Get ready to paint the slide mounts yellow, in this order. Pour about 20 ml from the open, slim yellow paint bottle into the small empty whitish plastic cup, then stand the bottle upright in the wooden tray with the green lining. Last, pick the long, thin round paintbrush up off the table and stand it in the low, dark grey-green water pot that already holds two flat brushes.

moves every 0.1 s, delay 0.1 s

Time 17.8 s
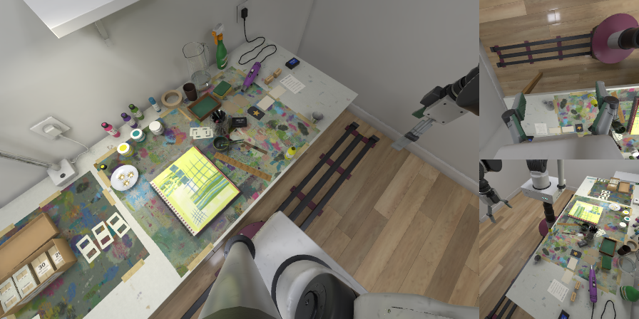C568 R630615321505600500433503426126e566487235 E544568

hold
B500500502
B500500509
B500500517
B500500526
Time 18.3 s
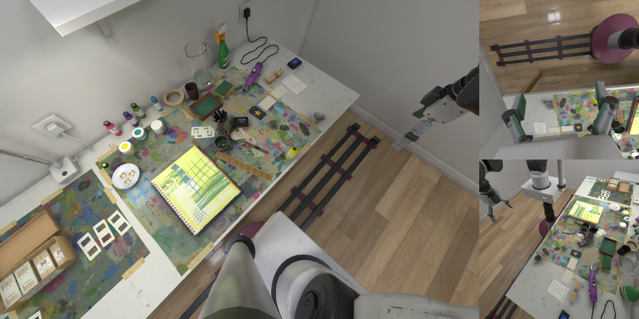C568 R630615321505600500433503426126e566487235 E544568

B500500534
B500500542
B500500549
B500500556
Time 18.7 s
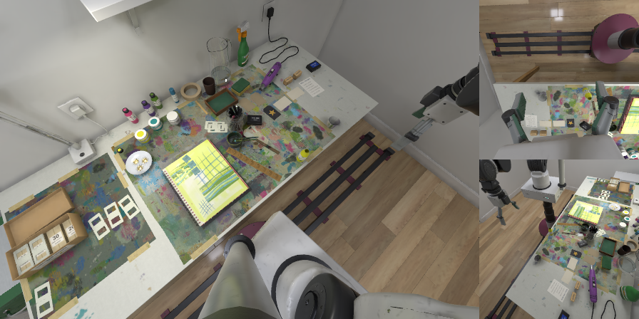C568 R630615321505600500433503426126e566487235 E544568

B500500562
B500500567
B500500571
B500500575
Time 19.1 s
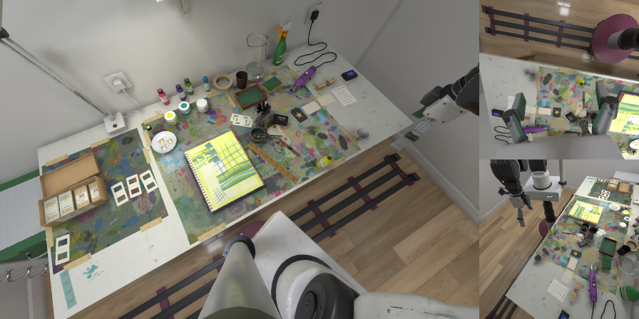C568 R630615321505600500433503426126e566487236 E544568

B500500578
B500500580
B500500581
B500500581
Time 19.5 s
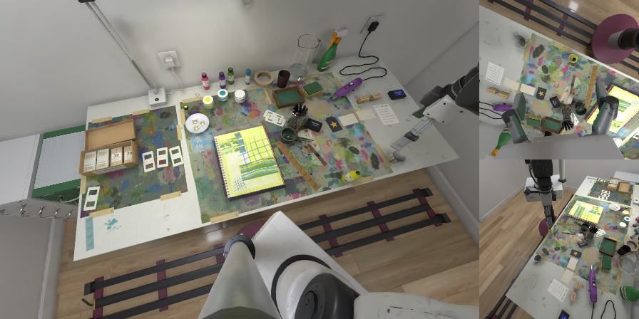C568 R630615321505600500433503426126e566487236 E544568

B500500580
B500500578
B500500575
B500500572
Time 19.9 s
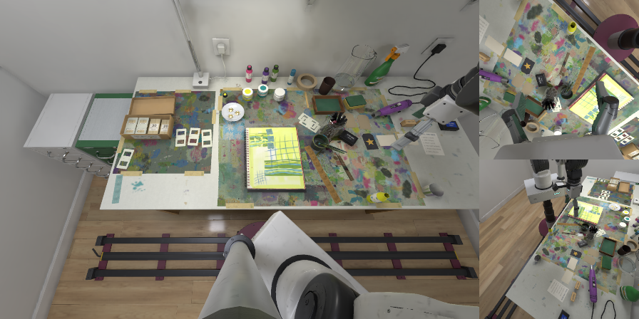C568 R630615321505600500433503426126e566487235 E544568

B500500568
B500500563
B500500557
B500500550
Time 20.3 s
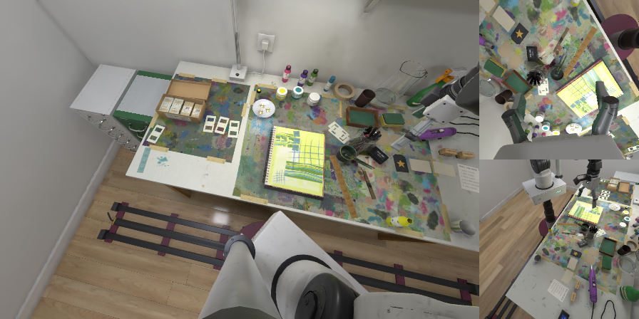C568 R630615321505600500433503426126e566487235 E544568

B500500542
B500500535
B500500527
B500500519
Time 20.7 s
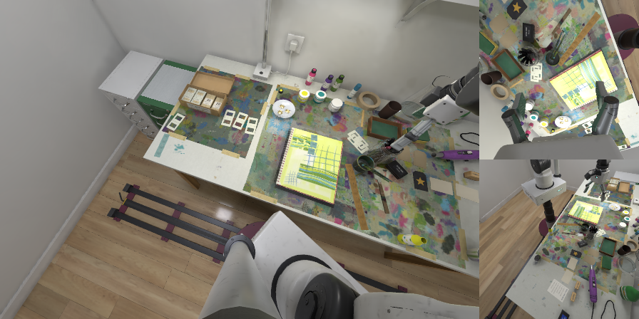C568 R630615321505600500433503426126e567487235 E544568

B500500510
hold
hold
hold
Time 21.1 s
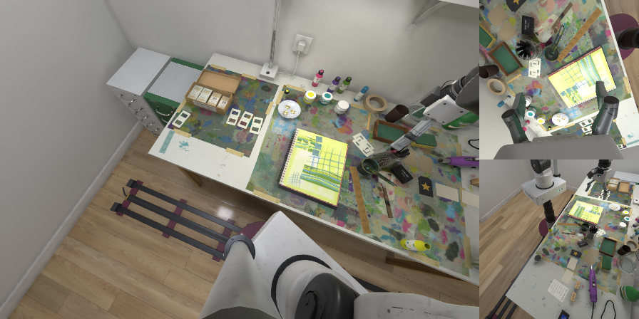C568 R630615321505600500433503426126e566487235 E544568

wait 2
Re498503498
hold
R500499500e496507495
Re496508494
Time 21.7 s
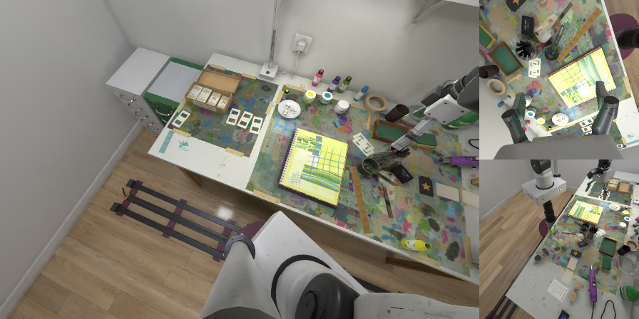C568 R630614321505600500433503426126e566487235 E544568

Re495510493
Re495510493
Re495512493
Re494513492
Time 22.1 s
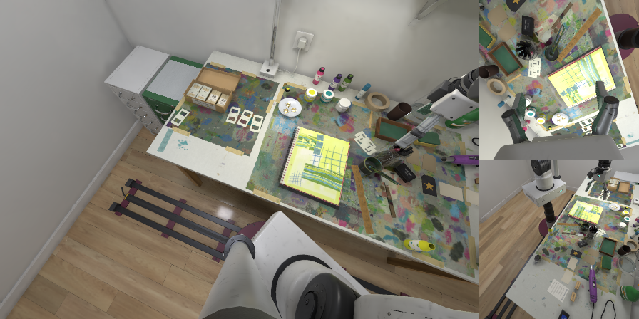C568 R630609321505600500433503426126e564487232 E544568

Re494515492
Re494516491
Re493518491
Re493519490
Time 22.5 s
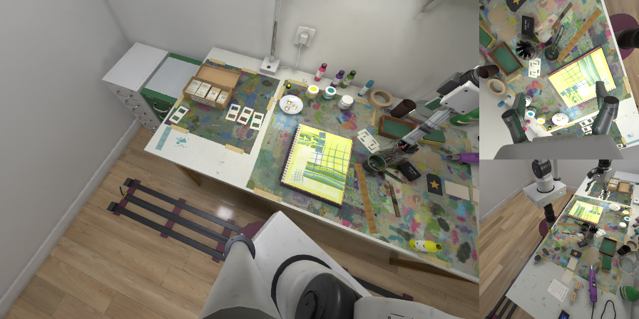C568 R630604321505600500433503426126e563485230 E544568

Re493520490
Re493521490
Re493522490
Re493523490
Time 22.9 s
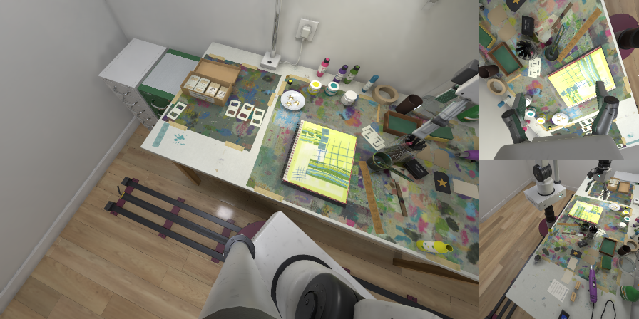C568 R630595321505600500433503426126e560485226 E544568

Re493524491
Re493524491
Re494524491
Re494524492
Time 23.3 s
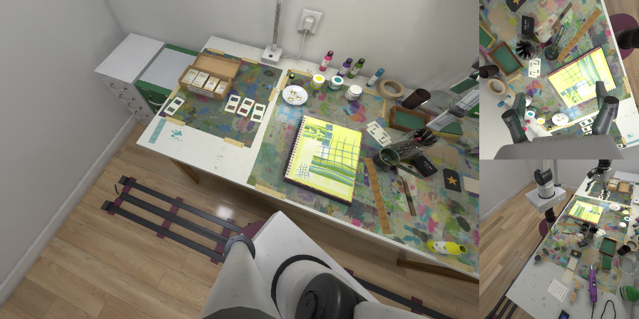C568 R630587321505600500433503426126e558484223 E544568

Re495524492
Re495524493
Re495524494
Re496524494
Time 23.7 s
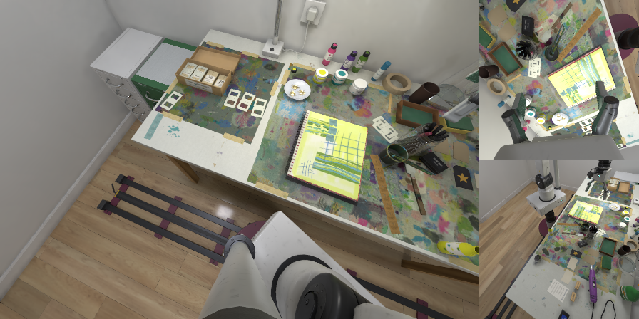C568 R630577321505600500433503426126e556484220 E544568

Re496524495
Re496524495
Re497524495
Re497524496
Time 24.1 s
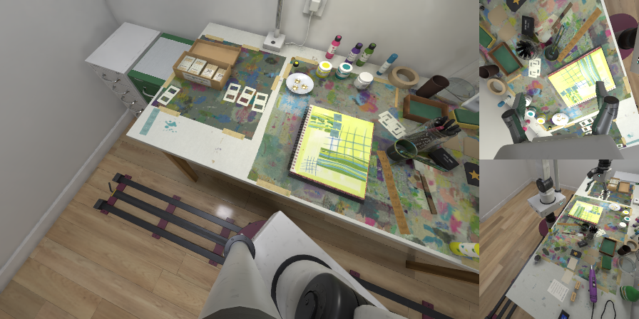C568 R630569321505600500433503426126e554484218 E544568

Re497524496
Re498524497
Re498524497
Re498524497
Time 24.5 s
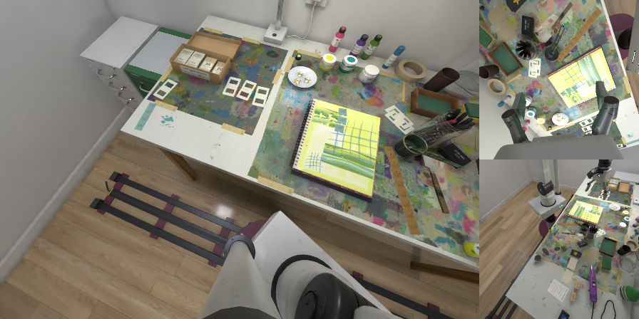C568 R630560321505600500433503426126e553484217 E544568

Re498524498
Re499524498
Re499524499
Re499524499
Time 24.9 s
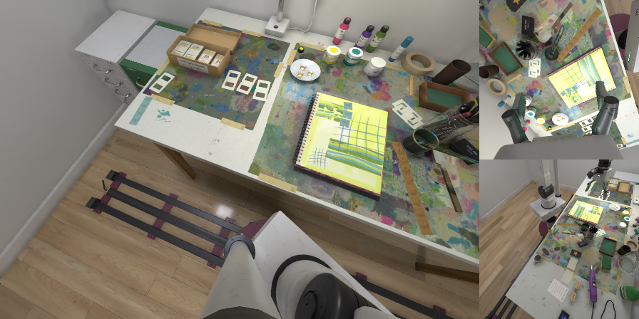C568 R630551321505600500433503426126e553484216 E544568

Re500525499
R500501500e500525500
Re500524500
Re500520500
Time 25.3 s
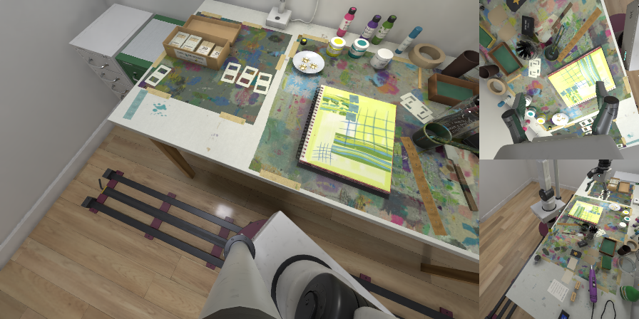C568 R630544321505600500433503426126e553483216 E544568

Re500517501
Re500514501
Re500513501
R500501500e500511501
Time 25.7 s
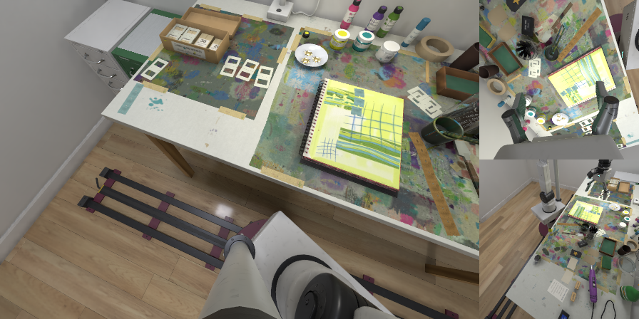C568 R630537321505600500433503426126e553484217 E544568

Re500510501
hold
Re500506500
hold
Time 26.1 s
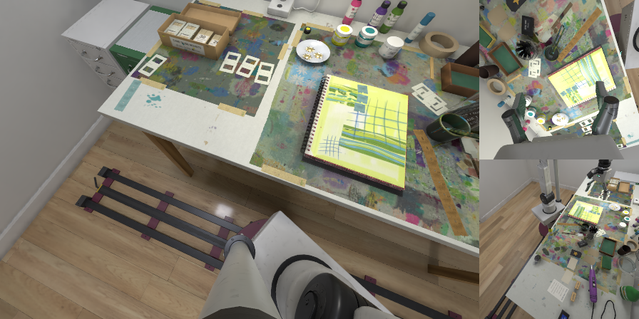C568 R630534321505600500433503426126e553483217 E544568

hold
hold
R502505493499499498500
R505511485497498496500
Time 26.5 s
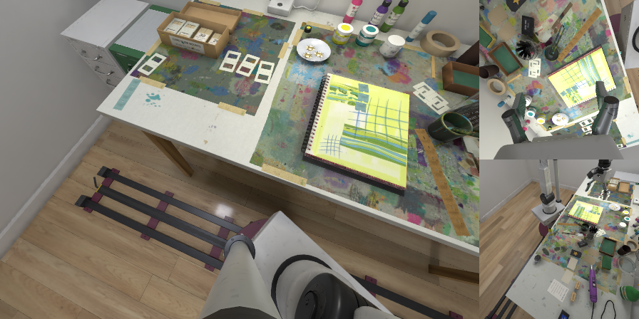C568 R630533321505600500433503426126e553483216 E544568

R508518473495497493500
R511523465493496490495
R514529456492495488500
R516533451491494486486
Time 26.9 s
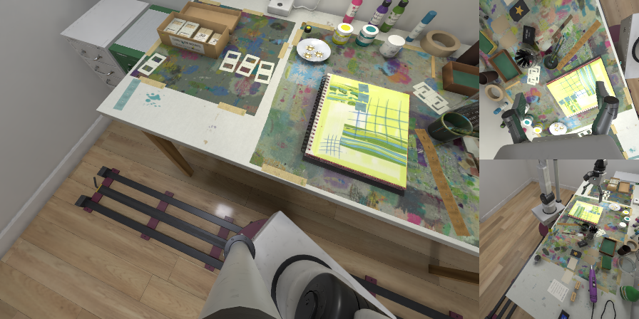C568 R633540311514599494436505423122e548483210 E544568

R516535448490493485500
R516535447489493485484
R517535446489493485500
R517535446490494485480
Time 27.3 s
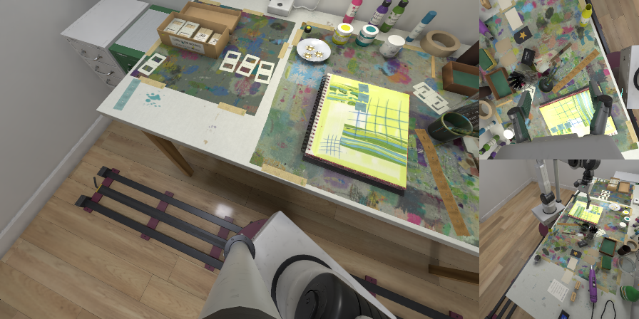C568 R639552293532594485444506418100e540484200 E544568

R517535446490494484500
R517535447490494484484
R517535447489493485500
R517535446489493485493
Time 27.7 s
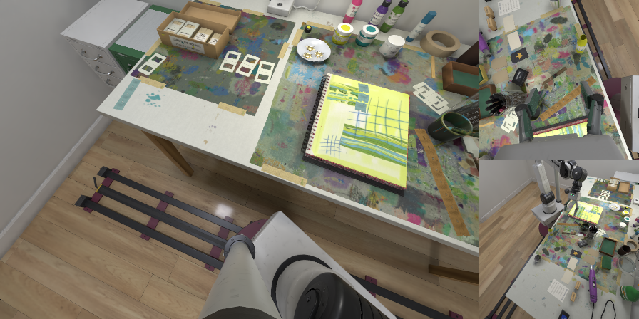C568 R645564274550584478451506413077e533486192 E544568

R516535446489493485500
R516535447490494485500
R517535451491494486500
R517535456492495487500
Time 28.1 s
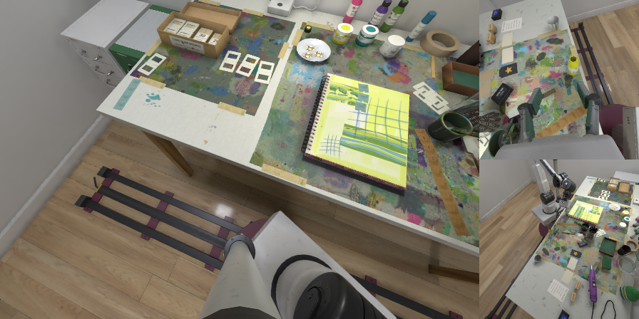C568 R651577255566571473460503409072e527487189 E544568

R516533465493496490500
R514530473495497493500
R512524483497498496500
R509518490
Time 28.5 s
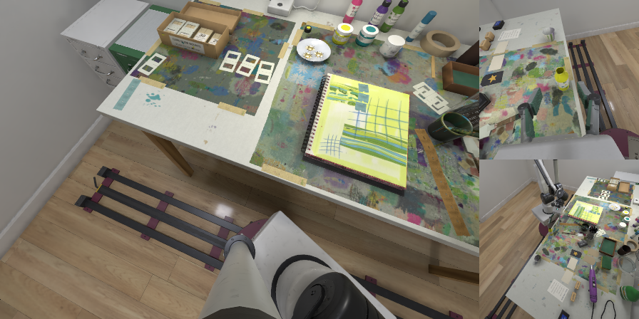C568 R657587244574561472464501407072e528486193 E544568

R506511496
hold
hold
hold
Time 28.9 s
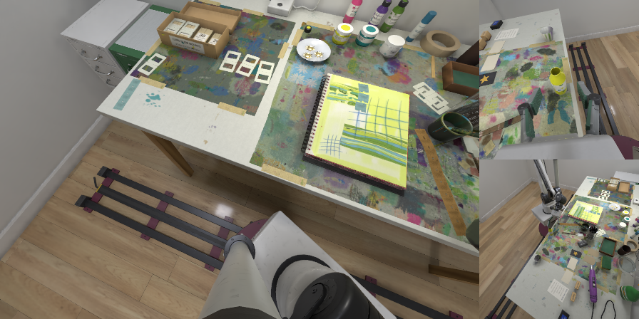C568 R659592242575560472465500406072e532485198 E544568

hold
hold
R500500501
hold
R500500501
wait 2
E492495
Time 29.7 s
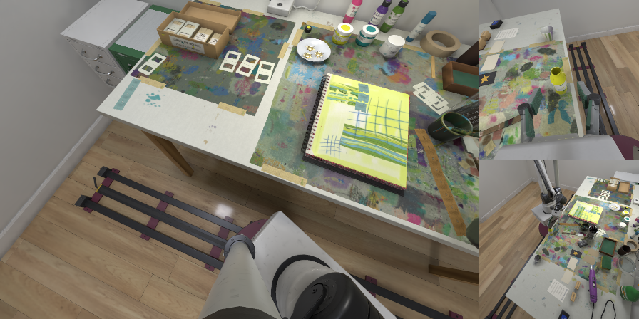C568 R659592242575560472465500406072e532485198 E544568

E468481
E435461
E403442
E383430
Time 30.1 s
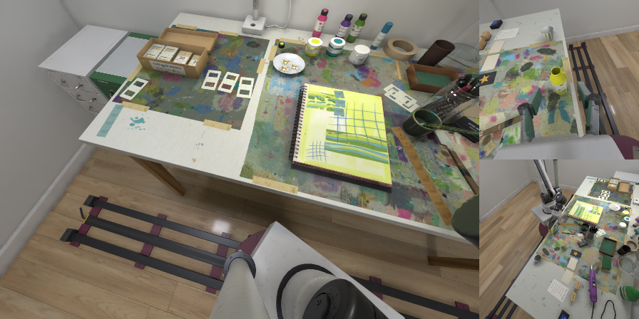C560 R654594275580560490487500401072e540487203 E531560

E379427
E393435
E422453
hold
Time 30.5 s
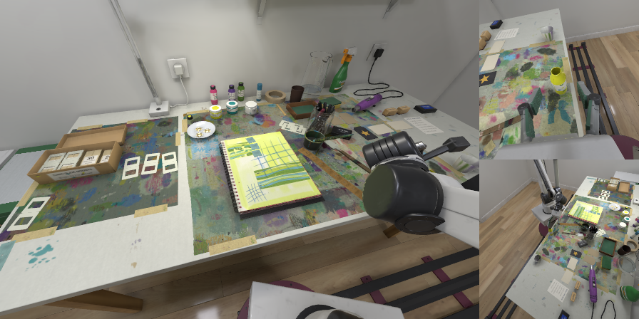C544 R618599336575560528535500406072e551492219 E504544

hold
hold
hold
hold
hold
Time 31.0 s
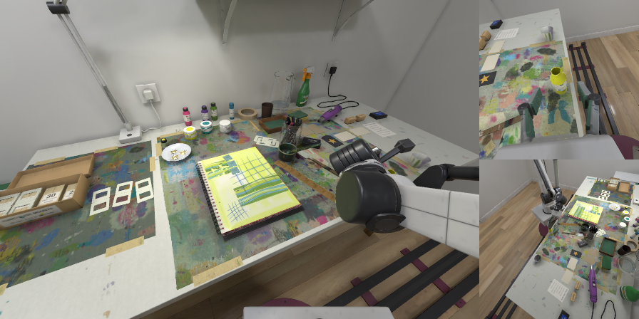C541 R611600342573560533541500409072e551493222 E500541

hold
R504504502500500500497
R509509504
R515514507
R519517509500500500491
R520518509
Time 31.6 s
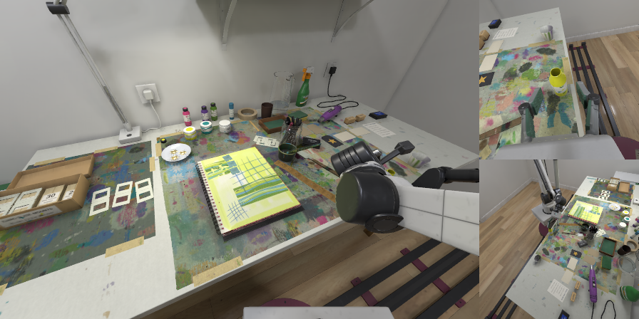C541 R614603344573560533541500409067e552492230 E500541

R519517508500500500495
R514513506
R510509504
hold
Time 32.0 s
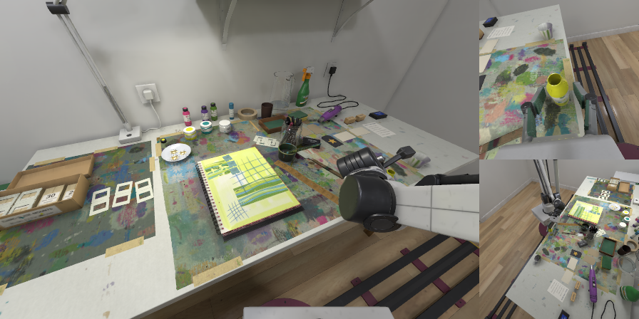C541 R620609347573559533541500409058e553491239 E500541

hold
hold
R500500500500501500461
hold
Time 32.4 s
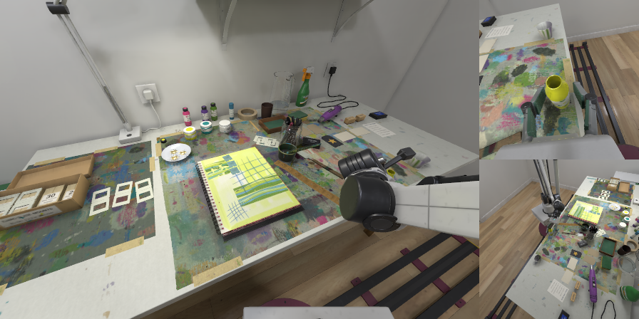C541 R621610347573559533541500409058e554491241 E500541

hold
hold
hold
hold
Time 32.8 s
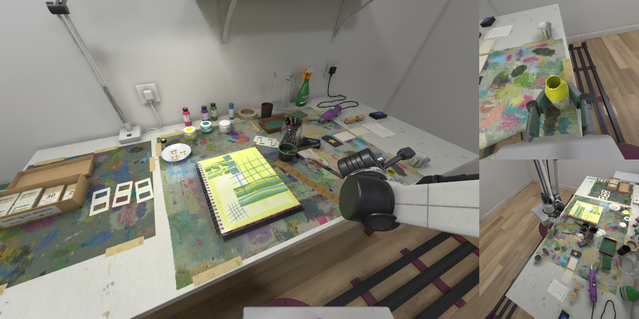C541 R621610347574559533540500408032e554491242 E500541

hold
hold
R502494501
R504487503501500501500
R510482508504502503500
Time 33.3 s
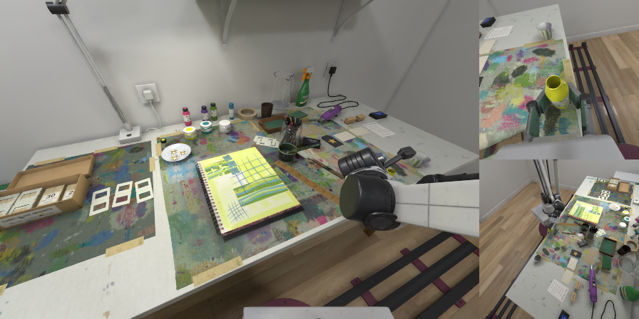C541 R622608348573560533540501408032e553491240 E500541

R516481514507504505500
R524483521510506508500
R530486527513507510500
R536490531515508512500
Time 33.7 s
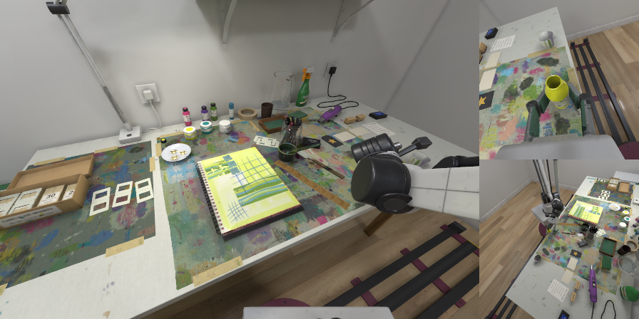C541 R629602354570563534534514407032e553491239 E500541

R538493533516509513500
R539495534517509513500
R539495534517509513500
R539495534517509513500
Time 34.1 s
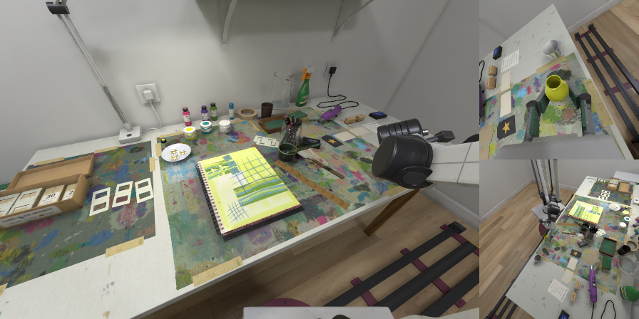C541 R641600365564566539521534408032e556491247 E500541

R539495534517509513500
R539495534517509513500
R540495534517509514500
R539495534517509514500
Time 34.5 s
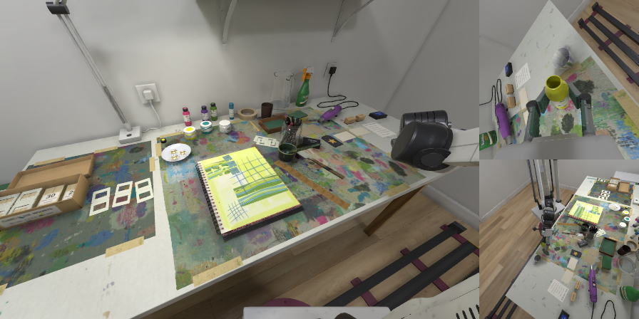C541 R656598379556568547501556417032e565493259 E500541

R538496533516509513500
R533498529514508511500
R528501524512506509500
R520504517509504507500
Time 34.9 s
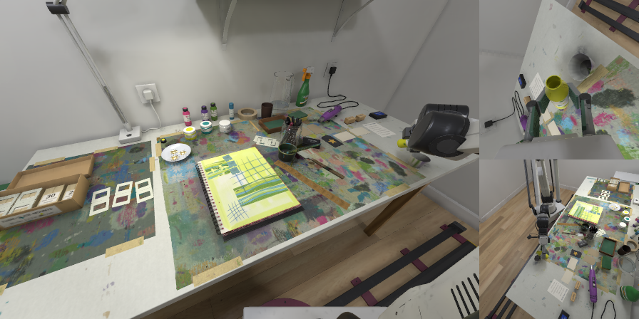C541 R668598390551568553484568429032e573495268 E500541

R513506511506503504500
R507504506503502502500
hold
hold
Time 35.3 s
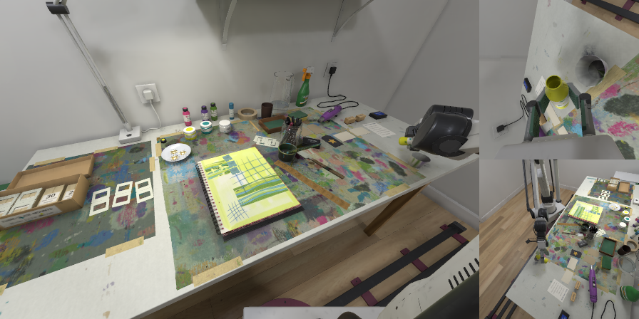C541 R672599393550567555479571433032e576497271 E500541

hold
hold
R500501500502502502500
R501503501504505505500
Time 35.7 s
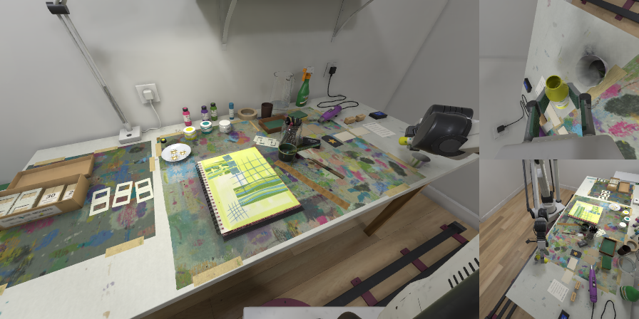C541 R672599393550567555479571433032e576497272 E500541

R502505502507509508500
R502506504509512510500
R503507504511514511500
R503507503511515512500
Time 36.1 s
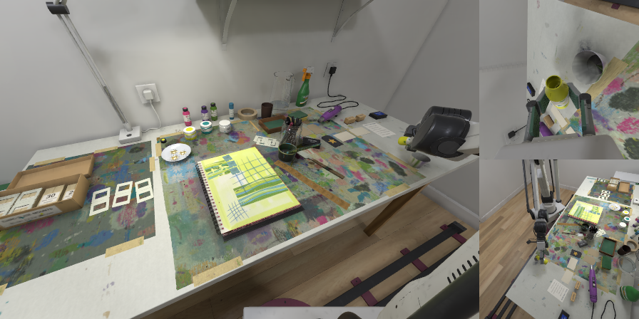C541 R673601394550567555462574445032e577497273 E500541

R504508502511515513500
R505508502511515513500
R506508502512515513500
R505506502511515512500
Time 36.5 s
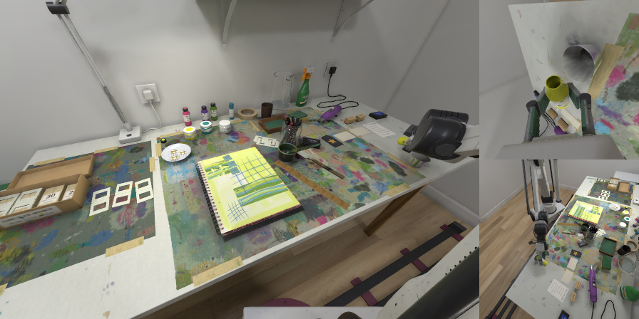C541 R674604395549567555442573464032e579499276 E500541

R505503501511515511500
R505501500510514511500
R506499500510513511500
R506498500510513511500
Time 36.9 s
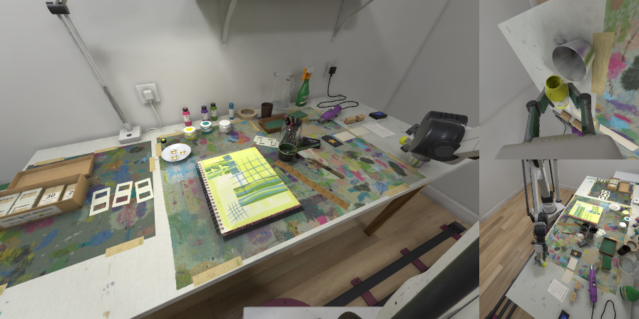C541 R676605395550567555427567485032e580499277 E500541

R506498499510513510500
R506498499510513510500
R506497499509512510500
R505497499509512510500
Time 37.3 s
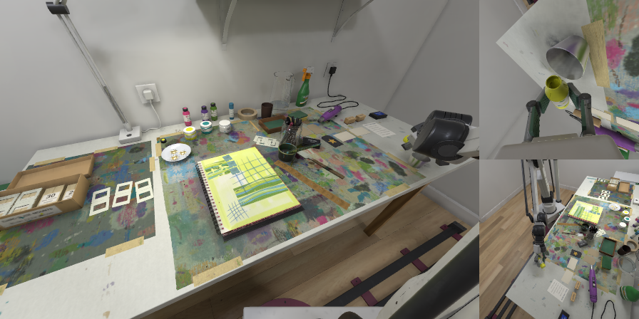C541 R678604395550567555418558504032e581499277 E500541

R504498499508510508500
R503498500506508506500
hold
R501499500501502502500
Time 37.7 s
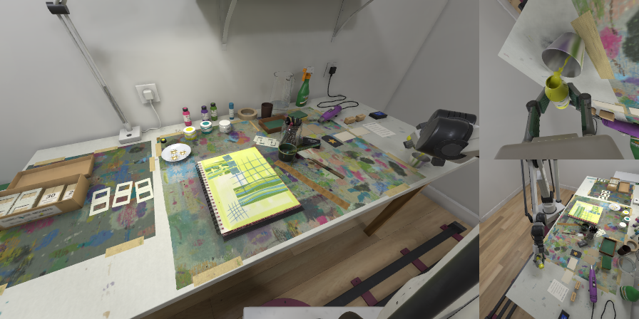C541 R680603395550567555415550517032e581499276 E500541

hold
R500500500
hold
hold
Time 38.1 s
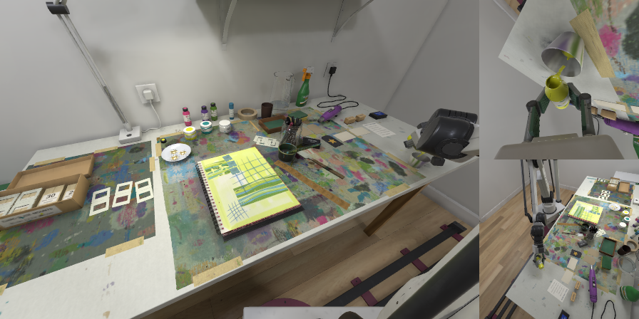C541 R680603395550567555415549518032e581499276 E500541

hold
hold
hold
hold
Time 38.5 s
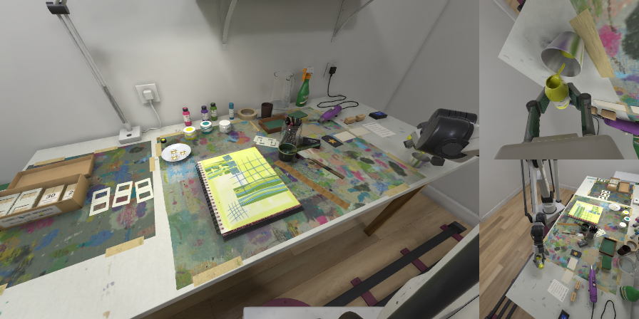C541 R680603395550567555415549518032e581499277 E500541

hold
hold
hold
hold
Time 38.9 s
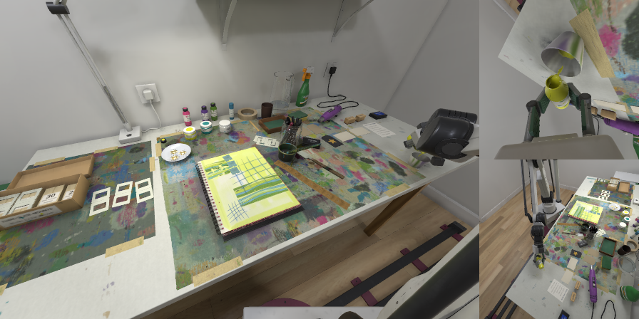C541 R680603395550567555415549518032e581499277 E500541

hold
hold
hold
hold
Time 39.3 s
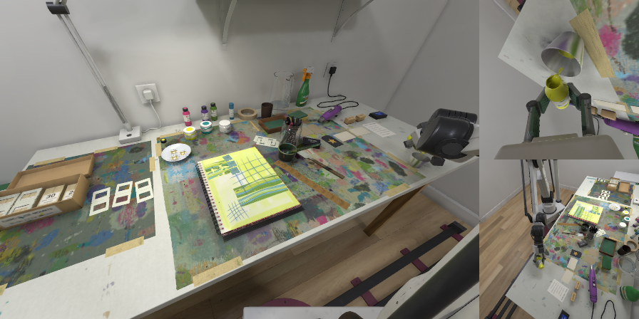C541 R680603395550567555415549518032e581499277 E500541

R501499500502503502500
R502499499504505504500
R503498499505507505500
R503498498506507506500
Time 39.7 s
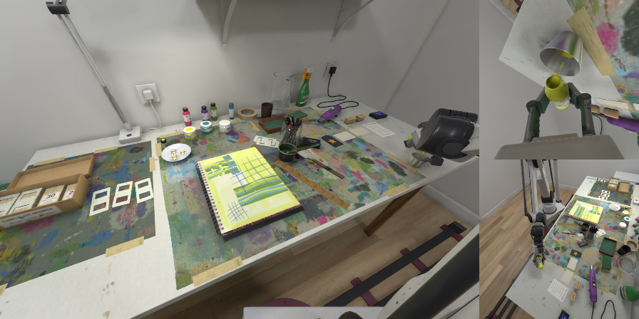C541 R680603394550567555414545524032e581499276 E500541

R502499499
hold
R501500500
hold
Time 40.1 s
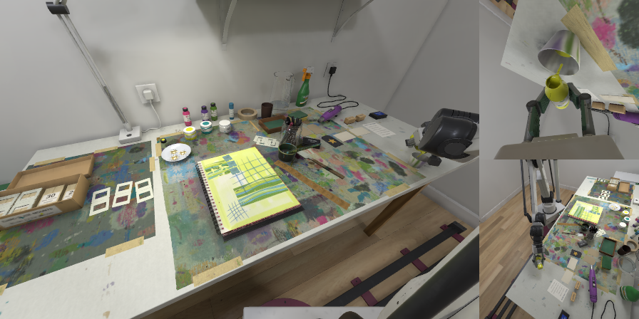C541 R681603394550567555413541529032e581499276 E500541

hold
hold
hold
hold
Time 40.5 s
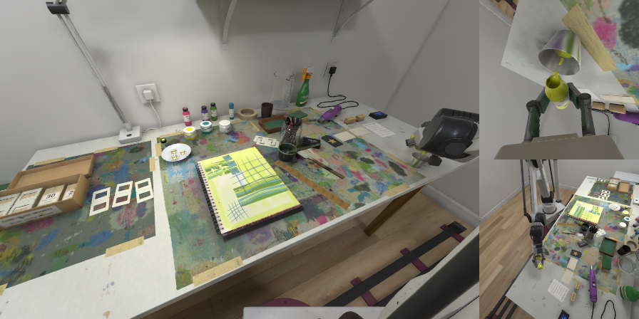C541 R681603394550567555413541529032e582499276 E500541

hold
R502499499503505504500
R503498498506508507500
R503499498506508506500
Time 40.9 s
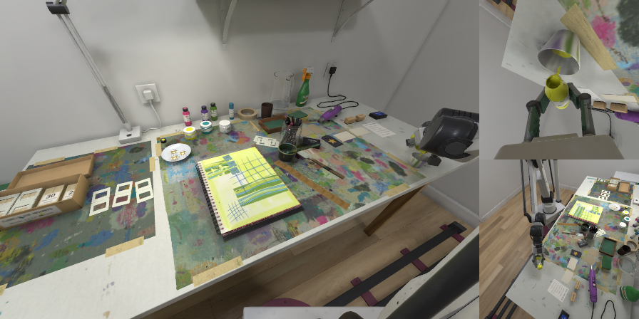C541 R681602394550567555413537534032e582499276 E500541

hold
R501500500
hold
hold
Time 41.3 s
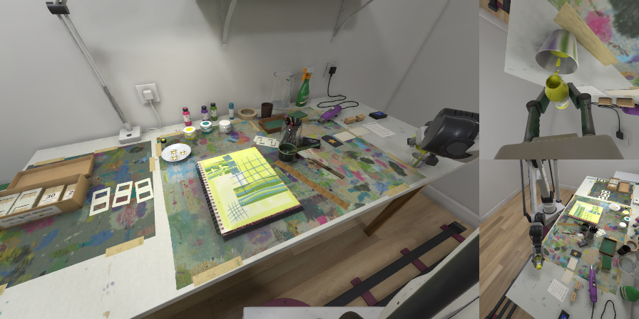C541 R682602394550567555414533538032e582499276 E500541

hold
hold
hold
hold
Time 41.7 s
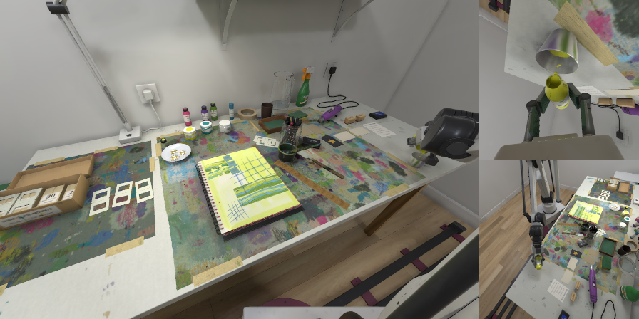C541 R682602394550567555414533538032e582499276 E500541

R502499498503504504500
R503499498506507506500
R503499498505507506500
hold
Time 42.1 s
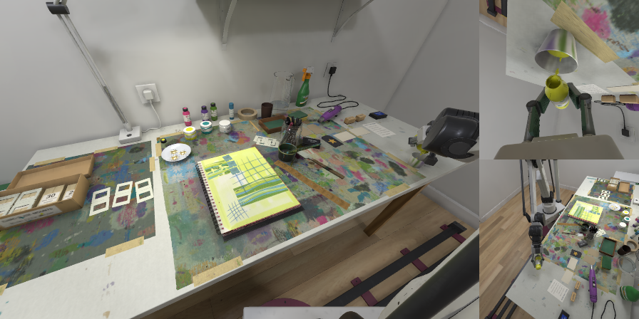C541 R683602393550567555415527545032e582499276 E500541

hold
hold
hold
hold
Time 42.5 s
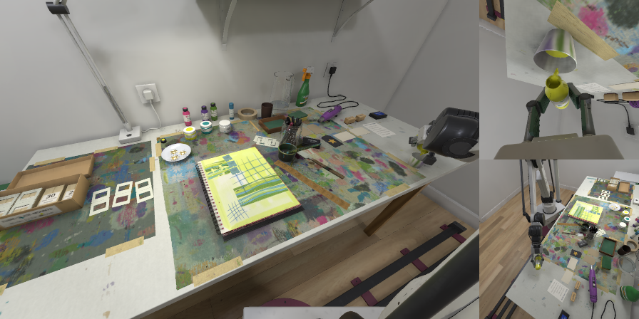C541 R683602393550567555415526546032e582499276 E500541

hold
hold
hold
hold
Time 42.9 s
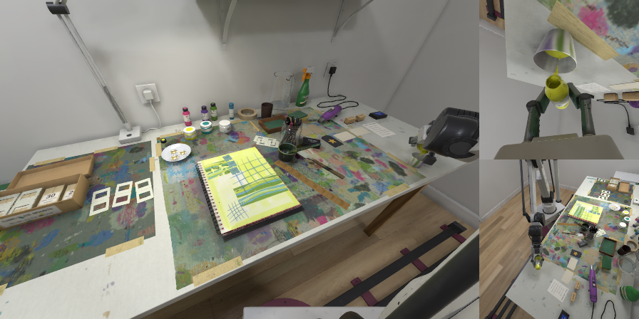C541 R683602393550567555415526546032e582499276 E500541

hold
hold
hold
hold
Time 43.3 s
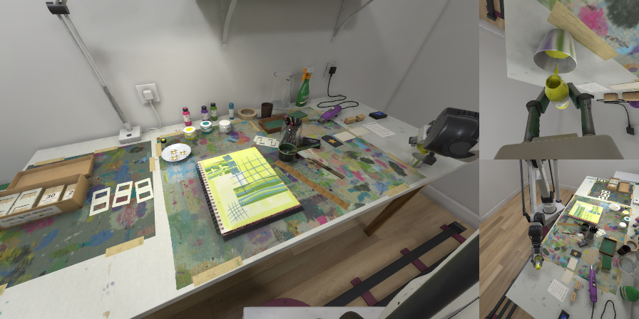C541 R683602393550567555415526546032e582499276 E500541

hold
hold
hold
hold
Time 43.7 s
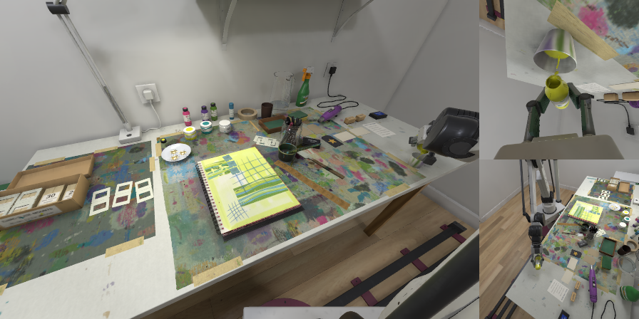C541 R683602393550567555415526546032e582499276 E500541

hold
hold
hold
hold
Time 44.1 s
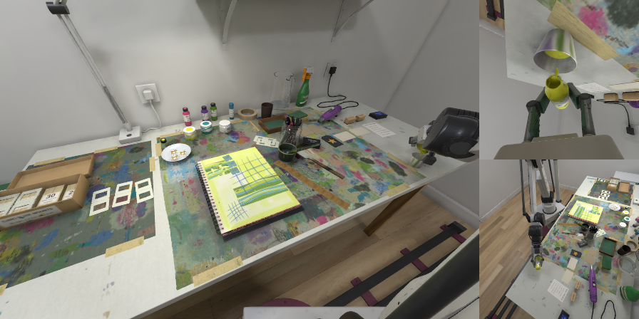C541 R683602393550567555415526546032e582499276 E500541

R499500500498497498500
R498501501496494495500
R496502501493490492500
R494503502490487489500
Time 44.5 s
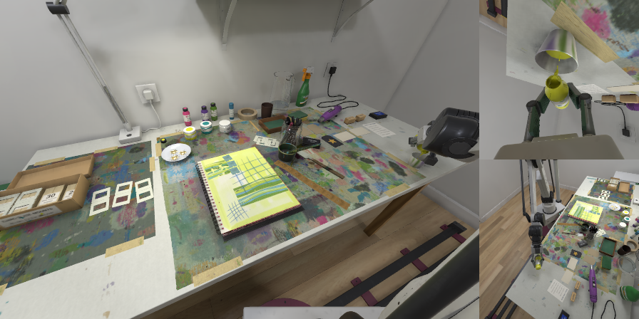C541 R682602393550567555414532539032e582499276 E500541

R492503503488484487500
R491504503486482485500
R491504503485480484500
R491504503484480483500
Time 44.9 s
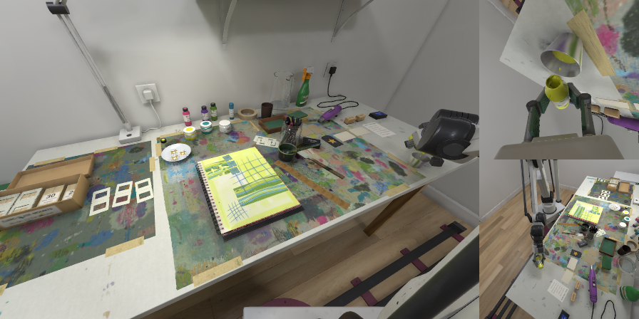C541 R679604394550567555415551514032e581499276 E500541

R491503503484480483500
R491503502485480484500
R492502500485479484500
R492501499485479484500
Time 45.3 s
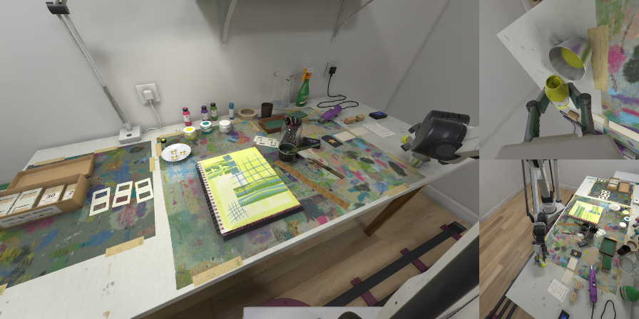C541 R676605395550567555428568483032e580499276 E500541

R492498499484480483500
R492494498485480483500
R492488498485480483500
R492482498485480484500
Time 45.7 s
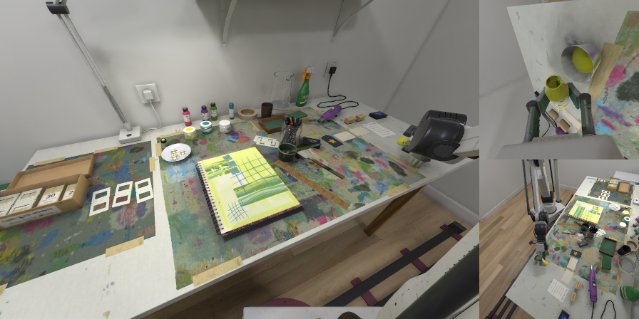C541 R673603394550567555452575454032e578498275 E500541

R489474500486480484500
R485467503487481484500
R478461508488482484500
R472459513490482484500
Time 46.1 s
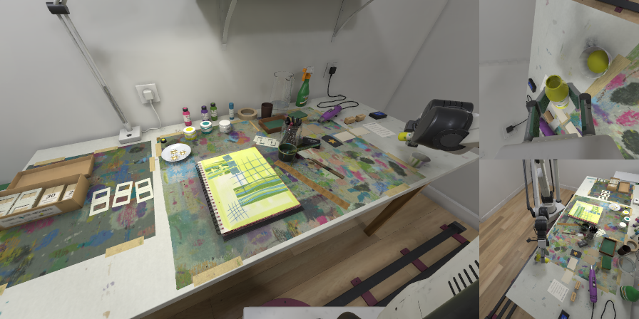C541 R668592395550566556480572433032e572495269 E500541

R463461519491483486500
R457466522492485487500
R450474526493486488500
R446482528494487488500
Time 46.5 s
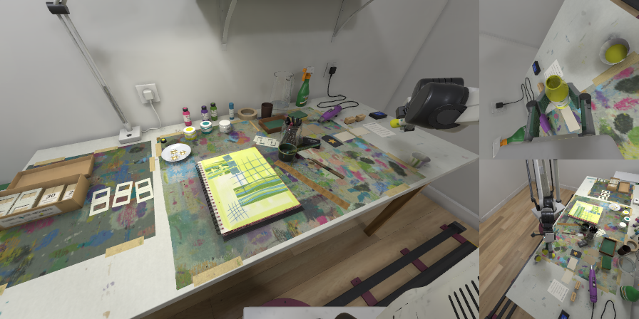C541 R654580402550564559505565424032e566493263 E500541

R443490530494488489500
R442496531494489490500
R441499531494489491500
R441500531494489492500
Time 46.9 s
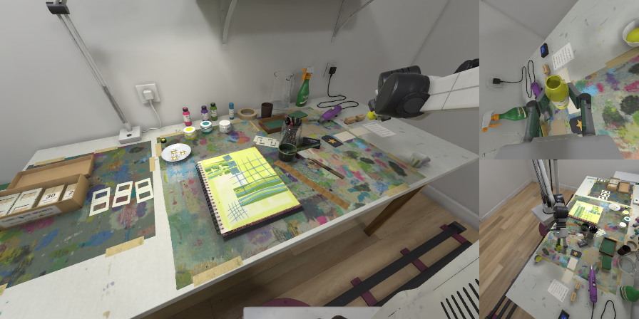C541 R636577411550562561522559422032e563493263 E500541

R440500531495489492500
R441500531495490492500
R440500531495490492500
R440500531495490492500
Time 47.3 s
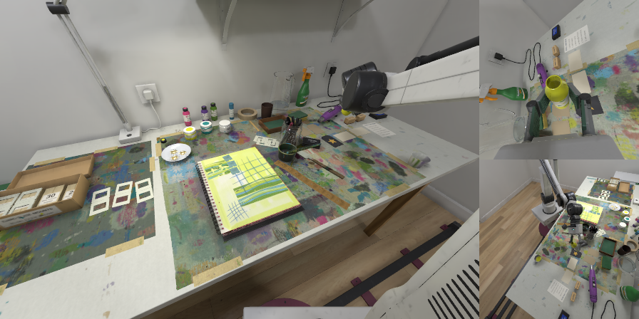C541 R612577423548561563539549422032e559494268 E500541

R440500531495490492500
R441500531495490492500
R441500531494489492500
R441500531494489491500
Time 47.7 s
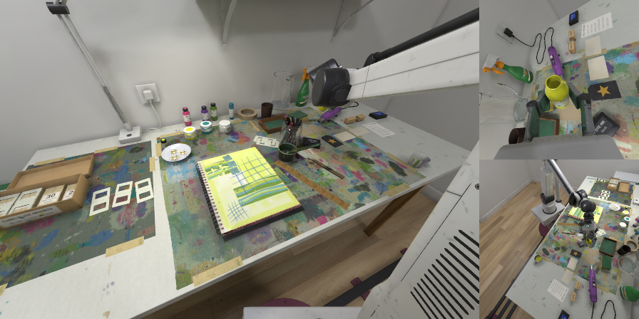C541 R591577434547560565553539425032e556496275 E500541

R441502530494489491500
R442506530494488490500
R444513529494487490500
R447520528493486489500
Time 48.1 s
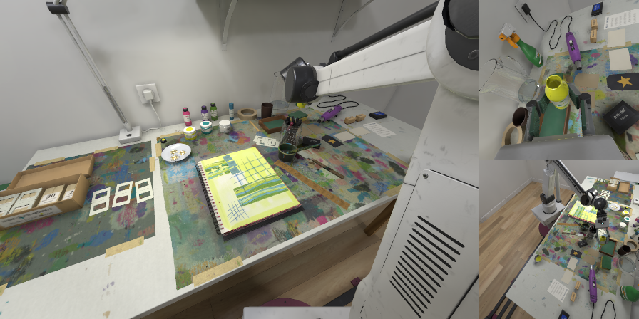C541 R570579444545559567568526431032e551499284 E500541

R452529525492485488500
R458536522492485487500
R467539516493486488500
R476538512493488490500
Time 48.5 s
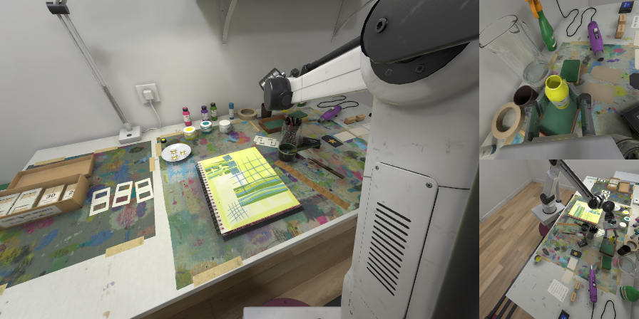C541 R556589452543559569580511441032e547503293 E500541

R486532507495491493500
R491525505496494496500
R496515502
hold
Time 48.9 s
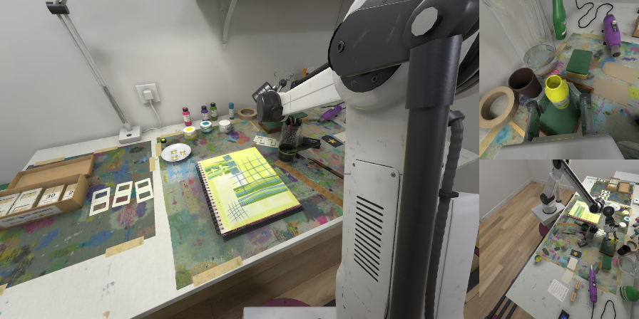C541 R550600454540559570586500450032e544507300 E500541

hold
hold
hold
hold
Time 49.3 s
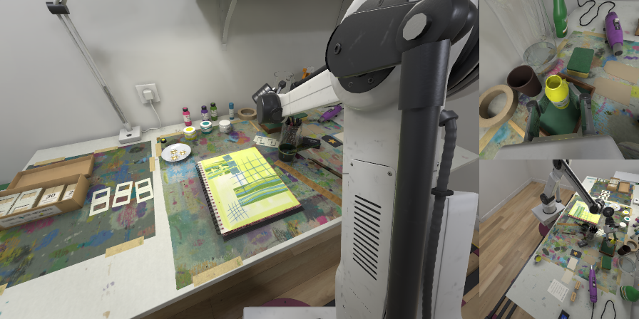C541 R550601454540560570587500450032e544507301 E500541

hold
hold
hold
hold
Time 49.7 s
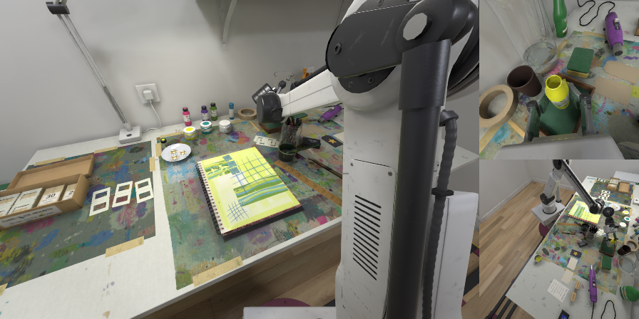C541 R550601454540560570587500450032e544507301 E500541

hold
hold
R499504499
R499508499
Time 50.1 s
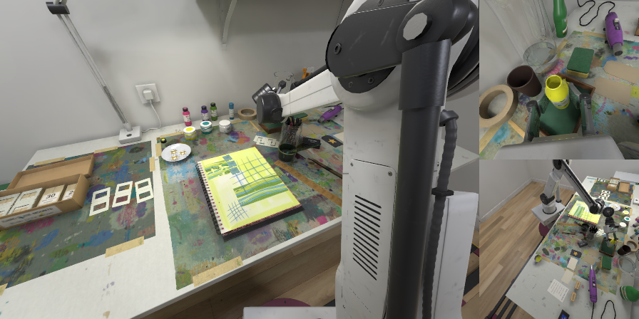C541 R550601454540560570587500450032e544508301 E500541

R499513499
R499515499
R499515499
R499513499
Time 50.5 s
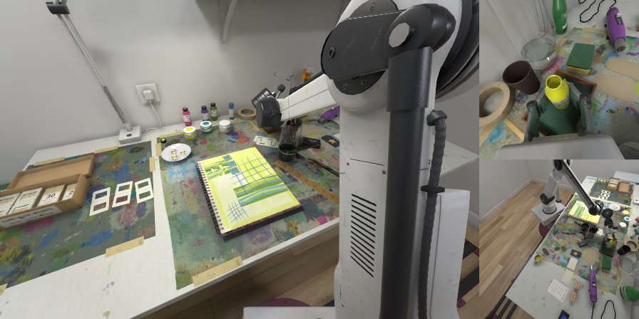C541 R550606454540559570587500450032e544509303 E500541

R499510500
R499507500
hold
R500501500500500500525
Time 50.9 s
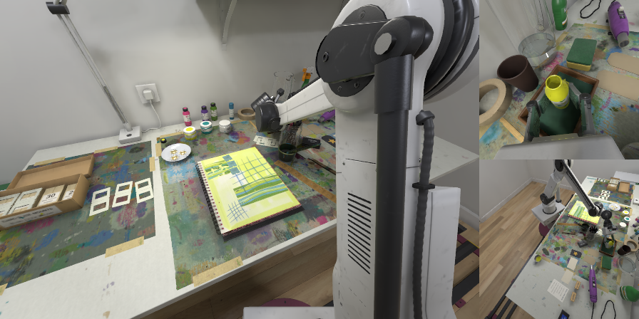C541 R550609454540559570587500450032e543510304 E500541

hold
hold
hold
hold
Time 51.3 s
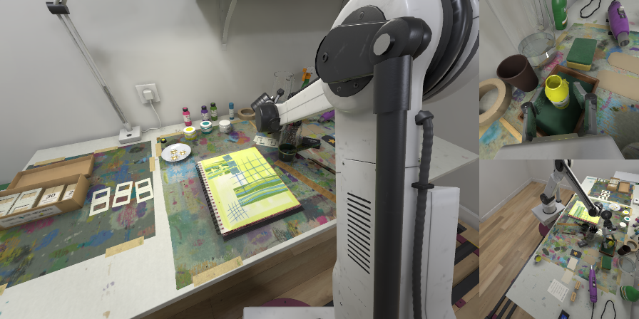C541 R550609454540559570587500450057e543510304 E500541

hold
hold
hold
hold
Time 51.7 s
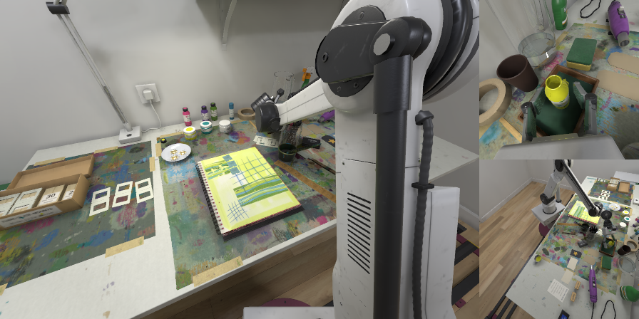C541 R550609454540559570587500450057e543510304 E500541

hold
hold
hold
hold
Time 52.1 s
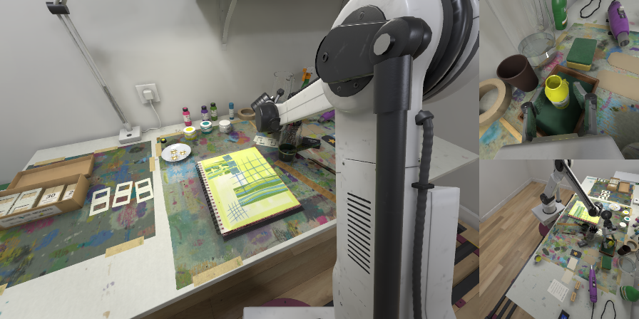C541 R550609454540559570587500450057e543510304 E500541

hold
hold
hold
R498493496
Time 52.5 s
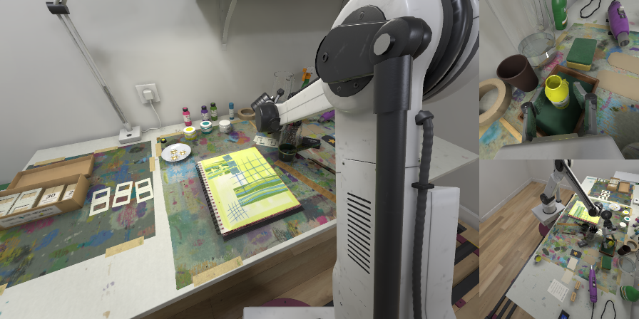C541 R550609454540559570587500450057e543510304 E500541

R495485491
R491475484
R488468479
R484461471
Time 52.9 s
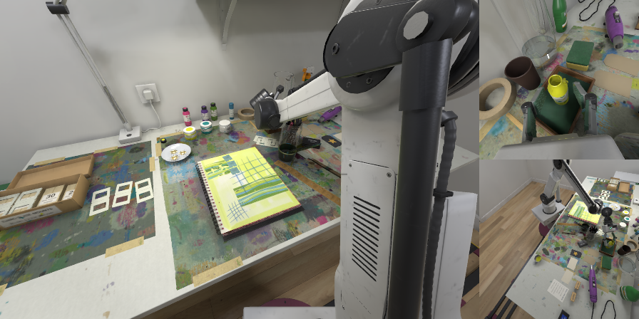C541 R548603450540559570587500450057e543507300 E500541

R481458465500499500500
R479458460
R479461456500499499496
R479464453501499499500
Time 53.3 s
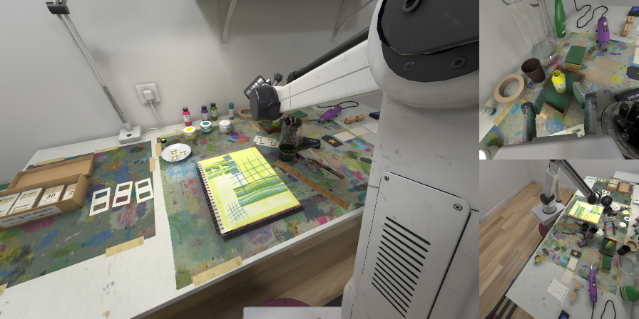C541 R540587436540560570587500451055e544498281 E500541

R480467450501498499492
R483471447
R486475445500498500488
R491482443
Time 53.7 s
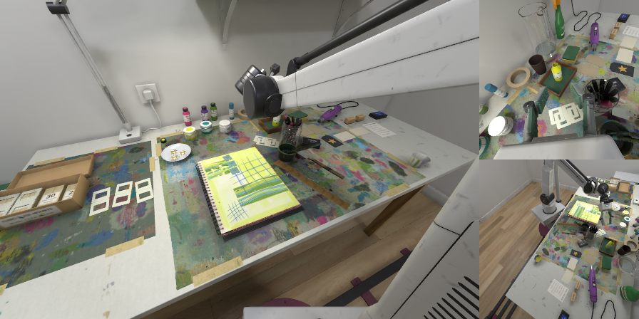C541 R534576417538559571588500453040e548493262 E500541

R496490441500498500485
R504500441
R510509442501498499489
R516518445
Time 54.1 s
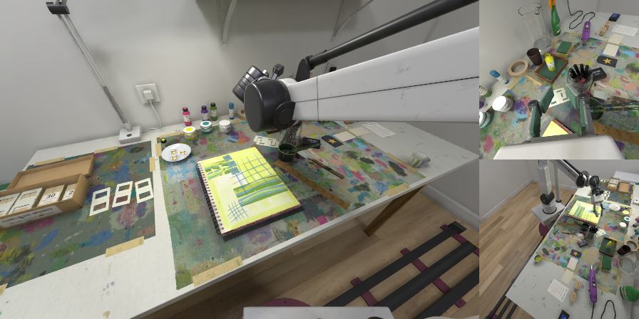C541 R534574396537558573589500455019e555491242 E500541

R521525448500498500496
R524530452
R527534455500499500500
R528537458500499500500
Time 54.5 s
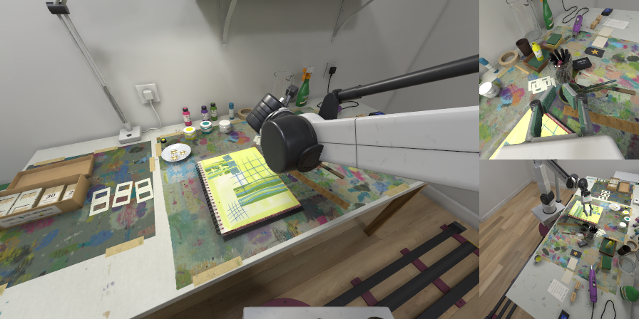C541 R543584379535557574590500457015e560492228 E500541

R529539462500499500500
R527539472500499500500
R525538482
R520534493
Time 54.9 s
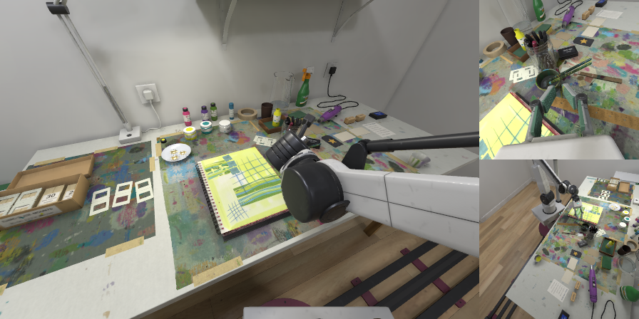C541 R552596369534557575591500458015e560493223 E500541

R516529501499500500500
R511523507
R507517508
R503510506
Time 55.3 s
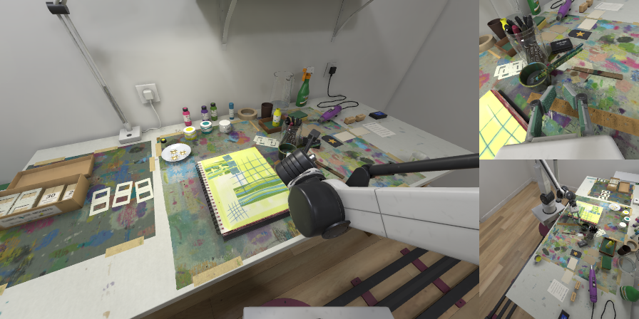C541 R557607369534557575591500458015e556491235 E500541

hold
hold
hold
hold
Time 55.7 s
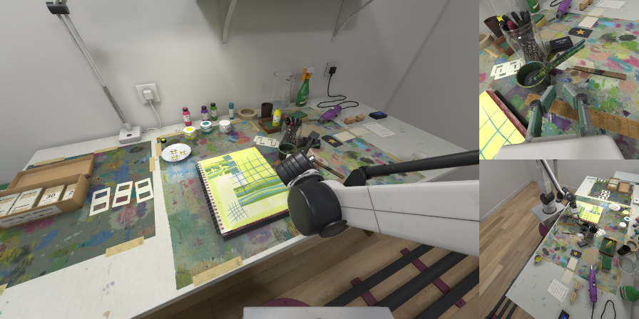C541 R558608370534557574591500458015e556491237 E500541

hold
hold
hold
hold
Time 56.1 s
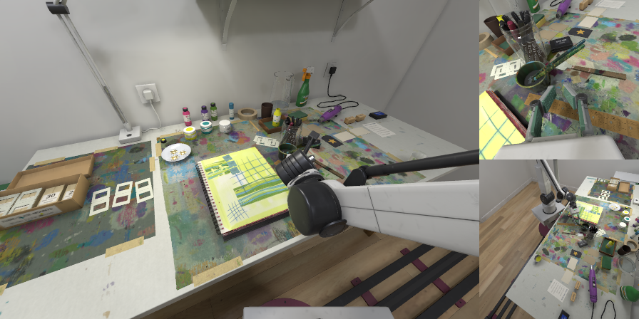C541 R558608370534557574591500458015e556491237 E500541

hold
R501503503
R502507506
R502511510
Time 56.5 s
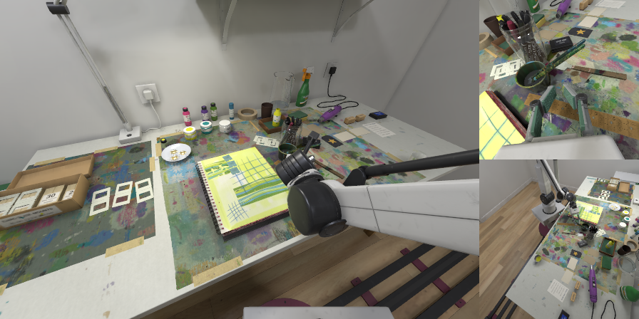C541 R558609371534557574591500458015e555491239 E500541

R501512512
R499510512
R498507510
R496503508
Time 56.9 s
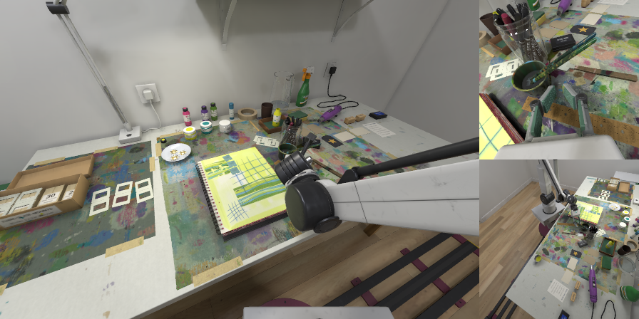C541 R558612374534557574591500458015e554491246 E500541

R495501507
R495500507
R496500507
R496500507
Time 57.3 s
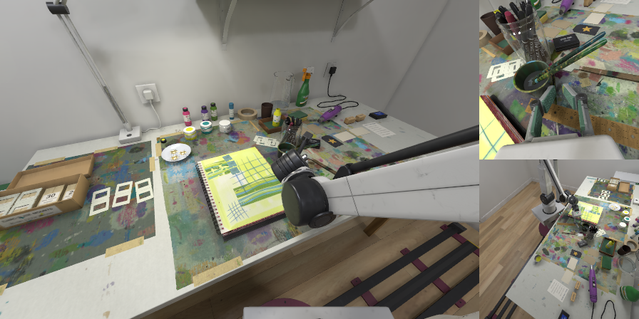C541 R556613377534557574591500458015e553491250 E500541

R495500506
R496500504
R496500502
hold
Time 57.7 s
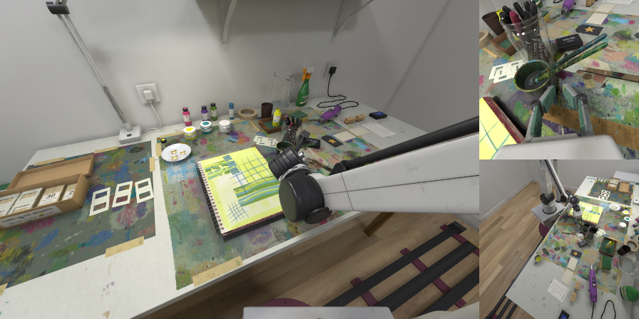C541 R555613379534557574591500458015e552491252 E500541

R498500499
hold
hold
hold
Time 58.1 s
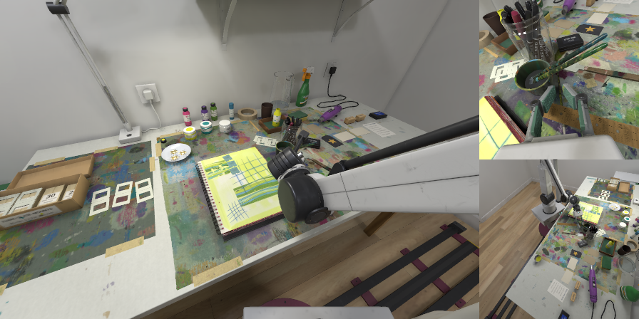C541 R554612379534557574591500458015e552491252 E500541

hold
hold
hold
hold
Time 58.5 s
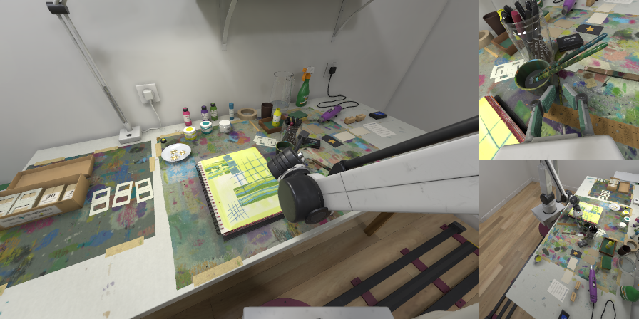C541 R554613379534557574591500458015e552491252 E500541

hold
hold
R500501500
R500502500
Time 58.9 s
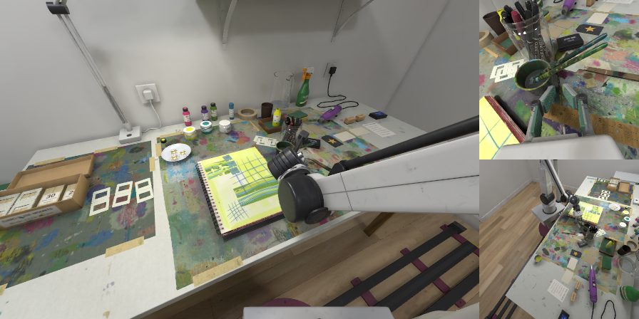C541 R554613379534557574591500458015e552491252 E500541

R500504500
R500505500
R500505500
R500504500
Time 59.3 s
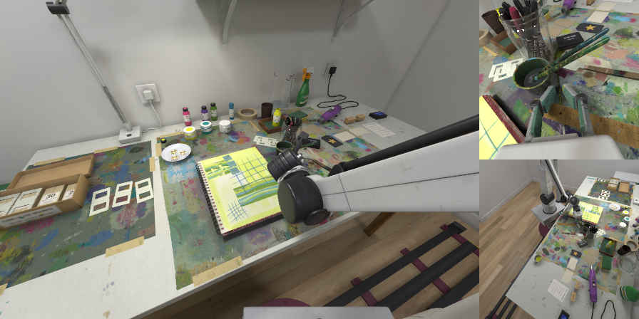C541 R554614379534557574591500458015e552491254 E500541

R500503500
R500500500
hold
hold
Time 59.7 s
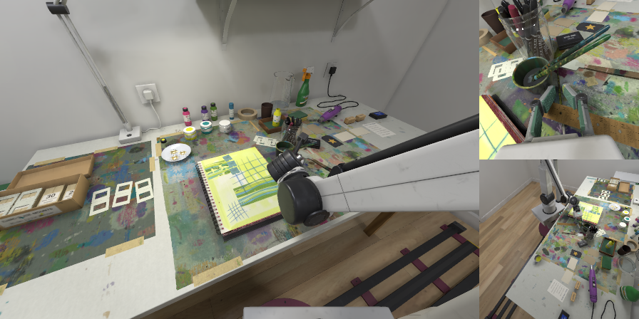C541 R554614379534557574591500458015e552491254 E500541

hold
hold
hold
R500500500500500500492
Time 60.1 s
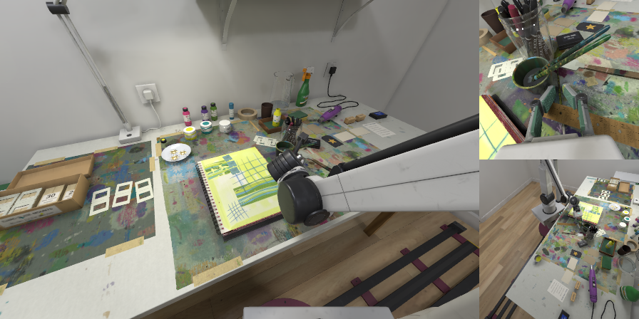C541 R554614379534557574591500458015e552491254 E500541

R499500500500500500492
R499501500500500500492
R500501500500500500493
hold
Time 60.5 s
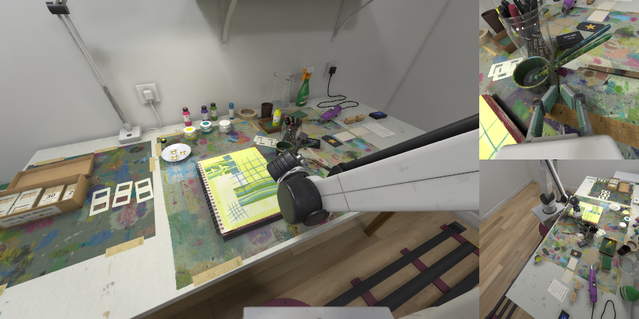C541 R554614379534557574591500458005e551491254 E500541

hold
hold
hold
hold
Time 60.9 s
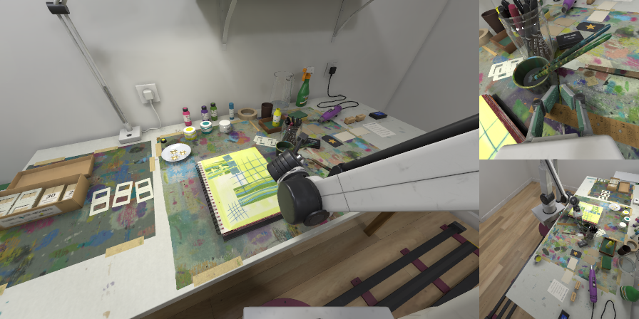C541 R554614379534557574591500458004e551491254 E500541

hold
R500499499502500500500
R501498499504500502500
R501497498507501504500
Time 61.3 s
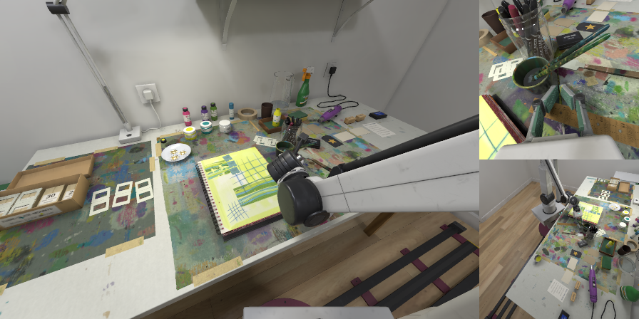C541 R554614378534556576591501458004e552491254 E500541

R502497498509501507500
R503497498510502510500
R504498499511503512500
R504498500511503514500
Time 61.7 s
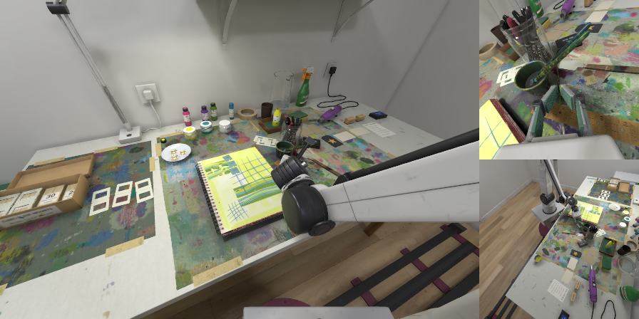C541 R555613378530551581589516457004e552491254 E500541

R504498501512503514500
R504498503511503513500
R504499505510504511500
R506499507508506507500
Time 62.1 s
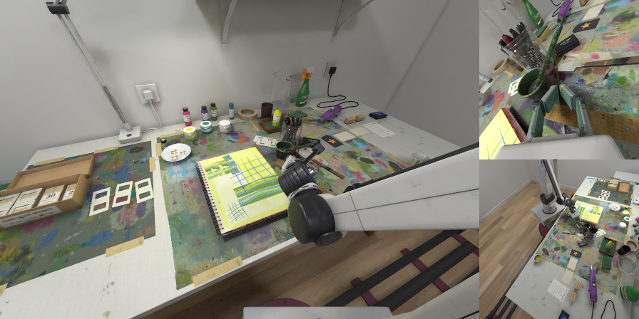C541 R556613378526545586584534457004e552492256 E500541

R509499508506508504500
R513499508504510501500
R516499507503510499500
R518499506502509499500
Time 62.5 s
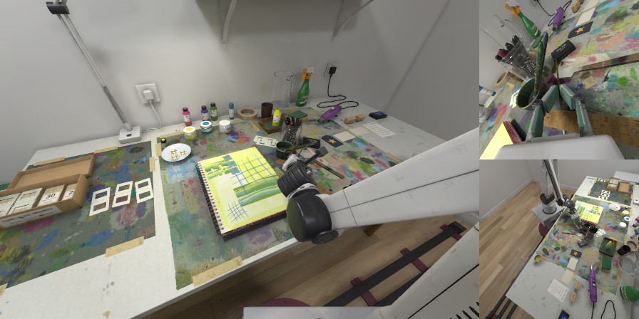C541 R560612382533539586577542451004e551493263 E500541

R520499505502507499500
R520499504501504499500
R520499505
R516499505
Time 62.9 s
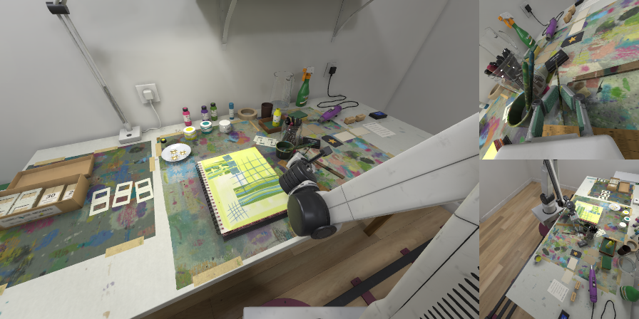C541 R567612383539538584574542447004e551493266 E500541

R512499504
R507500502
hold
hold
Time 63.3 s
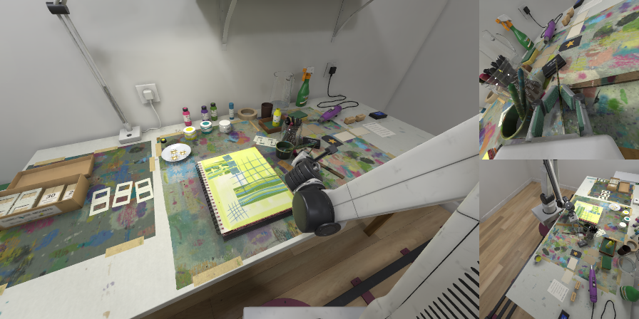C541 R571612384539538584574541447004e552493267 E500541

hold
hold
hold
hold
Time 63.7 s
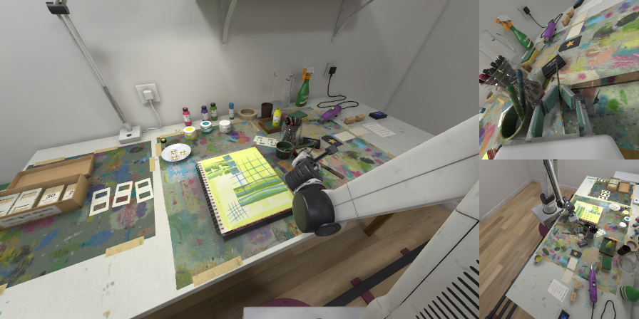C541 R571612384539538584574541447004e552493267 E500541

hold
hold
R506498498499500499500
R512495496498500498500
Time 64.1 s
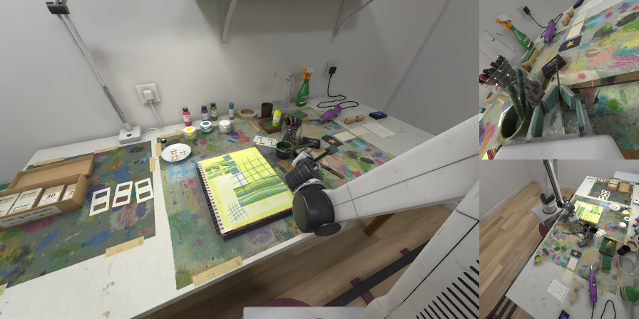C541 R571612384539538584574541447004e552493266 E500541

R522490491498501498500
R530486487497503497500
R539484479496508498500
R543484474495514500500
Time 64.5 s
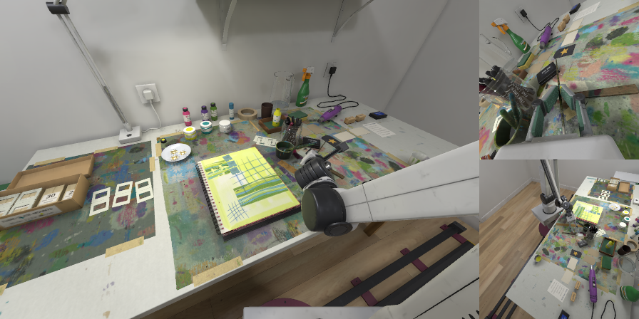C541 R581607380543540581573537443004e554492256 E500541

R544487469494521501500
R543490467493527502500
R542493468491531502500
R542494471491533502500
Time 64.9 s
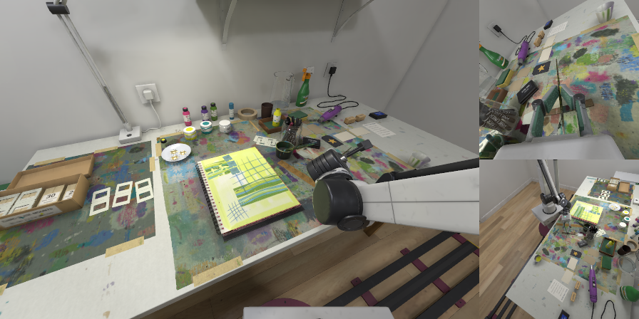C541 R596604369562548562553533422004e554491244 E500541

R541496477490534502500
R540498483490534502500
R539500491490534502500
R538502498490534502500
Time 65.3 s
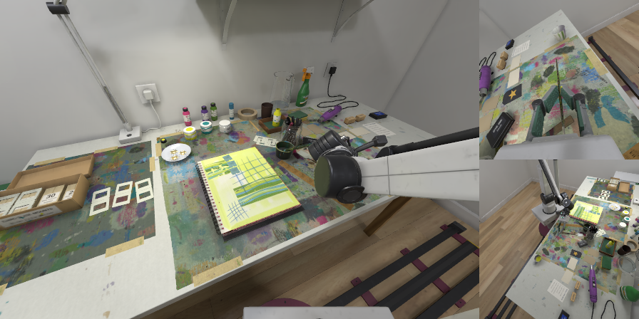C541 R611603363579555528517523404004e555491252 E500541

R538505507490534502500
R537507515490533502500
R537509522490533502500
R536510527490533502500
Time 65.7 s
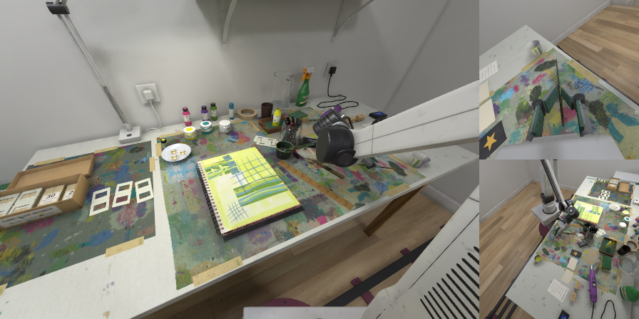C541 R624605367580559489478512403004e559496276 E500541

R533513530491531502500
R529516529492528502500
R521518523494520501500
R514518516496513501500
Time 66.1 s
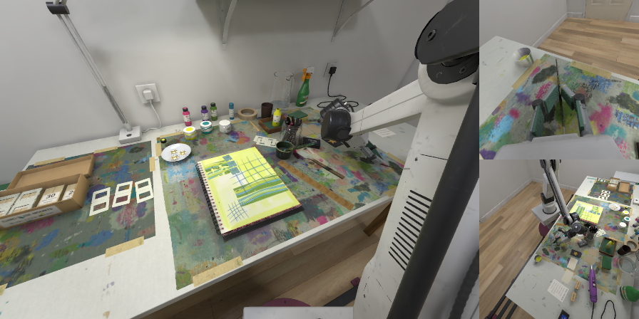C541 R634610376569558457446501416004e568508301 E500541

R507515507
R503510503
R500505501
R500502500500500500511
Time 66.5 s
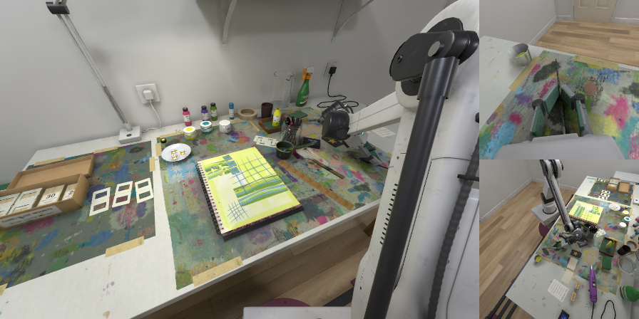C541 R636614379567557452442500419004e570512307 E500541

hold
R500500500
hold
hold
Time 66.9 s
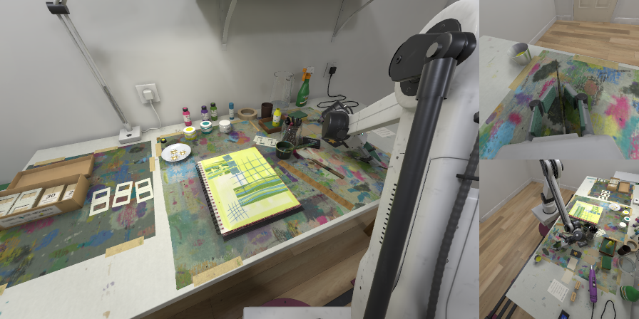C541 R636614379567557452441500419017e570512307 E500541

hold
hold
R500495500501502500500
R500489499503503501500
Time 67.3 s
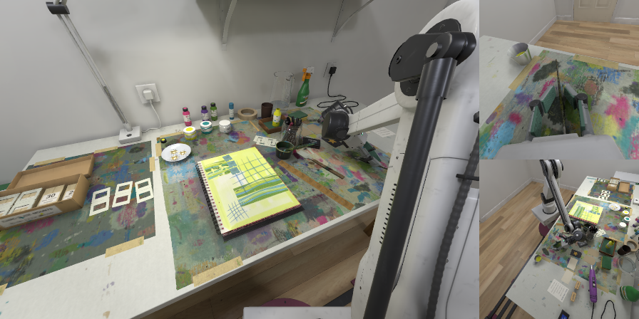C541 R636614379566557452441500419017e570512307 E500541

R500486499506507502500
R501486498510511502500
R502490499514517503500
R502493498517521504500
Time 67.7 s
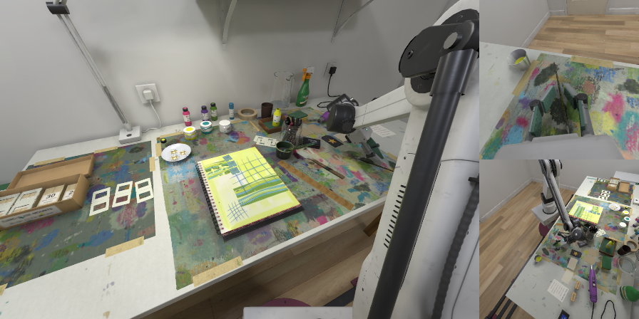C541 R636609378559564451431507428017e571510303 E500541

R502496498519525505500
R501499497520527505500
R502500497519528505500
R502500497518529506500
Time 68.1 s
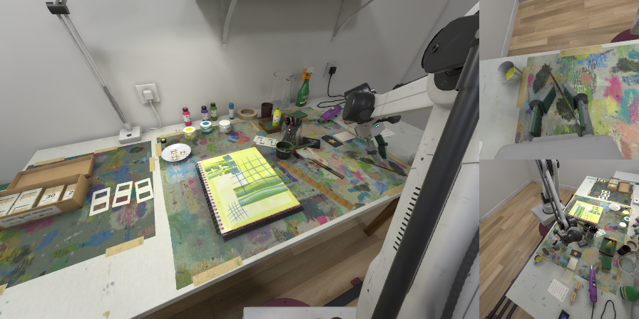C541 R637608377541577451414515451017e573509300 E500541

R502500498517530506500
R501500498516531506500
R501500499515531506500
R501500498513531507500
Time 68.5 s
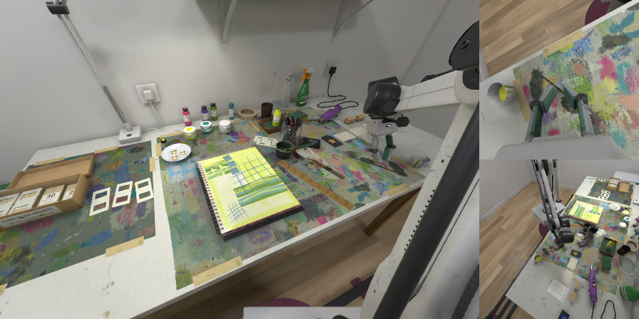C541 R638608377516590458401514494017e579507296 E500541

R502500498512532507500
R502500498511532508500
R502500498509532508500
R501499499508533509500
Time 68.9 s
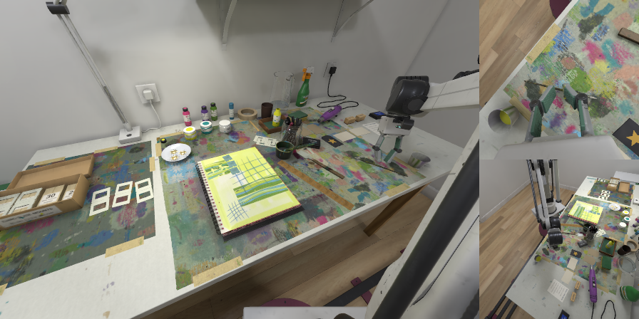C541 R638608376493595469406504534017e583506292 E500541

R501499499507533510500
R502499499506533511500
R502499499505532511500
R502499499504532512500
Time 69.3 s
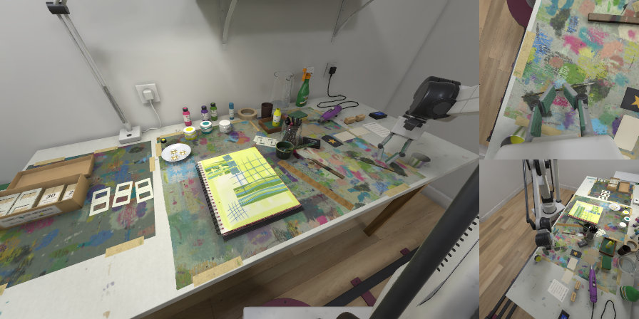C541 R639608376471594484427490568017e587506289 E500541

R502499499503532513500
R502499499502532514500
R502499499501531515500
R502498499500531516500
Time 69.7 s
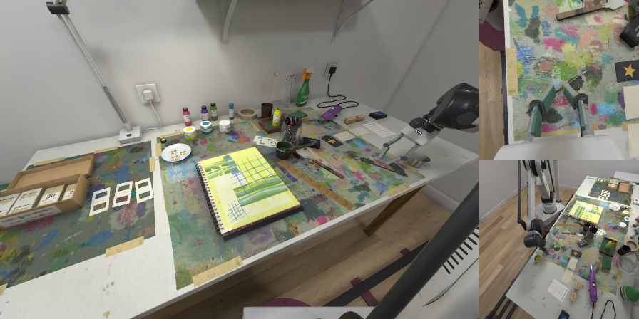C541 R639608375453588501461479590017e591506286 E500541

R503498499500530517500
R503498498499530518500
R503498499499529520500
R502498499498528521500
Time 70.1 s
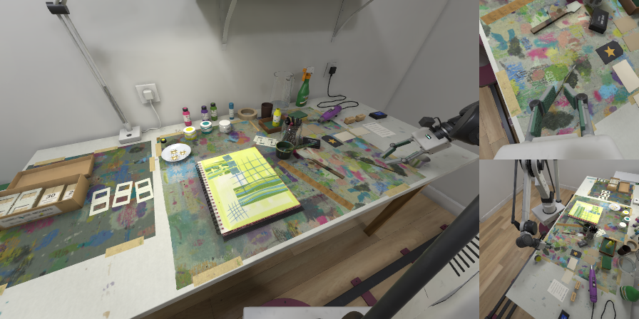C541 R640607375439577520502476597017e596507283 E500541

R503498499497527522500
R503498499497526522500
R503499499497524523500
R503501499497522522500
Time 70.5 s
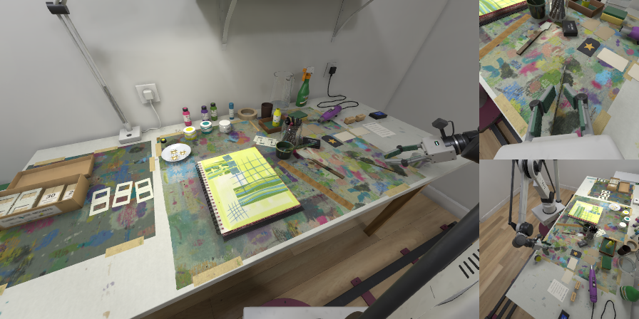C541 R641607375430561538538486591017e601508281 E500541

R503505499497519520500
R503508499498515516500
R502510499499510511500
R501510499499506506500
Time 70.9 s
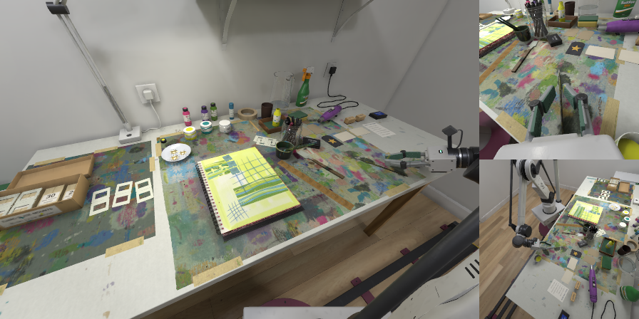C541 R642609374428547551557498582017e605511281 E500541

R500507500
hold
hold
R500501500
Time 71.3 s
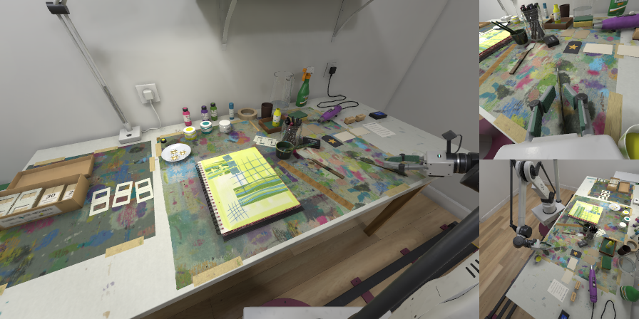C541 R642611374428546552559500581017e606511282 E500541

hold
hold
hold
R500501500
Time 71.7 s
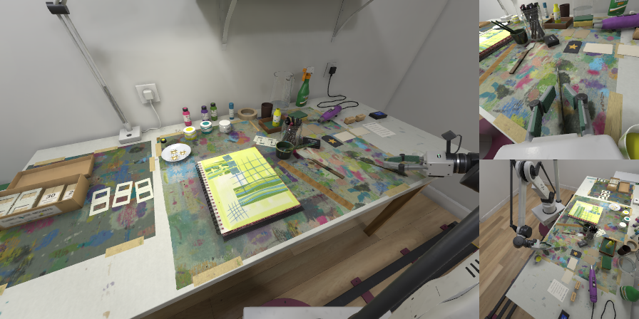C541 R642611374428546552559500581017e606511282 E500541

R500503500500499500500
R500506500
R500507500
R500507500
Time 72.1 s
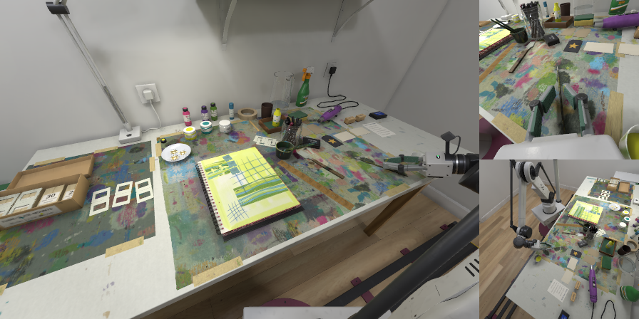C541 R642612374428546552558500581017e607512282 E500541

R500506500
R500505500
R500504500
R500503500
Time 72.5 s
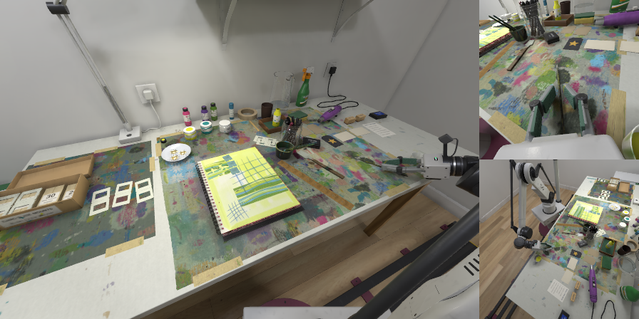C541 R642614374428546552558500581017e608513283 E500541

R500503500
R500503500
R500500500
hold
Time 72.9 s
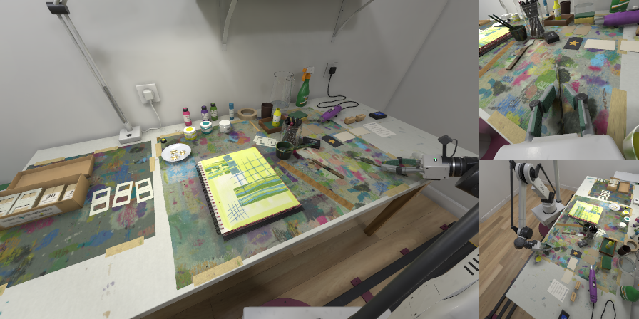C541 R642615374428546552558500581017e608513283 E500541

hold
hold
hold
hold
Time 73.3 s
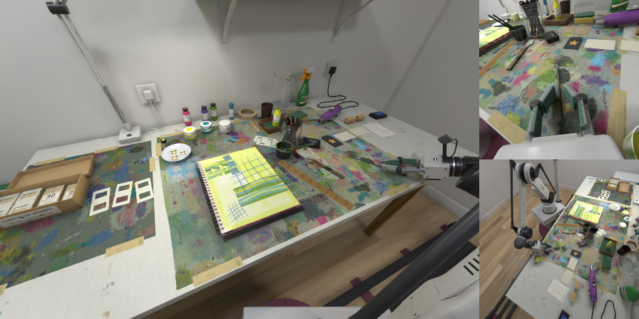C541 R642615374428546552558500581017e608513283 E500541

R500500500500500500483
hold
hold
R500501500
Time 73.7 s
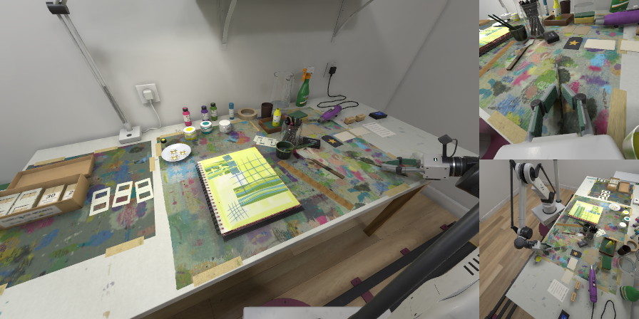C541 R642615374428546552558500581004e608513283 E500541

hold
hold
hold
hold
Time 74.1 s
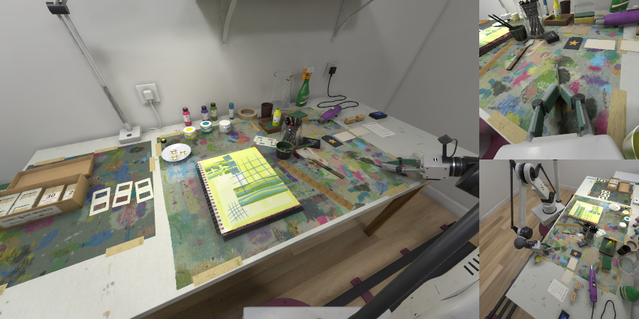C541 R642615374428546552558500581003e608513283 E500541

hold
hold
R500492500
R499483500500499499500
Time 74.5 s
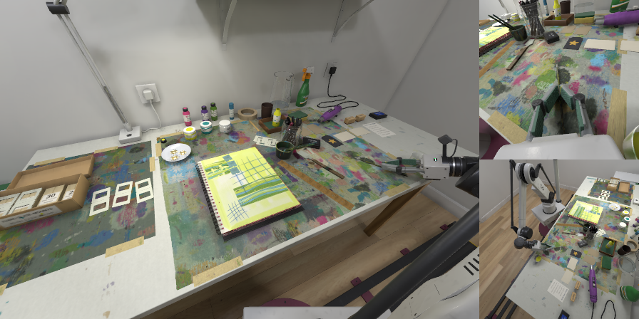C541 R642614374428546552558500581003e608513283 E500541

R496469500501499497500
R492460501502499495500
R487450501503498492500
R482446501503498489500
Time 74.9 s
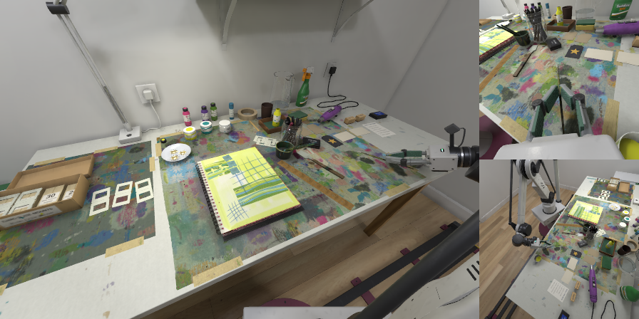C541 R640601375430549551557495582003e599507278 E500541

R476444500503497487500
R470447500504497485500
R463455501505496483500
R456464501505496482500
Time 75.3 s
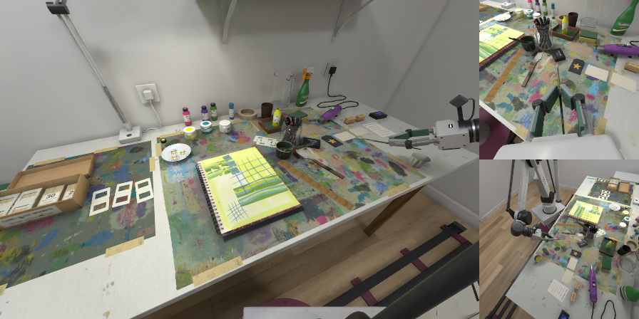C541 R630582375437559551551482584003e581497267 E500541

R449475502505496482500
R445483502505496482500
R441492502505496481500
R438497502505495481500
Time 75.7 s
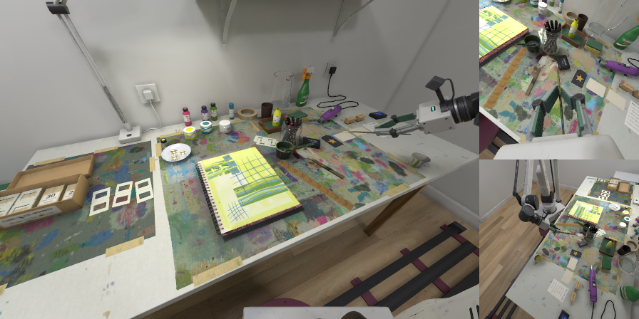C541 R614575375447568551542468585003e567492257 E500541

R436500502505495481500
R436500502505496481500
R436500502505496481500
R437500502505496481500
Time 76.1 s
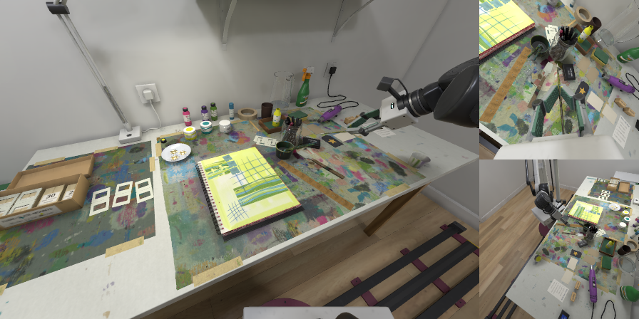C541 R588575376464576553526453584003e551491237 E500541

R437502502505495480500
R438504502506495479500
R441508502506494478500
R446511502506494477500
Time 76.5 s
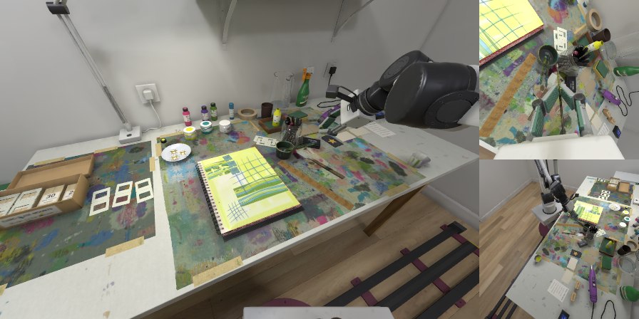C541 R566577376481580557508443582003e549493222 E500541

R455514502506494479500
R464515502505495482500
R476514501504497487500
R486512501502498491500
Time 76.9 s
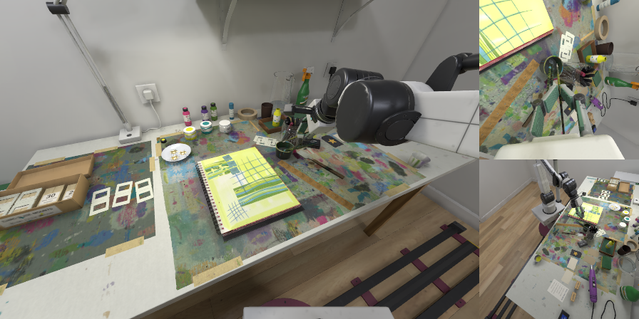C541 R554581377495579561490439578003e553494218 E500541

R494508500
hold
hold
hold
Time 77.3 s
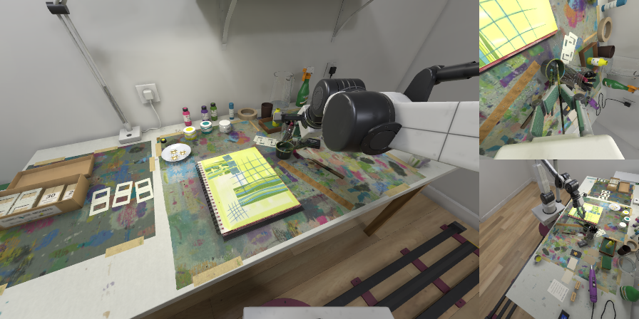C541 R551584377499578562486438578003e555493219 E500541

R500506501
R500512501
R500520502
R500525501
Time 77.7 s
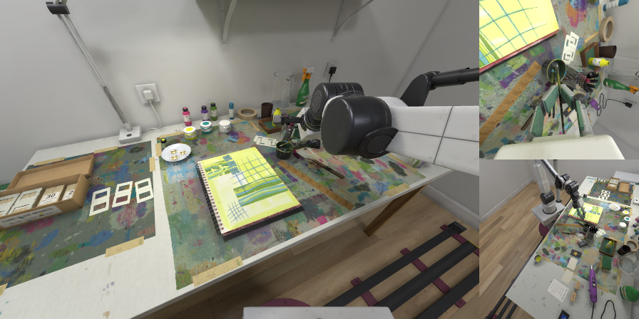C541 R551587377499578562486438577003e555493221 E500541

R500526501
R500524500500500500500
R500518500
R500512500500500500515
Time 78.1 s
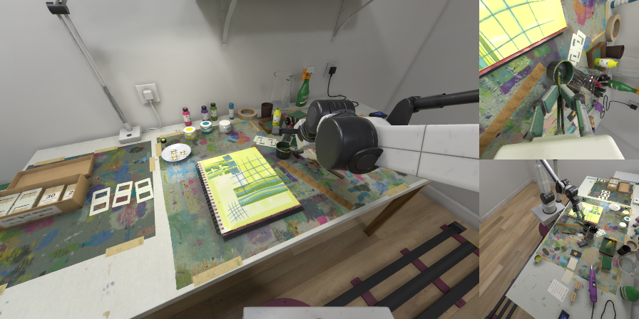C541 R551596377499578562486438577003e555492226 E500541

hold
hold
hold
hold
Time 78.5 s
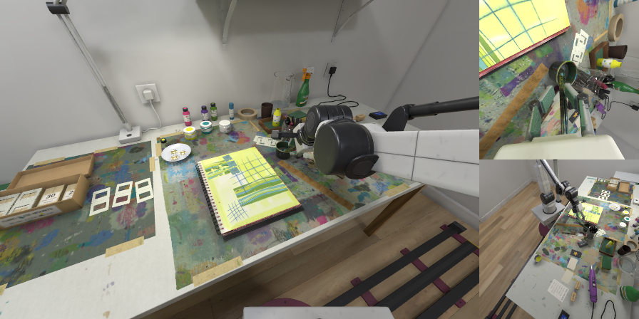C541 R551597377499578562486438577021e555492227 E500541

hold
R497498498
R493495495500500500504
R489490491
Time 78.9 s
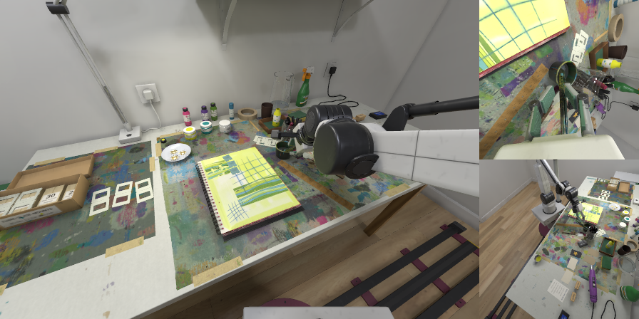C541 R550597377499578562486438577021e555492226 E500541

R485484489500500500517
R482476486
R480469486500500500522
R482465486
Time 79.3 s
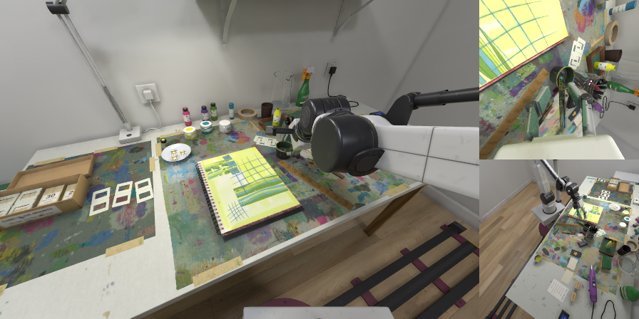C541 R544589372499578562486438577044e557494217 E500541

R484466488500500500519
R488470491
R491476494
R495485497
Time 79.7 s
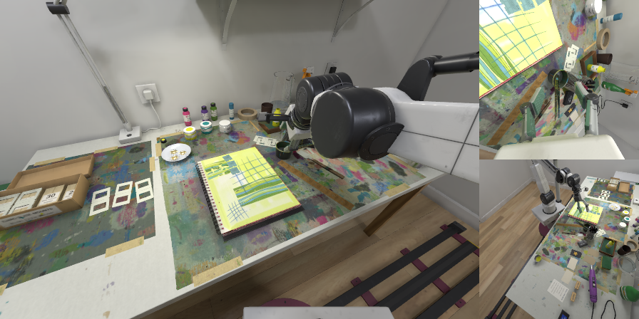C541 R540578369499579562486439578063e560496209 E500541

hold
hold
hold
hold
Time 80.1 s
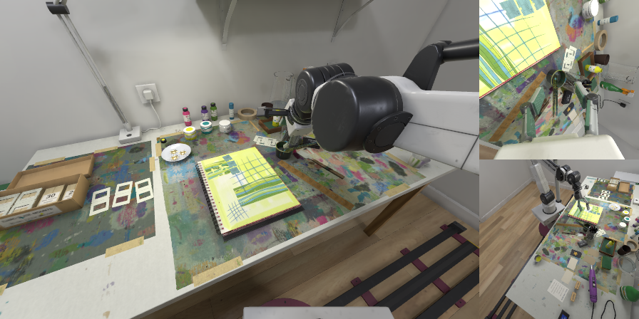C541 R539576368499578562486438577063e560497208 E500541

hold
hold
hold
hold
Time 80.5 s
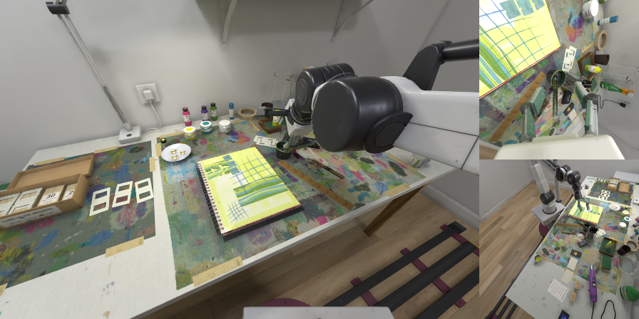C541 R539576368499578562486438577063e560497208 E500541

hold
hold
hold
hold
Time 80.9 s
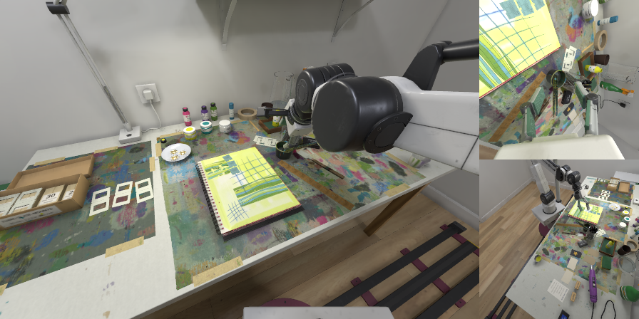C541 R539576368499578562486438577063e560497208 E500541

hold
hold
hold
hold
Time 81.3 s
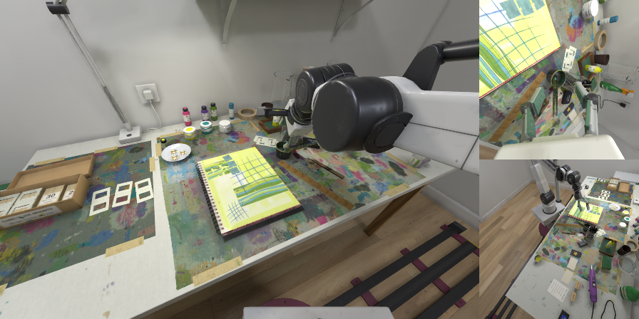C541 R539576368499578562486438577063e560497208 E500541

done
